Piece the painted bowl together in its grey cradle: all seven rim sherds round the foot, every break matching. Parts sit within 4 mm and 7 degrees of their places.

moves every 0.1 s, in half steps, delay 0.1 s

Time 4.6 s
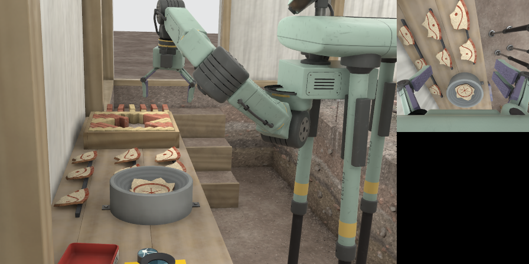C515 R485562578498600507599503488120e518533495

hold
B495501500
B482505500
B469508501
B463510501
B469508501
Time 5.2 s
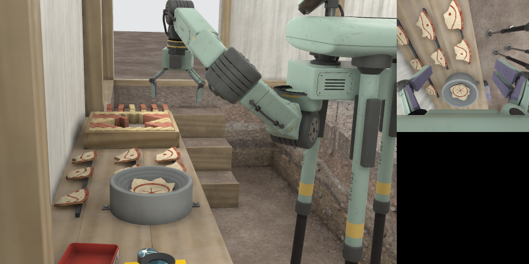C515 R495562576498600507599503488120e529533494

B483504500
hold
hold
hold
hold
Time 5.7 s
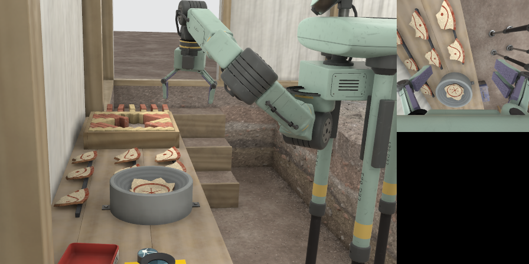C515 R499562576498600507599503488120e534533493

hold
hold
R489504491500500500460
R477510477499498502460
R455522458498494506460
R438530443498492509460
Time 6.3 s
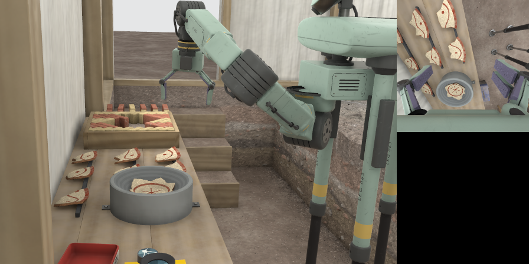C515 R497563574497600506599503489117e534534493

R428536434496490510460
R426538430497490513460
R424540428497490513460
R424540428497488513460
R423542430495488514465
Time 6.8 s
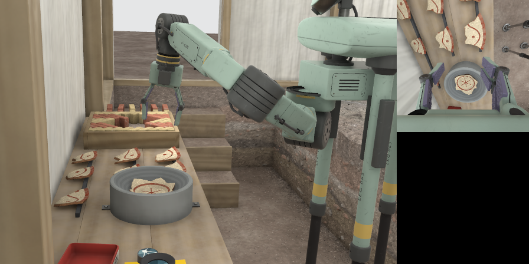C515 R479572557488599504599512497075e537542486

R425542431495490514500
R425544431497490513500
R426546433497488513500
R426550433498488514500
R429550435498490514500
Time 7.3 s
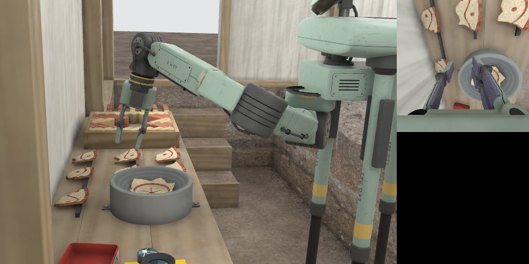C515 R460584539478597499597523506040e538549482

R428558437498490514500
R432560444498490514500
R442564454498492511500
R454562465498496509500
R470548479
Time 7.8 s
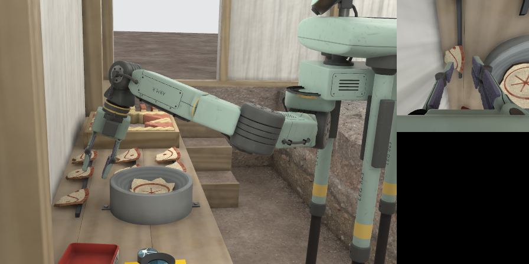C515 R441601523467594495593533514040e537561479

R484530491
R496514499
R499504502
hold
R500500500
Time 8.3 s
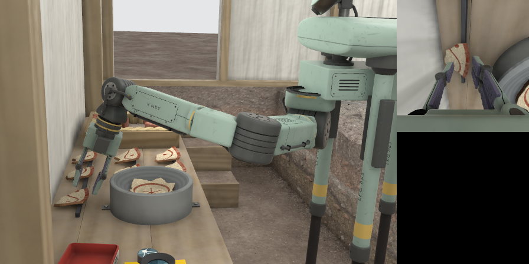C515 R438607521466594494593535514040e537563479

R500504500
R494520500500498500500
R487536499
R486542498
R489534498
R494518500
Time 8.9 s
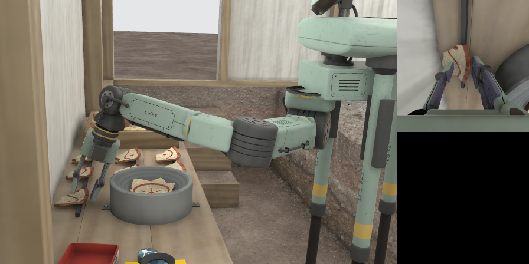C515 R436614520466594494593535515040e535566480

hold
R499502502
hold
R500502500500500500461
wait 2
R500502500
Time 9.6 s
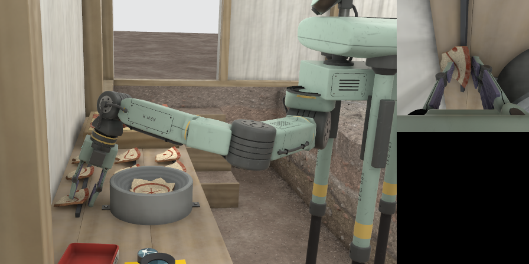C515 R435615520465594494592535515034e535567480

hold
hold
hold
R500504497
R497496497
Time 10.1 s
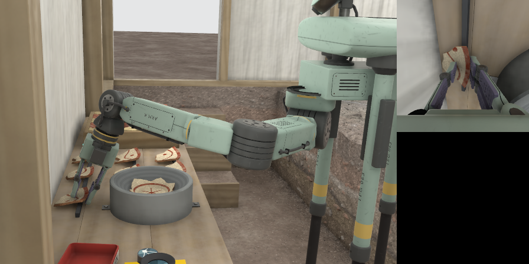C515 R435614521464593494592537515026e535566480

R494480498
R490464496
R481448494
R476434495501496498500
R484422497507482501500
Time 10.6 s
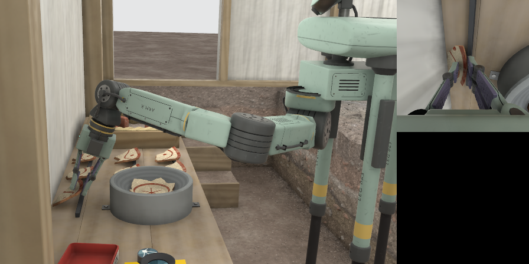C515 R432605520465594494592535515019e532560483

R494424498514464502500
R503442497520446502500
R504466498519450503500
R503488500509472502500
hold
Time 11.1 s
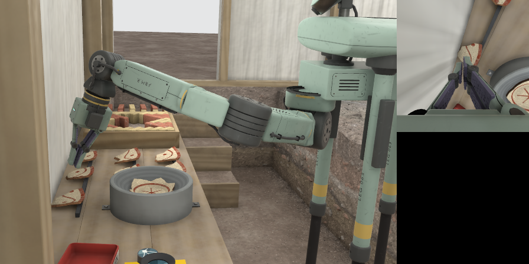C515 R431590519466594495581533548000e532555484

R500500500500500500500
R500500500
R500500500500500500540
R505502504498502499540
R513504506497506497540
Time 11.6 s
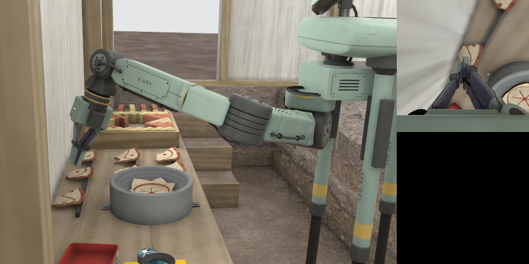C515 R432590519466594494579532551000e532554484

R521516510494514498540
R522528511491520495540
R515540510490526494540
R508546507490528494538
R503548503491522495500
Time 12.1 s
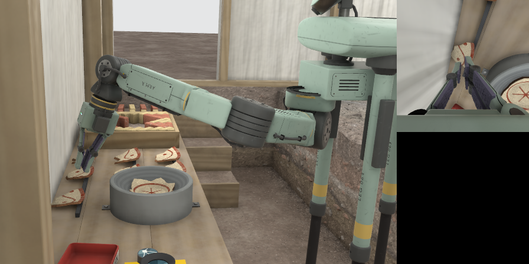C515 R436595522468594493587532537011e533556483

R499548502494516495500
R497540500495510496500
R496528499
R498514499
R500506500
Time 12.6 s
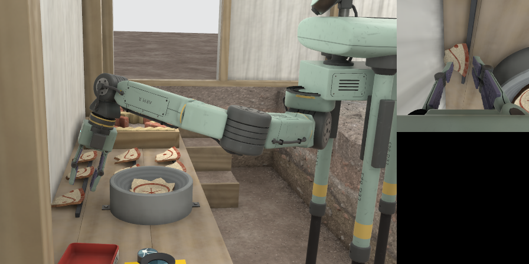C515 R436607522470595492592531524042e532560483

hold
hold
R494520498
R490538496
R487542497500498500500
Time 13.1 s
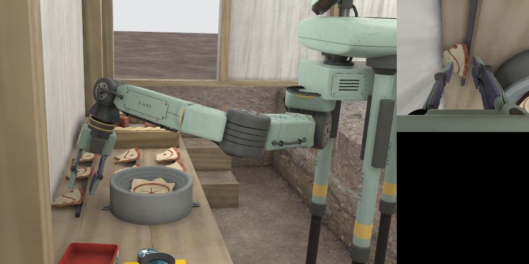C515 R435611522470595492592531524042e531562483

R490534496
R496518499
hold
R500502500
hold
R500502500500500500460
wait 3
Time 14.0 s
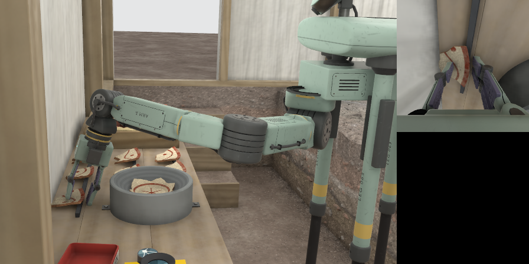C515 R433615521470595492592531525041e531564483

hold
hold
hold
hold
hold
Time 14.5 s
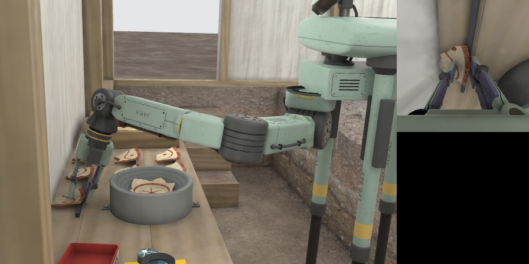C515 R433615521469595492592532524029e531564483

hold
hold
hold
hold
R496508499
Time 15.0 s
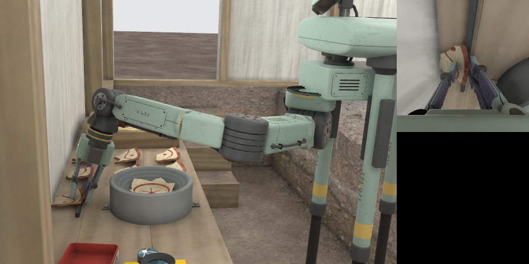C515 R434614521469595491592532523025e531564483

hold
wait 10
R496502499
R494494498
R491476498
R484456497
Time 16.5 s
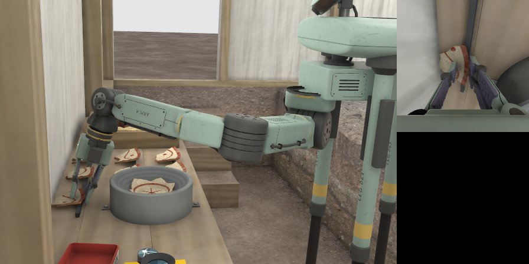C515 R434614521470595492592531523023e531564483

R478446492
R473440492501498498500
R481426494503488500500
R493418496509474502500
R501432496514454505500
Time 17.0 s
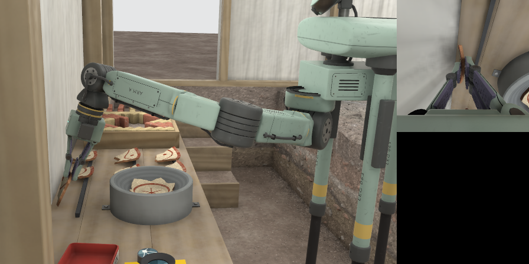C515 R429597520470595492590531530007e528557487

R505452497520436504500
R508464499522426506500
R511464499523424507500e506490500
R515468498523426507500
R517470496524424505500
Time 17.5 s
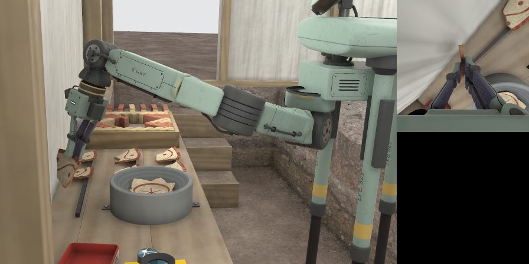C515 R431584519470595492549523584007e529550488

R520470496523426504500
R521472497523426501500
R524476497524426497500
R528476495524424494500
R531480495522426490500
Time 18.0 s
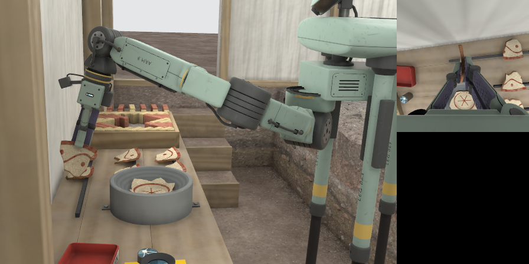C515 R437577518475597493484503599007e531545488

R531484495520426486500
R531486495519424482500
R532488496514426481500
R535492496513426479500
R535496493508426478500
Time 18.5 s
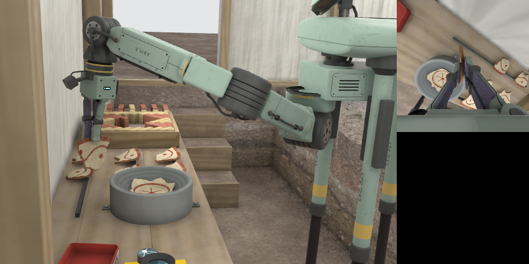C515 R445574517492600497429496571007e531542490

R535500493507426477500
R535502493504424474500
R534504495500428476500
R534508495497426476500
R534516495496432478500
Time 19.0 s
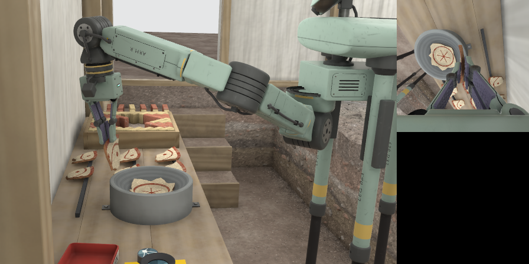C515 R455575516515599504401515505007e530538492

R528520492495446482500
R520524496495468488500
R511522499
R504516501e502514491
hold
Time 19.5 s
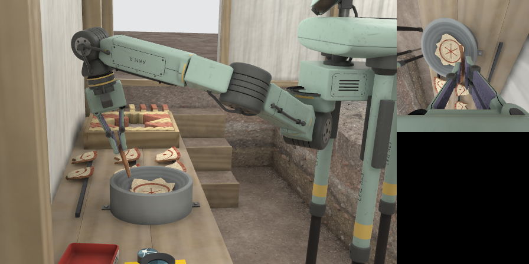C515 R460580515523597506405524478007e531540491

R500500500500498500500
hold
hold
R500510500499502502500
R502520501500504503500
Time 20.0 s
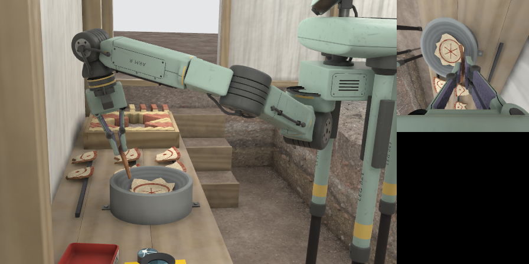C515 R460580515523597506405523478007e531540491

R502528501500504503500
R497530500500504503500
R487526497499504502500
R477518493
R468514494499500502500
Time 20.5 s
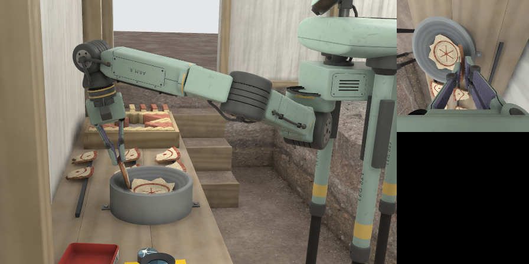C515 R458587514522598504404522481007e530543490

R466518494
R468520494
R473522495
R480522496
R487518497
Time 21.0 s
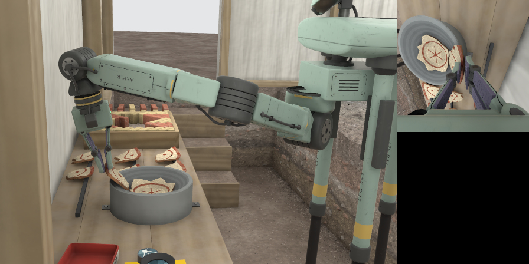C515 R450592513521598504404521481008e525546493

R497514497
R504510501
hold
hold
hold
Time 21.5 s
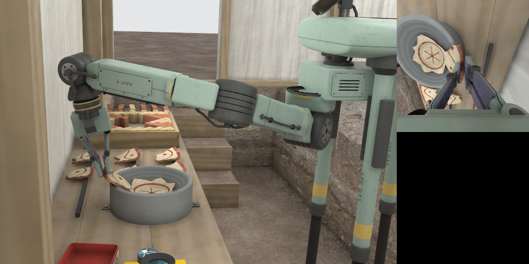C515 R450594513521598504404521481007e525547492

R500502500500500500534
hold
hold
hold
hold
hold
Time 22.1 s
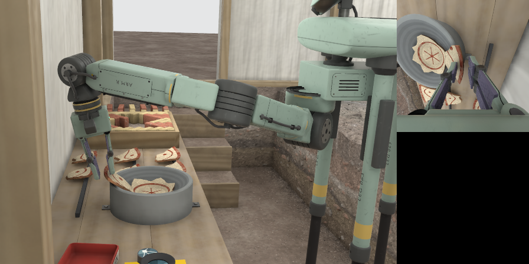C515 R450594513521598504404521481033e525547492

hold
hold
R502492501
R502480504
R510464522502508501500
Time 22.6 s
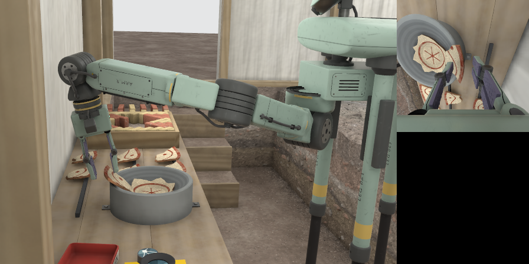C515 R451592513521598504404521481041e525546493

R520454550503520505500
R529454568505540512500
R532468573505558518500
R532480573504568522500
R532488576503570524500
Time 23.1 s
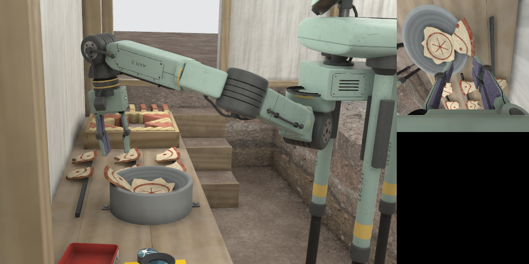C515 R457583530509600501402509520041e531541490

R531492577501570523500e514508483
R531494577497570521500e508512488
R532496579494572522500
R532498576490572521500
R533500577489572519500
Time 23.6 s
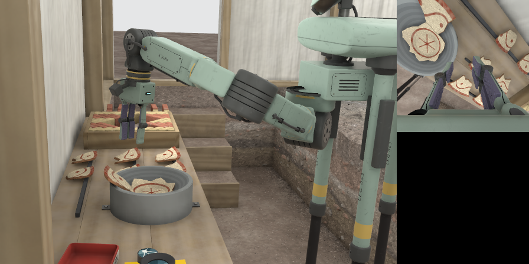C515 R465581548490599498430494571041e534542488

R532502576486570517500
R534504580483572517500
R535506578481572515500
R533506577479570511500
R535508578478570507500
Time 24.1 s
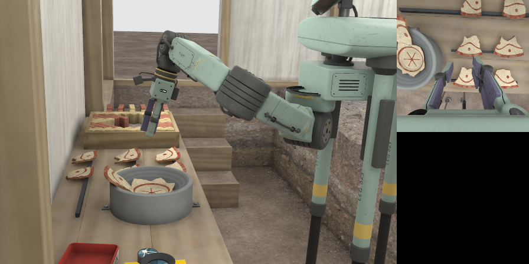C515 R475582571471595495496504600041e529541492

R533512577478568504500e457496542
R536514580475572502500e452498549
R534518580474572499500
R534520580477570496500
R535524578476570495500
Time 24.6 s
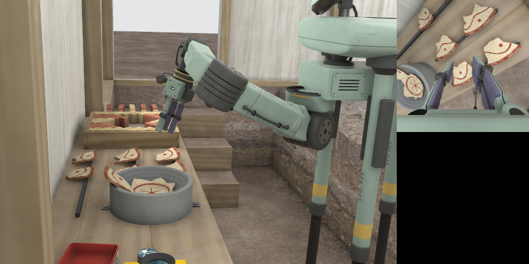C515 R483586589466594494550524583041e519540503

R533528577476570495500
R530534575477570496500
R527544572477570496500
R523554562480560496500
R516562549486540498500
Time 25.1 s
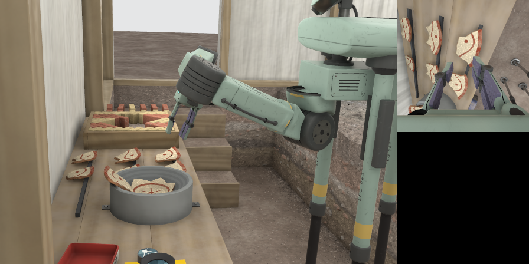C515 R491595609466594494589534530041e508540521

R508558531493522499500
R501544517
R499524504
R500510500
hold
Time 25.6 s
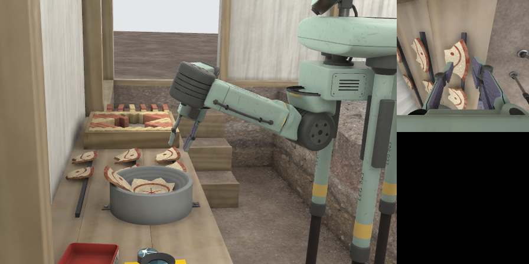C515 R492607615466594494593534516041e503544529

hold
hold
R491518498e494518498
R486536495
R484542497
R487534497
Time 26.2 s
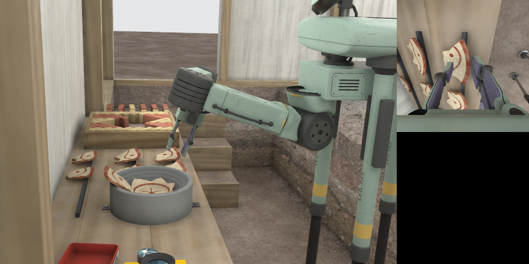C515 R490612614466594494593534516041e501548528

R493518499
hold
hold
hold
R500500500500500500460
hold
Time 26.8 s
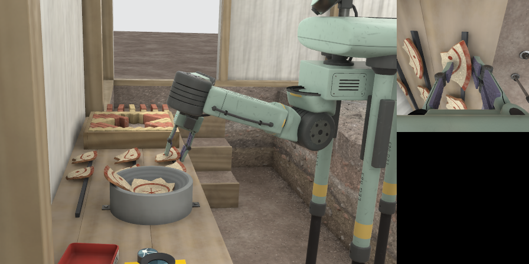C515 R489615614466594494593534516041e501549528

hold
hold
hold
hold
hold
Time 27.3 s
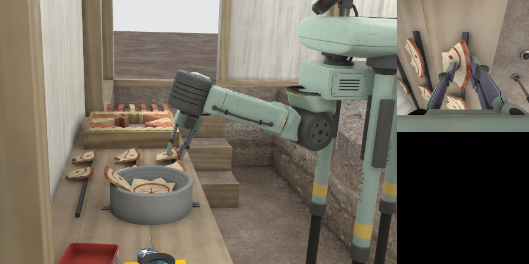C515 R489614614465593494592536516029e501548528

hold
R498506499
R498500499
R496488499
R491472498
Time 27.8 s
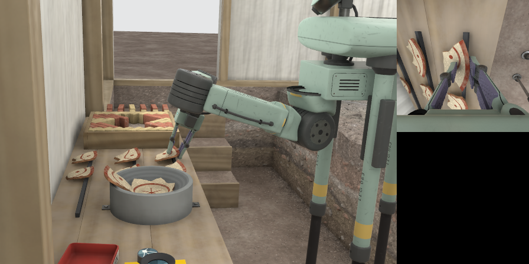C515 R489612614464593494592536516023e501547528

R486456495
R478444494
R478430486503494497500
R480414472505486497500
R486416456511470499500
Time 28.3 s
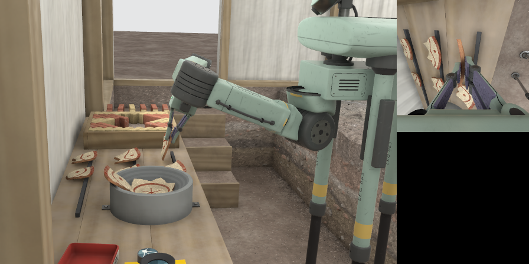C515 R485598612466594494592535519007e504543526

R491432444519448503500
R492452437523432504500
R492464437526428504500
R491470434526428504500e539496444
R491476431526428504500e540500445
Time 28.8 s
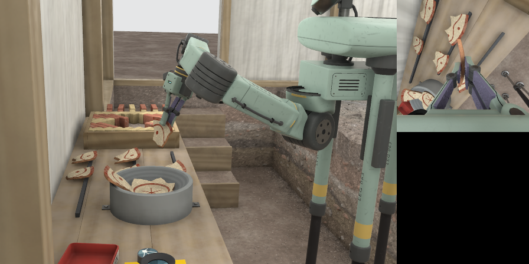C515 R482583597466594495568528568007e514537512

R491480428526426504500e545498446
R490482430526426504500e546496450
R490482427526426504500e549498450
R491486428524428503500e548502451
R491488428527428500500
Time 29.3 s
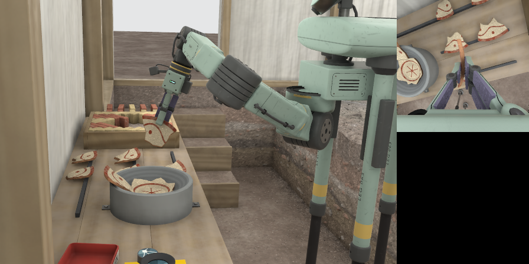C515 R479578576467594495502506600007e528537495

R490490430527430497500
R491492428528428495500
R491492428528428492500
R493494430528430490500
R491494431527430487500
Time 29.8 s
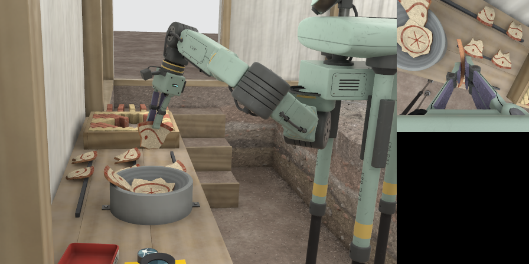C515 R477576559473596500446485583007e539539486

R490496430529428485500
R490496430526428483500
R491498431524430479500e529510483
R491500431523430477500
R491500431521428476500
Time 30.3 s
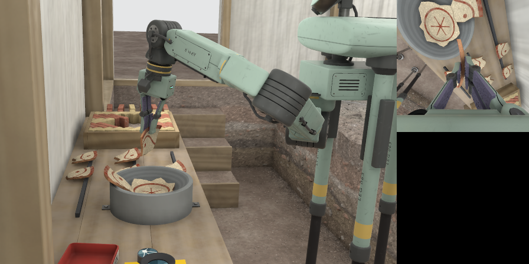C515 R475575539488599511403485522007e550542479

R493500432518430473500
R493500432518430470500
R491502431516430469500
R491504428512430468500
R493504432509432468500e495498503
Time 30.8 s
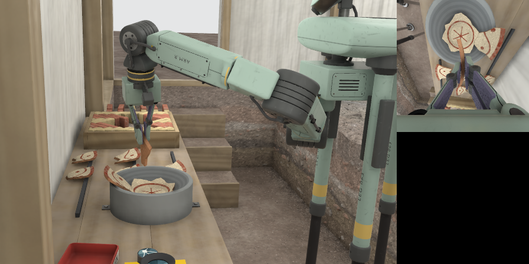C515 R473575522502597523407510464007e553540478

R491506431508430464500
R490508433506432463500
R490512430503438466500
R491516428500452473500
R492520440498472485500
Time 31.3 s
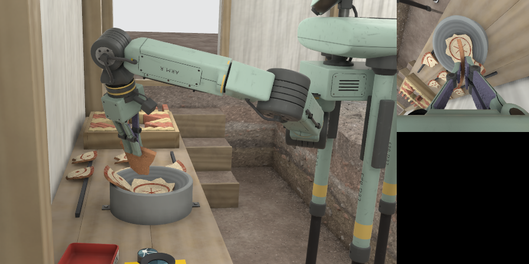C515 R470578502516593534454538419007e549540480

R495522461498488493500
R497516482
R500508494
hold
hold
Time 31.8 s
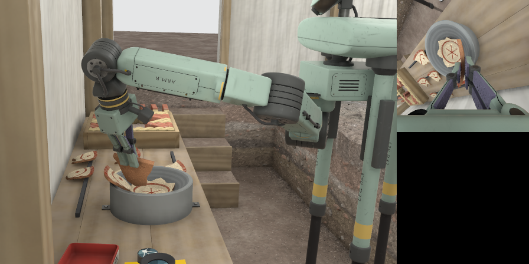C515 R469581497517592534460538417007e548542480

hold
R500508503501500498500
R502518504
R502528504501500496500
R502532501501500496500
R497528495
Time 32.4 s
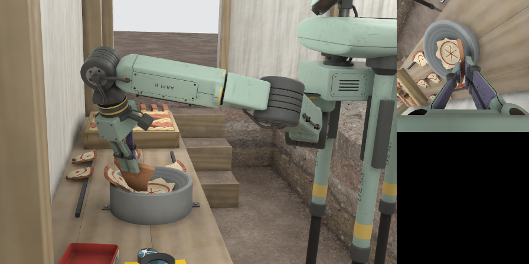C515 R470586497519592535461540417007e548543479

R493524483
R489520477
R487524473
R486526474
R489524479e493502502
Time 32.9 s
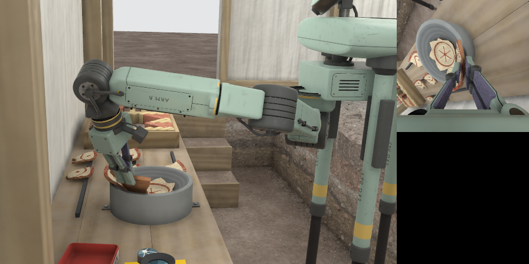C515 R467591493520591537461542418010e545547479

R492522493e500492503
R496518507e504488501
R498514511e506492500
R501510508e504494498
R500508503
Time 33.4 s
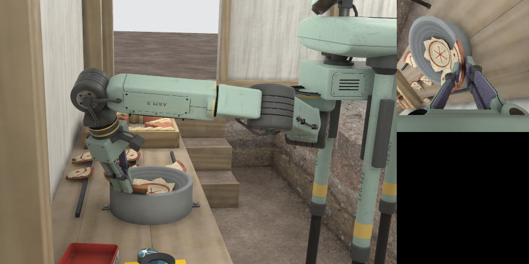C515 R466595493520591536461541418011e544547480

hold
hold
R498502499497498500526
hold
hold
hold
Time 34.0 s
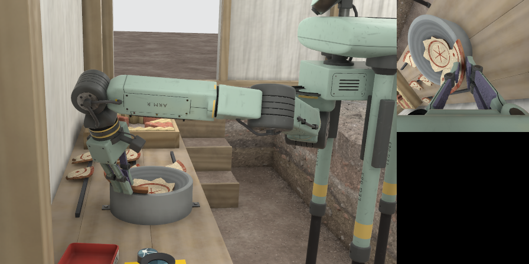C515 R466596493520591536462541417020e544547479

R500500500
hold
R500498500
R499484502
R500466503502502501500
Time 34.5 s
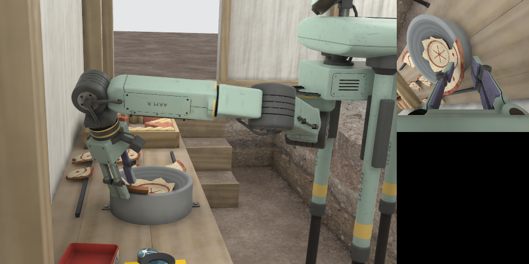C515 R466595493519591536462540417038e544546480

R499436510501514508500
R498414520500528516500
R499408534500546527500
R499418544498560536500
R498430554495568539500
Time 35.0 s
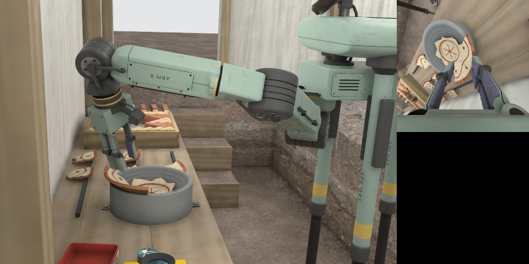C515 R466577498514594532437533430038e547537482

R497436564493572539500
R498446572491572537500
R498456578488570535500
R498466581485570532500
R499470587482572532500
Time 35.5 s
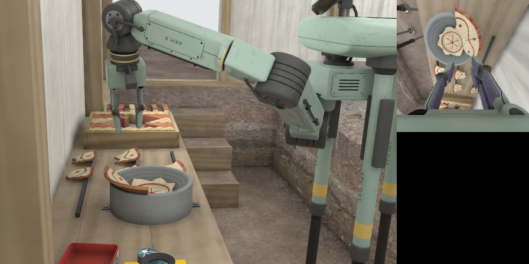C515 R466563514499598520403504477038e550532484

R499478587481572531500e489500506
R500482588479572527500e468522504
R499488589476572524500e458522508
R499494589475572523500e461506517
R500498591472572520500e463496524
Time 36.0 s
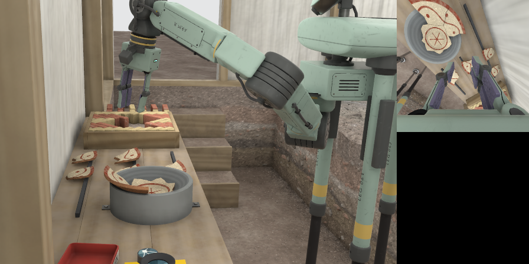C515 R465557540480598506415480549038e543533487

R502500592471572517500
R501506594470572513500
R499512592470572511500
R499516592469572508500
R501522594469574505500
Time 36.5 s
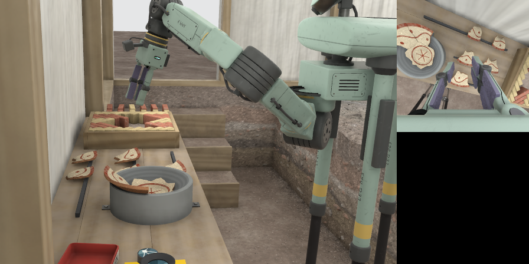C515 R465558561469595498461490592038e534531494

R502526589470572503500
R500532588473574500500
R498538584473572498500
R497546582471572496500
R497554580471574496500e448524553
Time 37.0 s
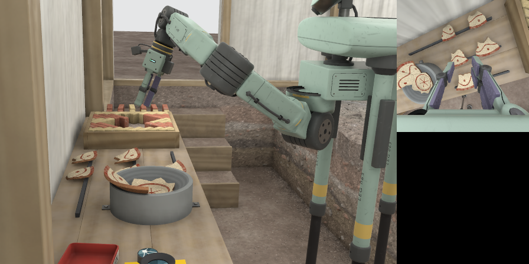C515 R465566585465593494527516595038e521531508

R496562571474574496500
R494570564474574496500
R491578556473574495500
R489584543474572496500
R488592532476568497500
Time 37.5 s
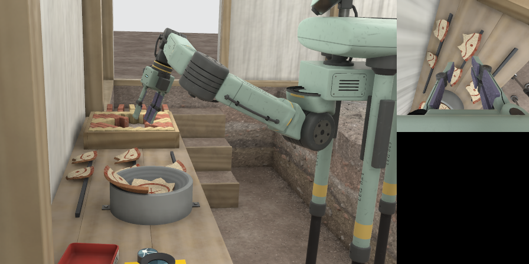C515 R463585605465593494583534545038e507540522

R489590522483548498500
R488582514491526498500
R490558505497510500500
R493536502
R497516500
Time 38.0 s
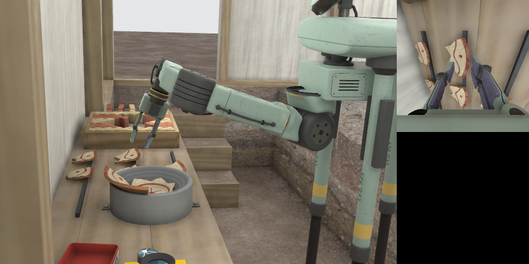C515 R461605609464593494592536513038e503548524

hold
hold
hold
hold
R494520498
R487538497
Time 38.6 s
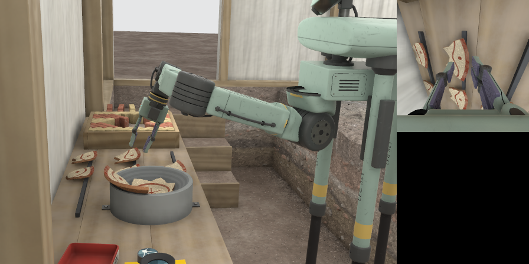C515 R460606609464593495592536514038e503548524

R484542497
R486532498
R493518499
R498506499
hold
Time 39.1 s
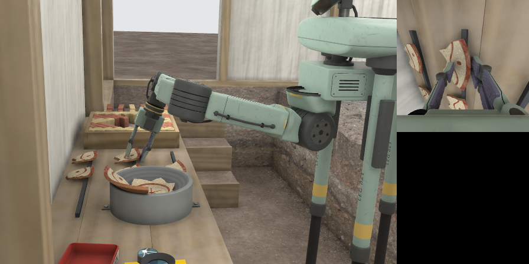C515 R457615608464593495592536514038e501552524

R500500500
R500500500500500500463
hold
R500500500
hold
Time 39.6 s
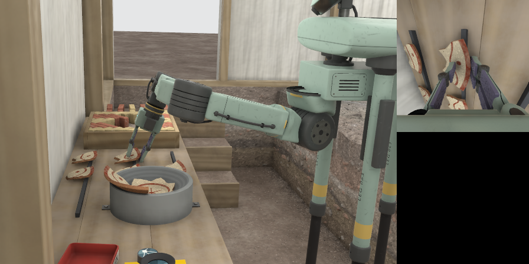C515 R457615608464593495592536514029e501553524

hold
hold
hold
R497502500
R497494500
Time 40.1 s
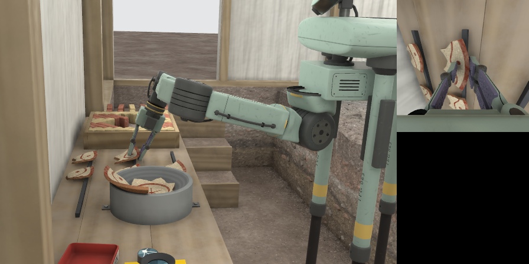C515 R457614608463593494592538514024e502552524

R493478499
R489466498
R481450497
R480436496501500496500
R485420487505488497500e510474498
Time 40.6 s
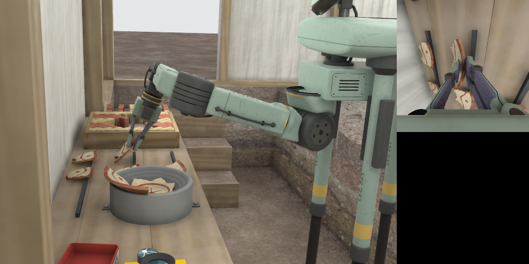C515 R454604608463593495592537514011e503549524

R494412473511474499500e516470488
R499418459517454502500e522470474
R504432447523438504500
R506446439526432504500
R508456433526432504500
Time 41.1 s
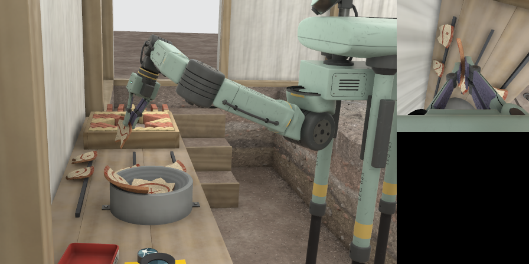C515 R453583596464593495576532557007e509540517

R509464426524430500500
R508472424522430496500
R506478423519430490500
R508484422513430485500
R508488424509432481500
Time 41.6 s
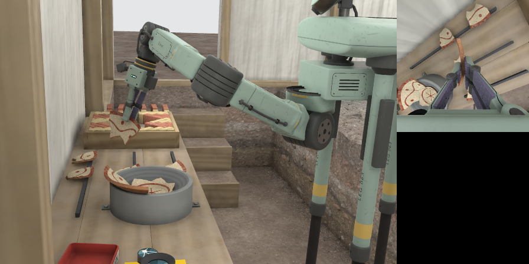C515 R456576576473596492526515595007e518537506

R509492426506432478500
R509496426500432476500
R509498426495432475500
R509500429490434475500e496494510
R509502429487434475500
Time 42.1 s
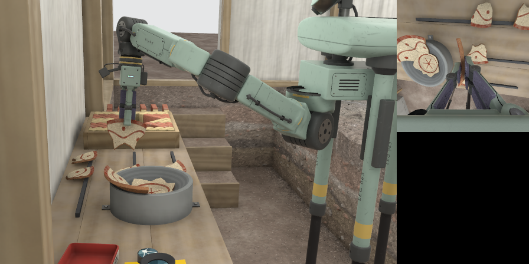C515 R458575557502599484468516593007e520534505

R509504429483434477500
R507508429479438482500e500482516
R507516429479446484500e505480510
R507522437482460490500e509484502
R504524456490476496500e508496494
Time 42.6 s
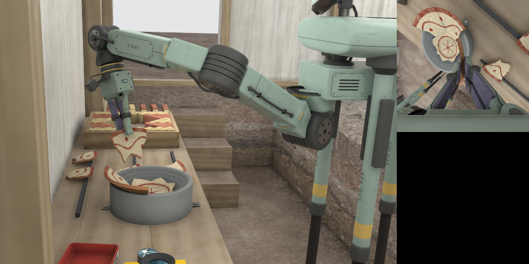C515 R460577540527593477433536565007e520532508

R501520477e505504491
R501512493500500500500e502504494
hold
hold
hold
R500508500500502497500
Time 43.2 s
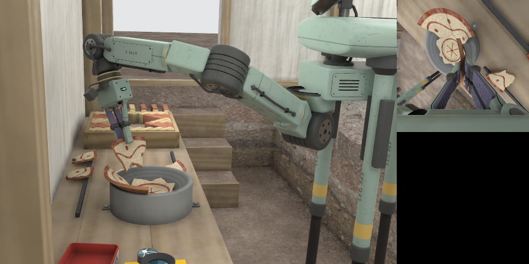C515 R461581535530592476429538559007e521532506

R500520500500502494500
R500530500501502493500
R502534501501502493500
R496530505500502494500
R488524511500502497500
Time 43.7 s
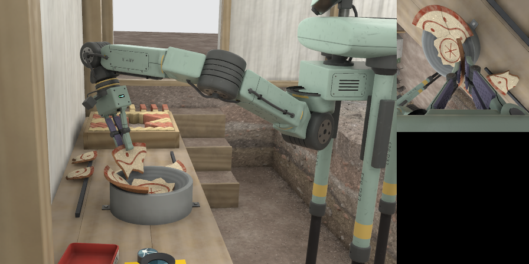C515 R461587536534591476432542560007e518536507

R481520515
R477524520
R479526518
R482526514
R492522503
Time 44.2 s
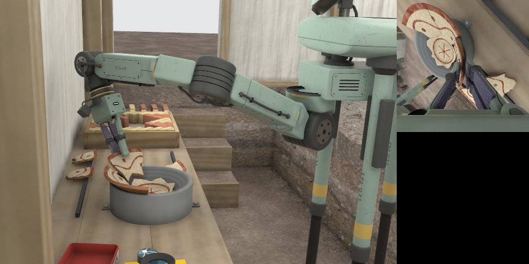C515 R457592539536590474433544560010e514538511

R500520494
R504516490
R502512491
R500508494
hold
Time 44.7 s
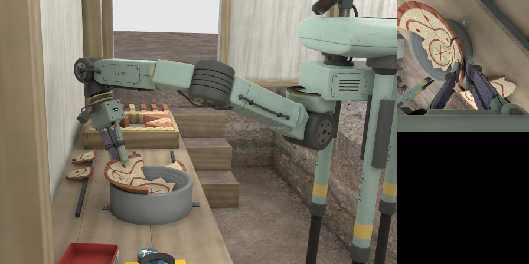C515 R457595538535590474433543560011e514540510

hold
R498504499504502501530
hold
R498504499502500501500
hold
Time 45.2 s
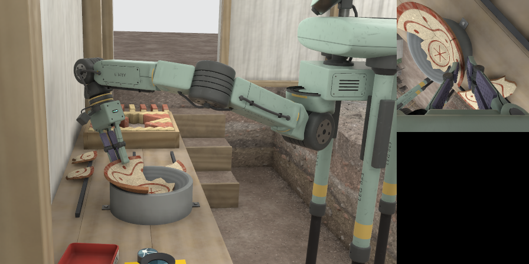C515 R457596538535591476433542561025e514540509

hold
hold
hold
hold
R502492501
R502478504
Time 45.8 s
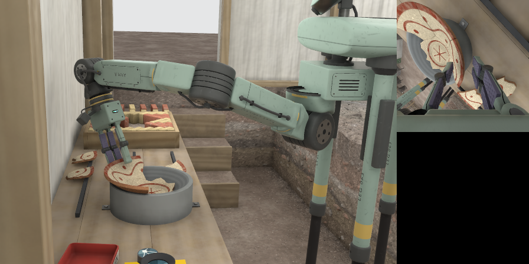C515 R457596538535591476433542561042e514540509

R504466511506510502500
R507460525513528506500
R509466532518544513500
R511476536521556518500
R511486533521560521500
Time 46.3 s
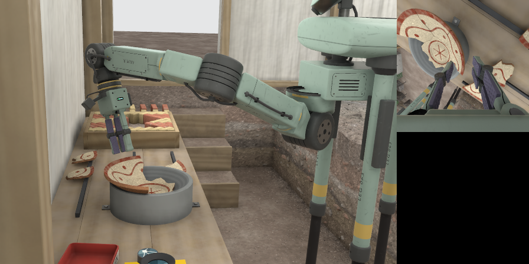C515 R458588544523595478446531578042e518536507

R509492535518562521500
R509498535514564523500
R511500536510564525500
R511502536507564525500
R512504537502564525500
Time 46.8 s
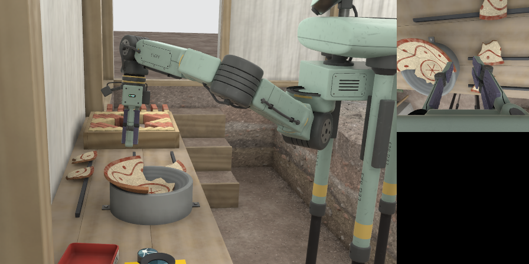C515 R461586553491599487495513599042e527536497

R512508537499564523500
R512510537493566520500
R511514536487566515500
R511518536484568510500
R512524535482568503500e486520501
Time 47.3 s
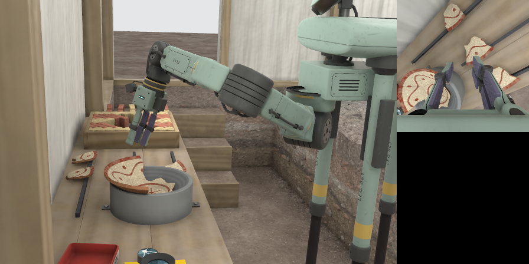C515 R464589563468594493550523584042e532540490

R512528532477568499500e479520506
R509534529476568497500
R504536522476568497500
R503540518477560496500
R501548514481550497500
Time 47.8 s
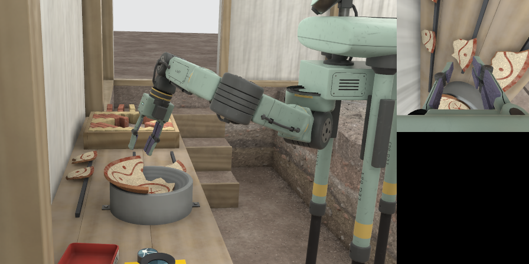C515 R466598570465594495589535529042e526545492

R496546510489532498500
R497538503496514499500
R497522500
hold
R500502500500500500500
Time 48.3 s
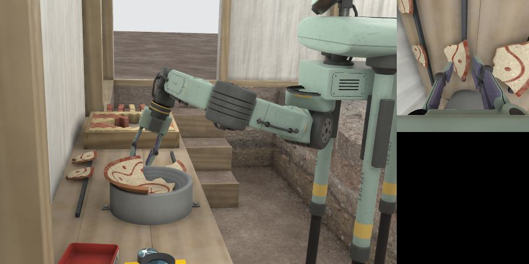C515 R466606572465594495593535514042e524549492

R500500500
hold
R496510499
R489530498
R486542498
R486538498
R491526498
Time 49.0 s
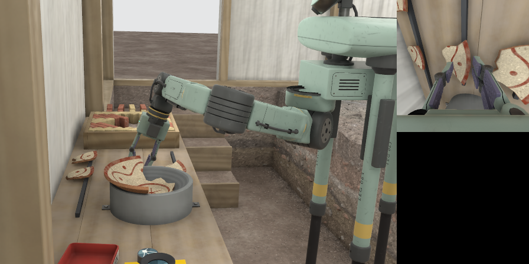C515 R463613571466594495593535514042e523552493

hold
R500502500
hold
hold
R500500500500500500460
hold
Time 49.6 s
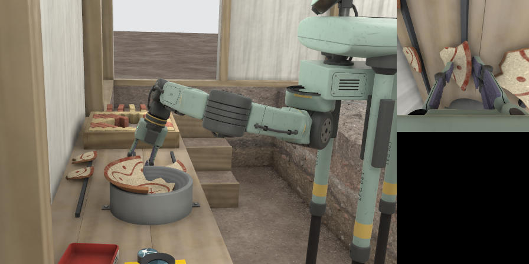C515 R463615571466594495593535513042e522553493

hold
hold
hold
hold
R500504500
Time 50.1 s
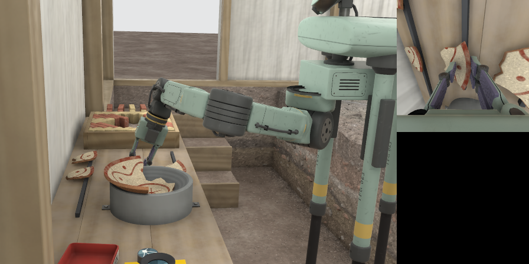C515 R463614571464593495592536514028e523552492

R497500500
R494488500
R492472501
R486456498
R479440497
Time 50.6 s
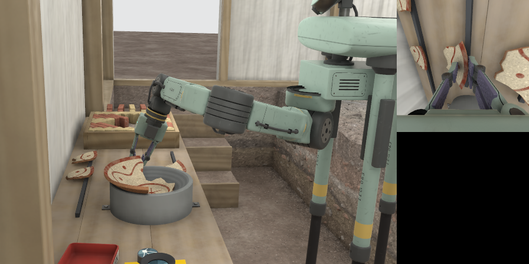C515 R462610571464593495592536514019e523551493

R481426494503494497500
R491406492507480498500
R503396487514462499500e517460505
R517394480521444503500e515484495
R530406468521430500500e518490489
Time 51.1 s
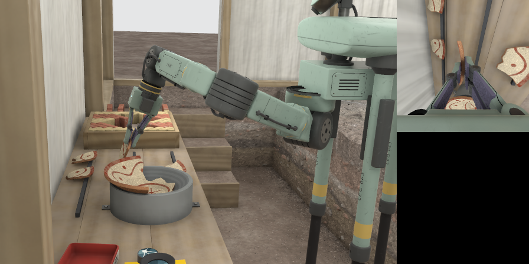C515 R459586569466594495588534534007e526542494

R542418455515426498500e528470492
R550436443504426493500
R558458437495426488500
R561484434489428485500
R561510431482430487500
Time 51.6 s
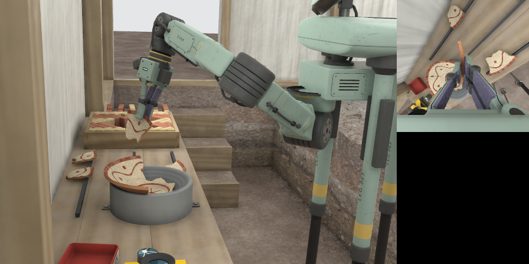C515 R472569555477596482549527583007e535531493

R553532440479438490500
R540552455481446494500
R524554473487462497500
R511542488
R504524495
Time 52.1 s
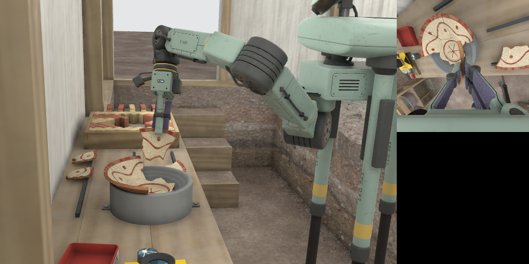C515 R482578544496593463510538592007e538527494

R501510498500500500500
R500502500
hold
hold
R499508502498500499500
R496518502498498496500
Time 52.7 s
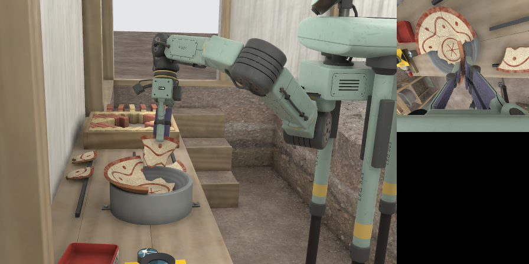C515 R482581543497592462509538592007e538527494

R496528502498496493500
R497532503499494492500
R501528511500496494500
R501522520
R503520527
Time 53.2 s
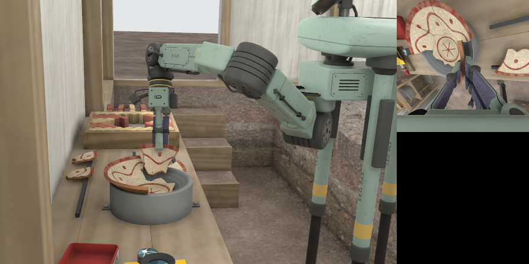C515 R482588544503592461508539592007e534529496

R503524530
R503524527
R501524523
R498520509
R494518495
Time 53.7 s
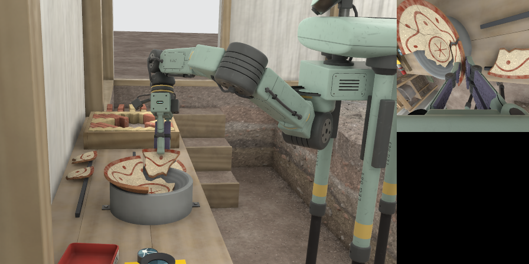C515 R483592551503591459508540591011e529530499

R495516490
R495512493
R497508497
hold
hold
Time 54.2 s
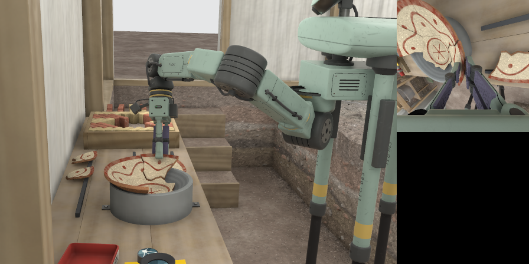C515 R482595549503591460507540591011e529531498

R499504502501502498525
hold
hold
R501500498
hold
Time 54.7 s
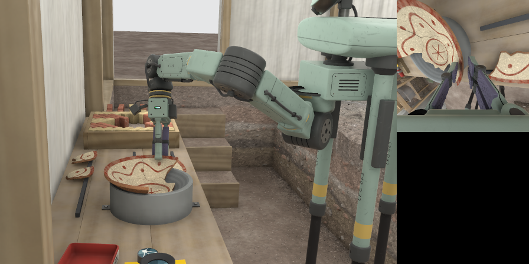C515 R481595549503592460508540591031e529532498

hold
R499494502
R496480505
R481468518503506500500
R461460538507516501500
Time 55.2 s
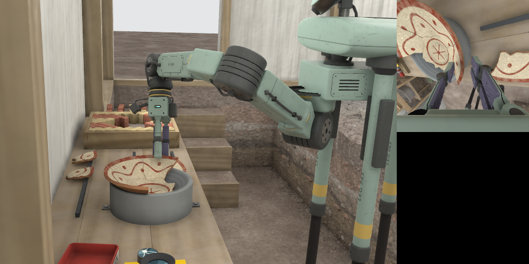C515 R481593550503592460509539592036e528531499

R444464558512530505500
R432474568518546510500
R428486573519554514500
R427494574520558517500
R427500577515560519500
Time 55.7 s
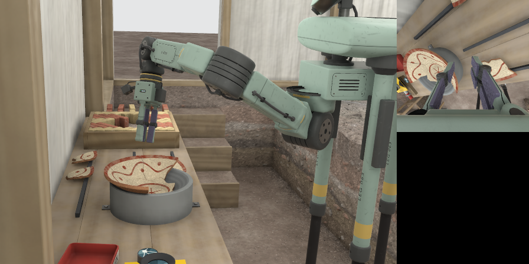C515 R467586564487595473534530589036e522533504

R427506577510560519500
R427510577504558520500
R427514574498556514500
R428520573492554509500
R431526573486552504500
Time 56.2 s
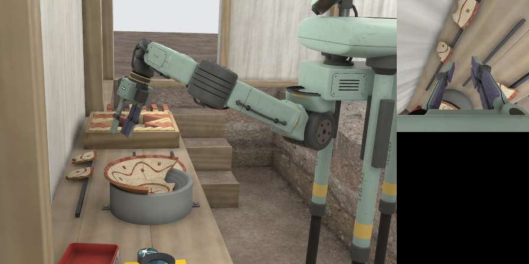C515 R448587584465593492571532562036e513540510

R432536568483552501500
R433546564479552500500
R441556552482544500500
R456562538487530499500
R470556522494518500500
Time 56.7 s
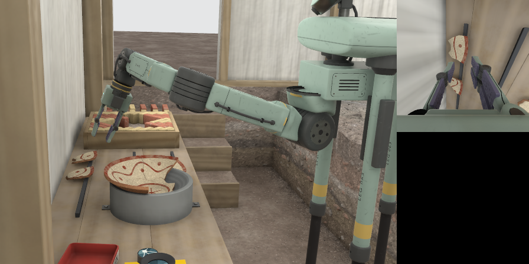C515 R429599602463593494591538518036e500549530

R482540508
R493524502
hold
R500502500
hold
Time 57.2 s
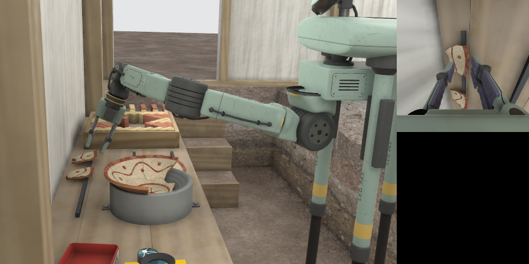C515 R426607604462592495592538512036e499552531

hold
R493520496
R486538495
R484542497
R487532499
R493516499
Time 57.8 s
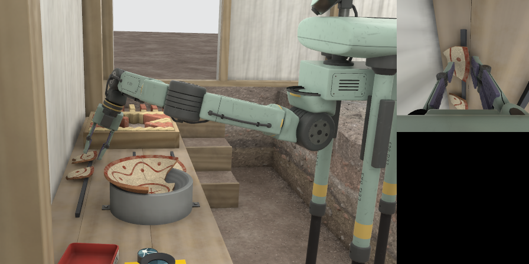C515 R423613603462592495592538512036e498556532

hold
hold
hold
R500500500500500500464
hold
hold
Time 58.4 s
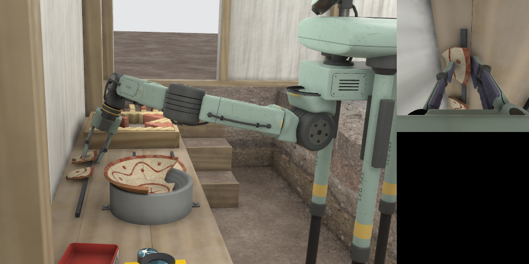C515 R423615603462592495592538512036e498556532

hold
hold
hold
hold
R499502502
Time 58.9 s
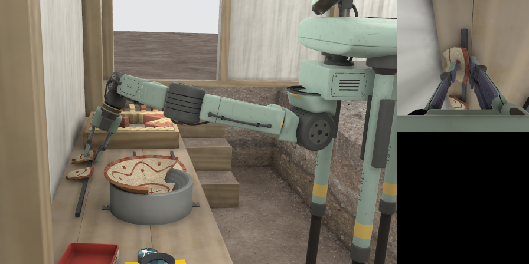C515 R423614603461592495591539513024e498556531

R497494500
R493478499
R487460499
R483442498
R484424494
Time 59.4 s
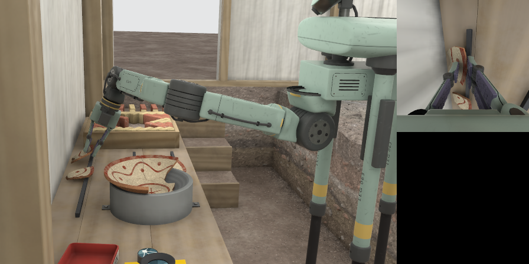C515 R421607603461592495591539513013e498552533

R499410477497506497500e511468496
R517404462494512498500
R533412444491520498500
R545422433489526498500
R552440423489530498500e535490424
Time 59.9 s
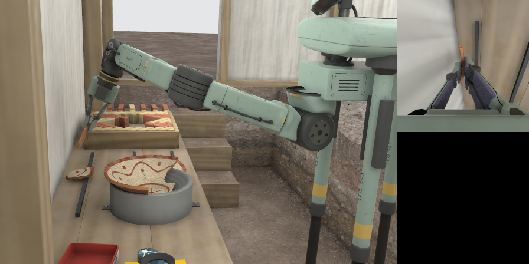C515 R423586595462592495592538503007e503544529

R557450417487530497500e539500419
R558460410487530497500e547498416
R561466410487530497500
R562472408490532496500
R563478407491532495500
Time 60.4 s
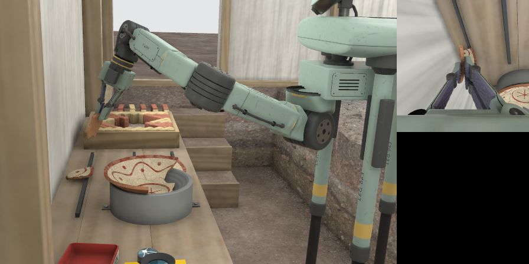C515 R438573574462592495590536474007e515541507

R563484407494532495500
R562488408498532493500
R562490405501532490500e578520430
R563492407504532490500
R563496407505534491500
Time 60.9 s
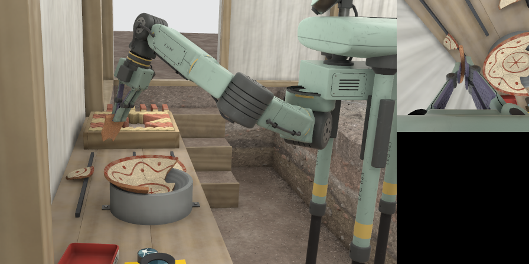C515 R455569549466594503579531448007e534545487

R563500407507536492500
R563504407509534492500e576542452
R562506408511534494500e587526459
R563510407511534494500e593520464
R562512408511534496500e589508474
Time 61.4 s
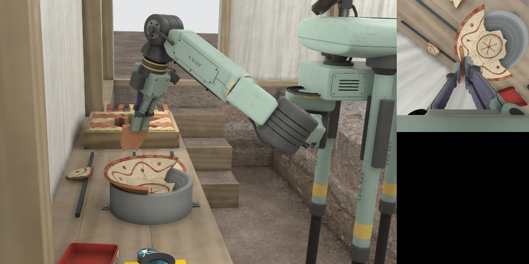C515 R471569525475595519562531428007e554555473

R559520411510534498500e589508480
R559526411511532499500e581518483
R552534423508524499500e562530487
R540540439503514500500
R524538463500508500500
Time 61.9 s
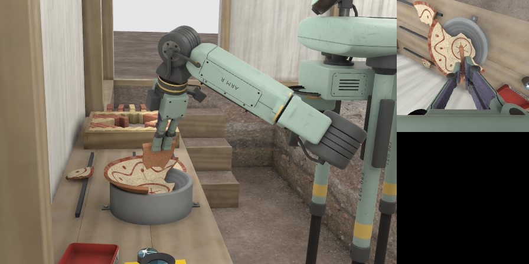C515 R487575502483592534540538417007e576560467

R512530484
R503516497
hold
hold
R500508500
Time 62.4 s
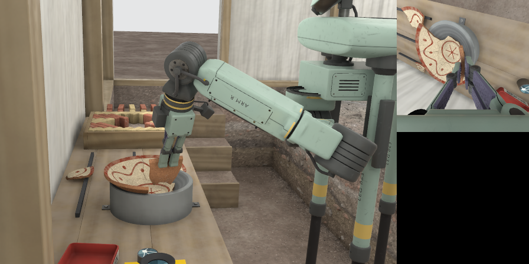C515 R490581497484592535537538415007e580565466

R499520502499498502500
R499530502
R500532500499498504500
R502528494
R506522487
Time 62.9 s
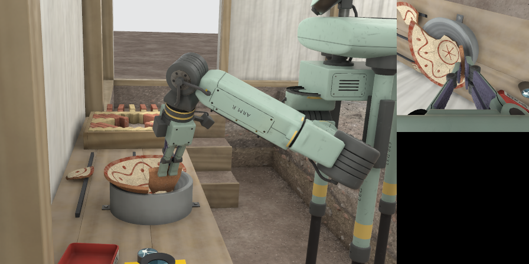C515 R490587497482592534537538415007e582569466

R510522477
R512526474
R511526475
R509522481
R501520490
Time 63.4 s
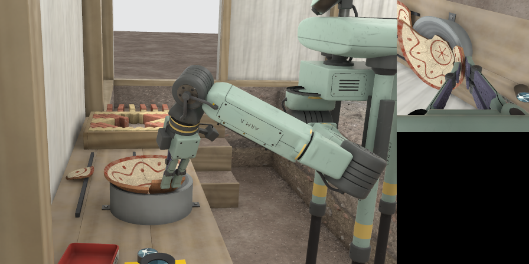C515 R492592492481592535537540416011e586574466

R493518502
R489514506
R492510506
R496506502
hold
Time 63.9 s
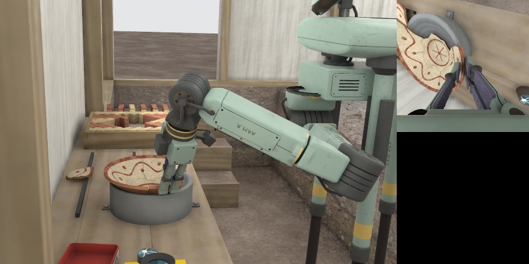C515 R491595493481592535537539416011e585575466

hold
R498504499498500499527
hold
hold
hold
hold
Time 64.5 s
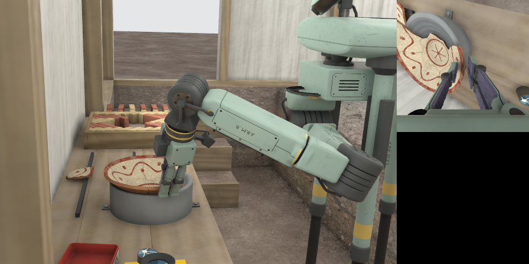C515 R491596493482592534537539415031e584575466

hold
hold
hold
R502492501
R500476503
R493452508497496500500
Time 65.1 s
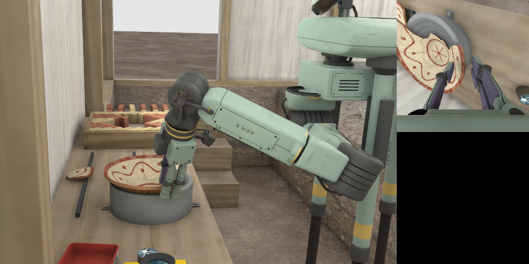C515 R491595493482592534537539415038e584575466

R483428520496488499500
R473420534494480498500
R462426549493472499500e465418512
R454444558492468501500e466424515
R449456567490466502500
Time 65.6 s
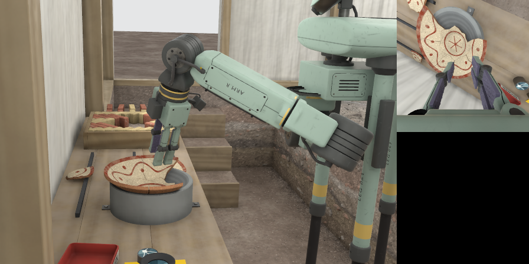C515 R484577501478594526551534421038e578560467

R447468570489466504500
R445478574490466505500
R443486577492464506500
R441492579492464506500e433458531
R443498577495464506500e420482531
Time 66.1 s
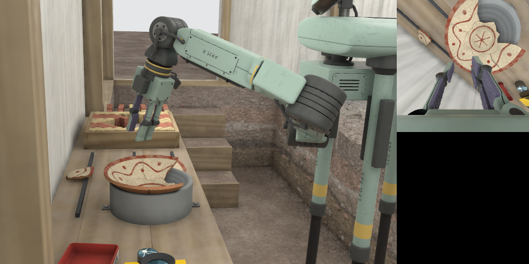C515 R468570522469595507575529440038e561541475

R440504580496464507500e409502532
R440512580499464507500e409502537
R440518583502464507500e405512542
R438526586508464507500e407512549
R435538587510464506500
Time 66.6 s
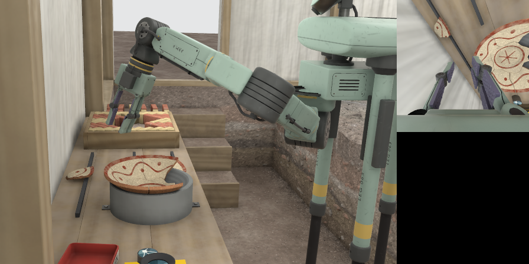C515 R454572542464593496588532464038e541541483

R439548579513464503500
R441558576514462502500
R445572566516462503500
R451584553514464505500
R461590535513472503500
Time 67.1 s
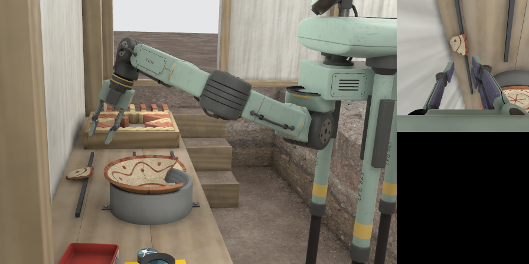C515 R437590563463593495593537502038e519546499

R469590520509482502500
R478574507504490501500
R487548502
R494526500
R498510499
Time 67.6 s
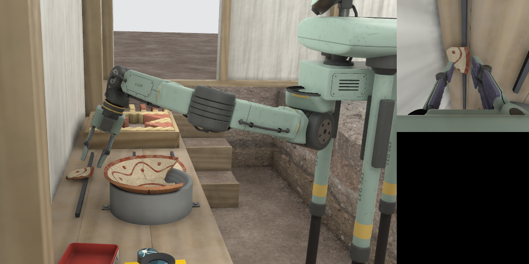C515 R432606566463593495592538512038e514553502

hold
hold
hold
R493520499
R487540497
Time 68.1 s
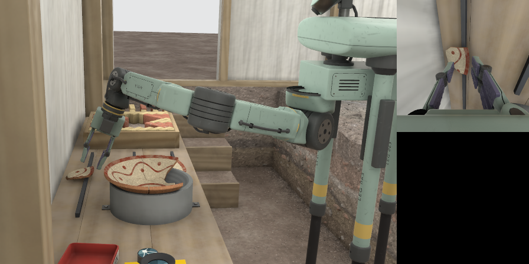C515 R431606566463593495592538512038e514553502

R484546497
R487534499
R493518499
hold
hold
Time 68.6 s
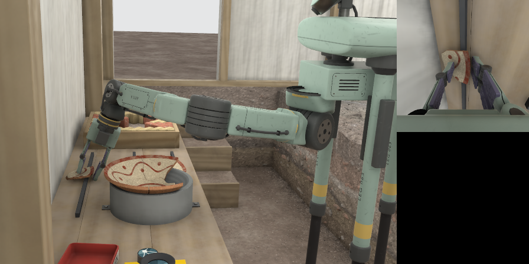C515 R428615566463593495592538512038e512558502

R500500500500500500462
hold
hold
hold
hold
hold
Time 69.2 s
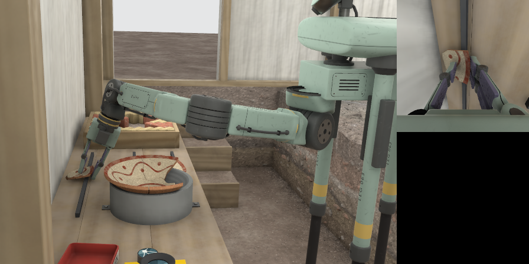C515 R428614565462592495591539512027e513557502

hold
R499504502
R497496500
R494480500
R490466499
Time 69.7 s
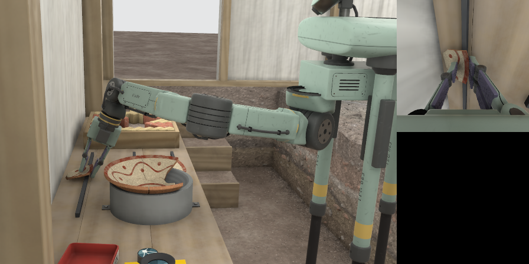C515 R428613566461592495591539512023e513557502

R483452498
R481440497
R494422495503498497500
R514410491503496497500
R534404482503490500500e525462487
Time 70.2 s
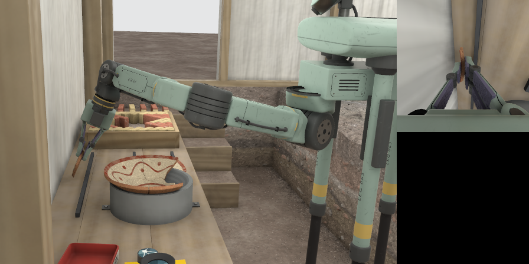C515 R425596565463593495592538514007e514548505

R554416478506486500500e537466473
R569432473507482501500
R579446468507482501500
R587458464506482500500e545504452
R591466460504480498500e546512450
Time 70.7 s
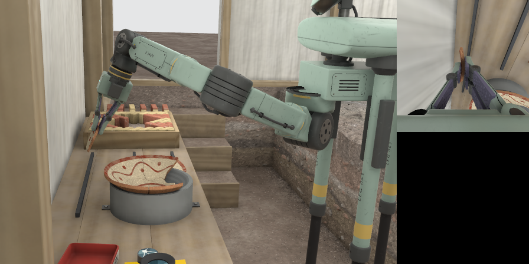C515 R440578559462592495589538526007e523541497

R594476460503480497500e554502454
R597480460500480497500
R595486461497480497500
R598494458495478496500
R597500460494480495500
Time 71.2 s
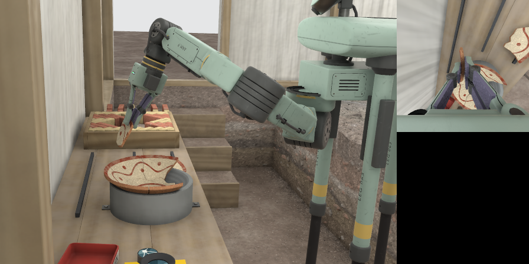C515 R464572548464593490583537542007e539541485

R597504460494480495500e575480472
R597512460493478496500e579482474
R594520460494480498500e578494475
R581530465496484499500
R565536472497488497500
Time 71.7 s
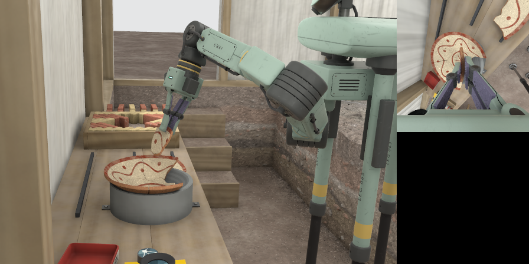C515 R491574537468592478574538555007e562538476

R541536483
R519526493
R507516498
hold
hold
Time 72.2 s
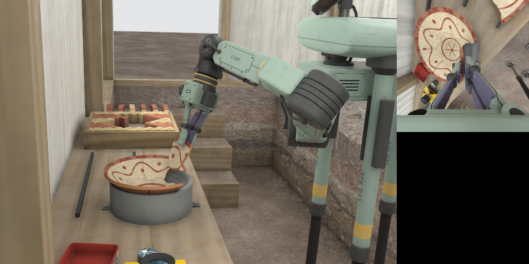C515 R499581534470592476572538557007e566541474

hold
R498508499502500501500
R500518497500500503500
R500530497500500503500
R501534498499502504500
R506530502
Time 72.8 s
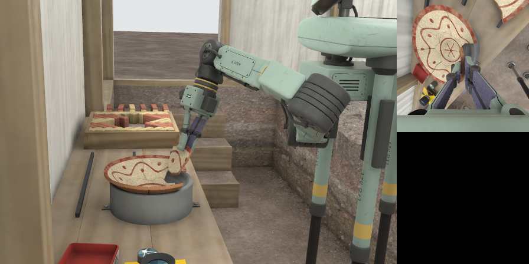C515 R499586533469592476572539558007e567544473

R513522509
R518518516
R523522520
R521524518503500497500
R517524514
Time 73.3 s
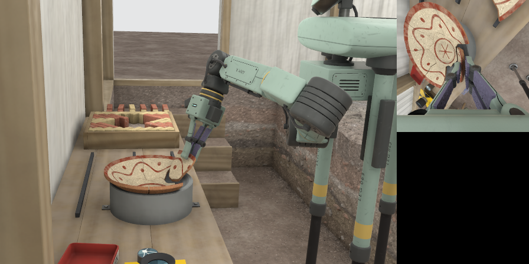C515 R503591536466591475571542557010e567544473

R505522507
R493520502
R489516498
R491510498
hold
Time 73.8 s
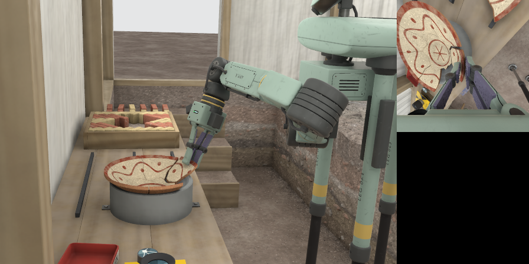C515 R503595537467591475571541557011e566544473

R500504500
hold
hold
R500504500503500497532
hold
hold
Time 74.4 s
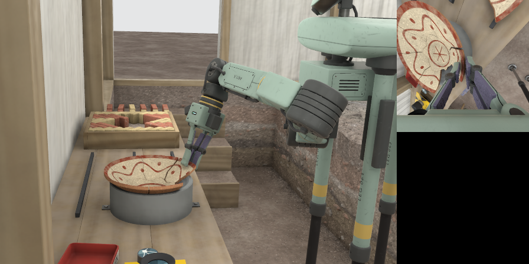C515 R502596537467591476572540557014e565545473

hold
hold
hold
hold
hold
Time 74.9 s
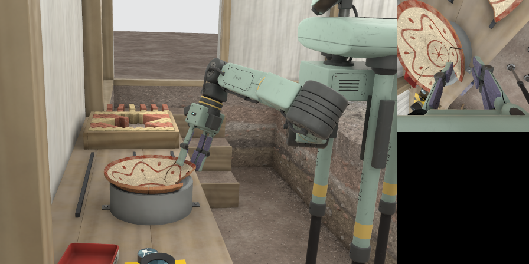C515 R502596537468592477572539557043e566545472

R500492503
R501480508
R498472527500504500500
R495470554503512497500
R493476571507522495500
R494488580510528495500
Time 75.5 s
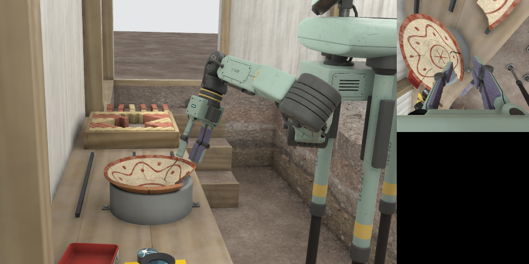C515 R502591543468592478574539555043e561542475

R496502584510532495500
R494512585508532497500
R493524587504534495500
R493538587497536497500e416502544
R492552573494532498500
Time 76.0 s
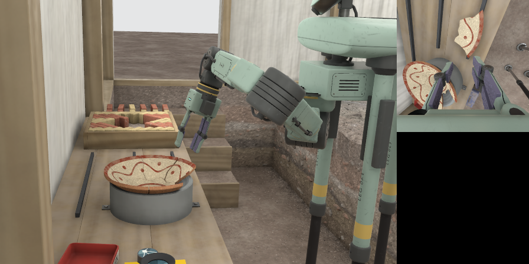C515 R500593567468595494590532531043e539541485

R492560552493524499500
R492556527496516499500
R494542513
R496526502
hold
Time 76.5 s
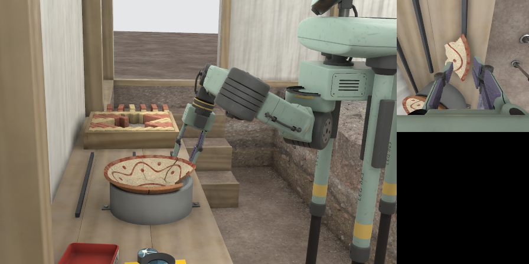C515 R498605577469595495594532515043e530542491

hold
hold
R493520499
R487540497
R484544497
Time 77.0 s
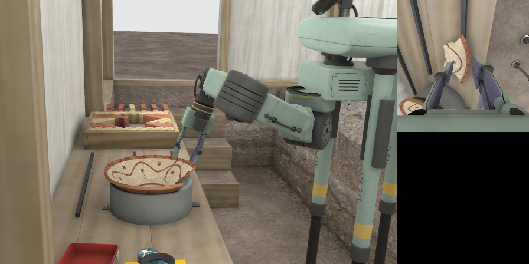C515 R497608577469595495594532515043e529544491

R489532498
R494518500
R498506499
hold
hold
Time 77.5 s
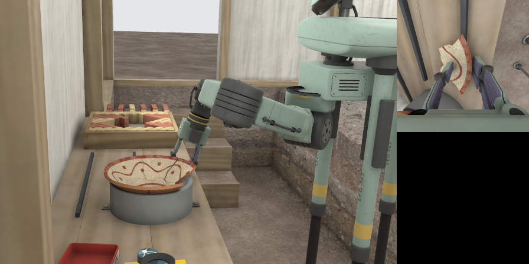C515 R495615576469595495594532515043e527547491

R500500500499500502460
R500500500499500502460
R500500500500500500460
R500500500501500498463
hold
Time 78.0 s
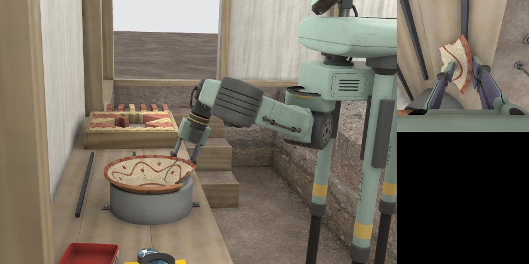C515 R495615576468594495593533515034e527546491

hold
R500508500500500497500
R500504500
R498496499
R494482498
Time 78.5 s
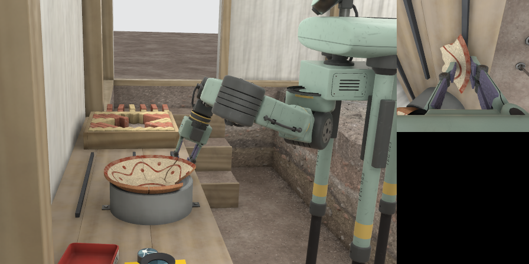C515 R495613576466594495593535515028e528546491

R489468498
R481454497
R477442496
R483424493
R489410485500502497500
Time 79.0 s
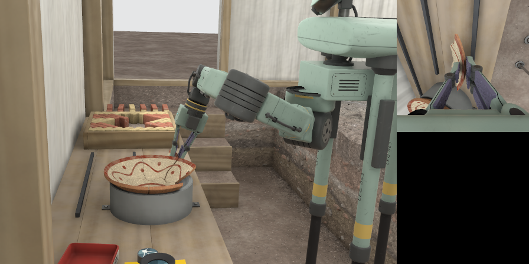C515 R491603576467594495593533515010e530542490

R498402472498508499500
R509402460496512499500
R515414444496514499500e545502470
R517424429496514499500
R520440414496516499500
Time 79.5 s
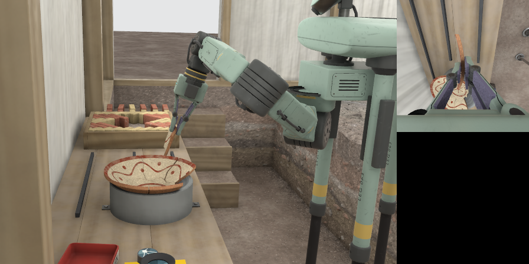C515 R492579567468595495594532507007e539538486

R521452407497516500500
R523466401499516502500e597528450
R524480396500514503500e622518455
R524492396502516504500e626528462
R523500395503516505500e626538469
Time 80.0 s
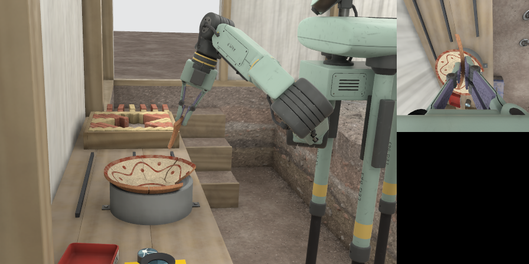C515 R498568543467594499594533493007e562546473

R522514399503516505500e606556476
R522526402503516505500e589576480
R516542424503512503500e577560491
R512550444502508501500e568542498
R508546467e543532500
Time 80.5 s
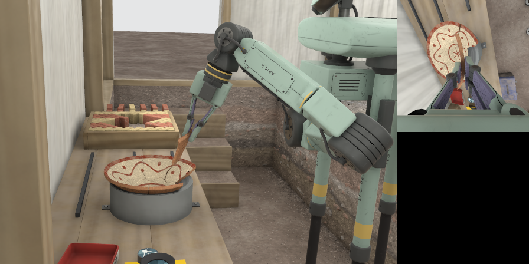C515 R503573518463593508591538482007e589561467

R503530487499502502500e518520500
R500516497e506508500
Re497504500
hold
hold
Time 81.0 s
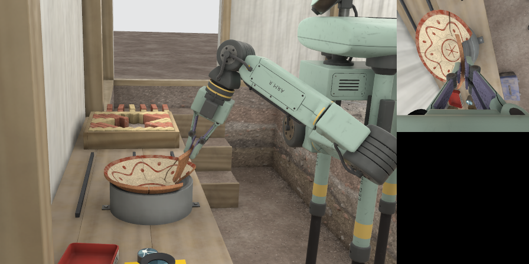C515 R504580514463592508590538479007e595566467

R499508502
R499520502502502501500
R497532500
R500536500504504501500
R510530498
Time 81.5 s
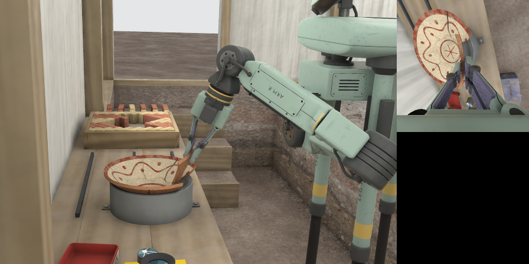C515 R504584514462592509590539479007e595569467

R522524496
R529522494
R532526494
R522526496
R511526496
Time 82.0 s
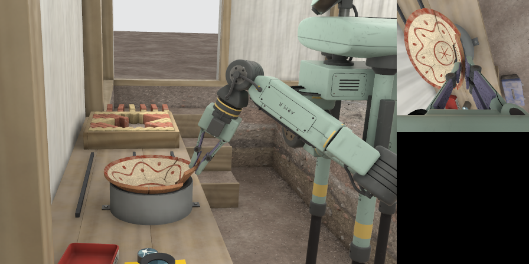C515 R509591513460591511588542478010e604579468

R497524500
R490522502
R489516504
R490512502
hold
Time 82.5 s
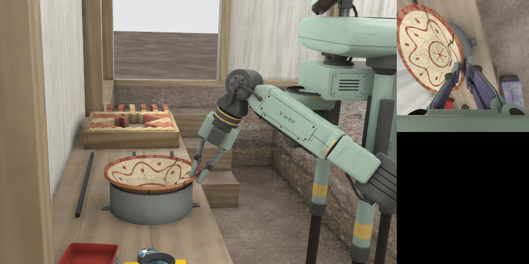C515 R508595513461591511589541479012e602581468

R499504502
hold
hold
R500504500500500497529
hold
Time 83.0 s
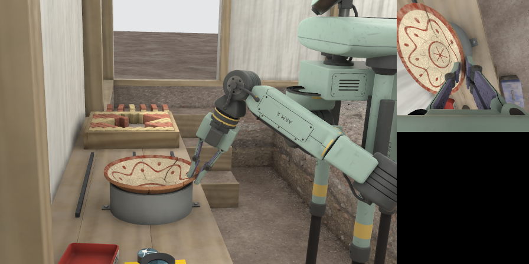C515 R507596513461591511589541479012e602581468

hold
hold
hold
hold
hold
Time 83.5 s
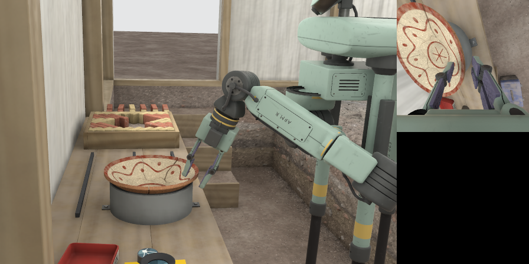C515 R507596513462592511589540479041e602580468

hold
R500492500
R500480500
R504460501496500499500
R507438504490498496500
R515422508481496494500
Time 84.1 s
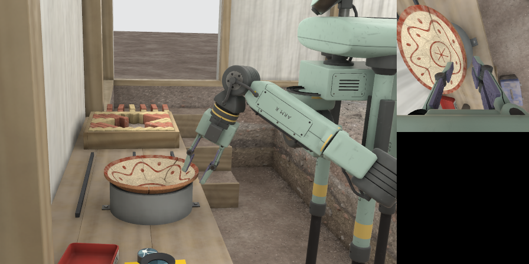C515 R507592513462592510589539478041e601577467

R525418511473496492500e488382511
R534426516471496491500e510364528
R540436521474494490500e522374535
R535456520481496494500
R525476514490498496500
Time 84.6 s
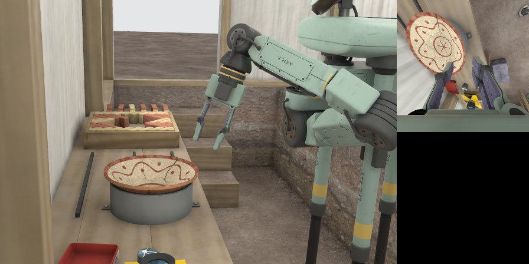C515 R516571517469594486593527474041e601544473

R516488506496500499500
R506496502498500499500
hold
hold
R500500500
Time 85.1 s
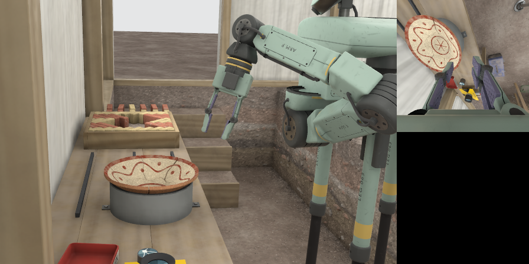C515 R518569519470594483593525474041e601542474

hold
hold
hold
hold
hold
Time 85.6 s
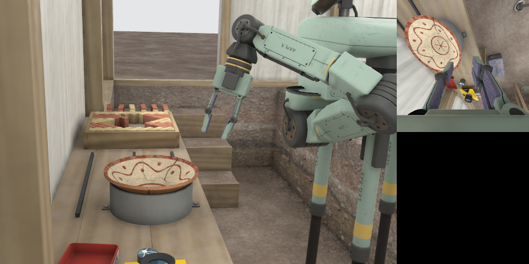C515 R518569519470594483593525474041e601542474

hold
hold
hold
hold
hold
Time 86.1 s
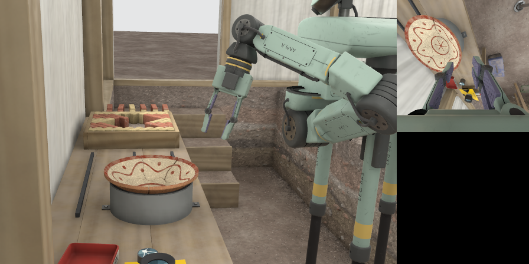C515 R518569519470594483593525474041e601542474

done
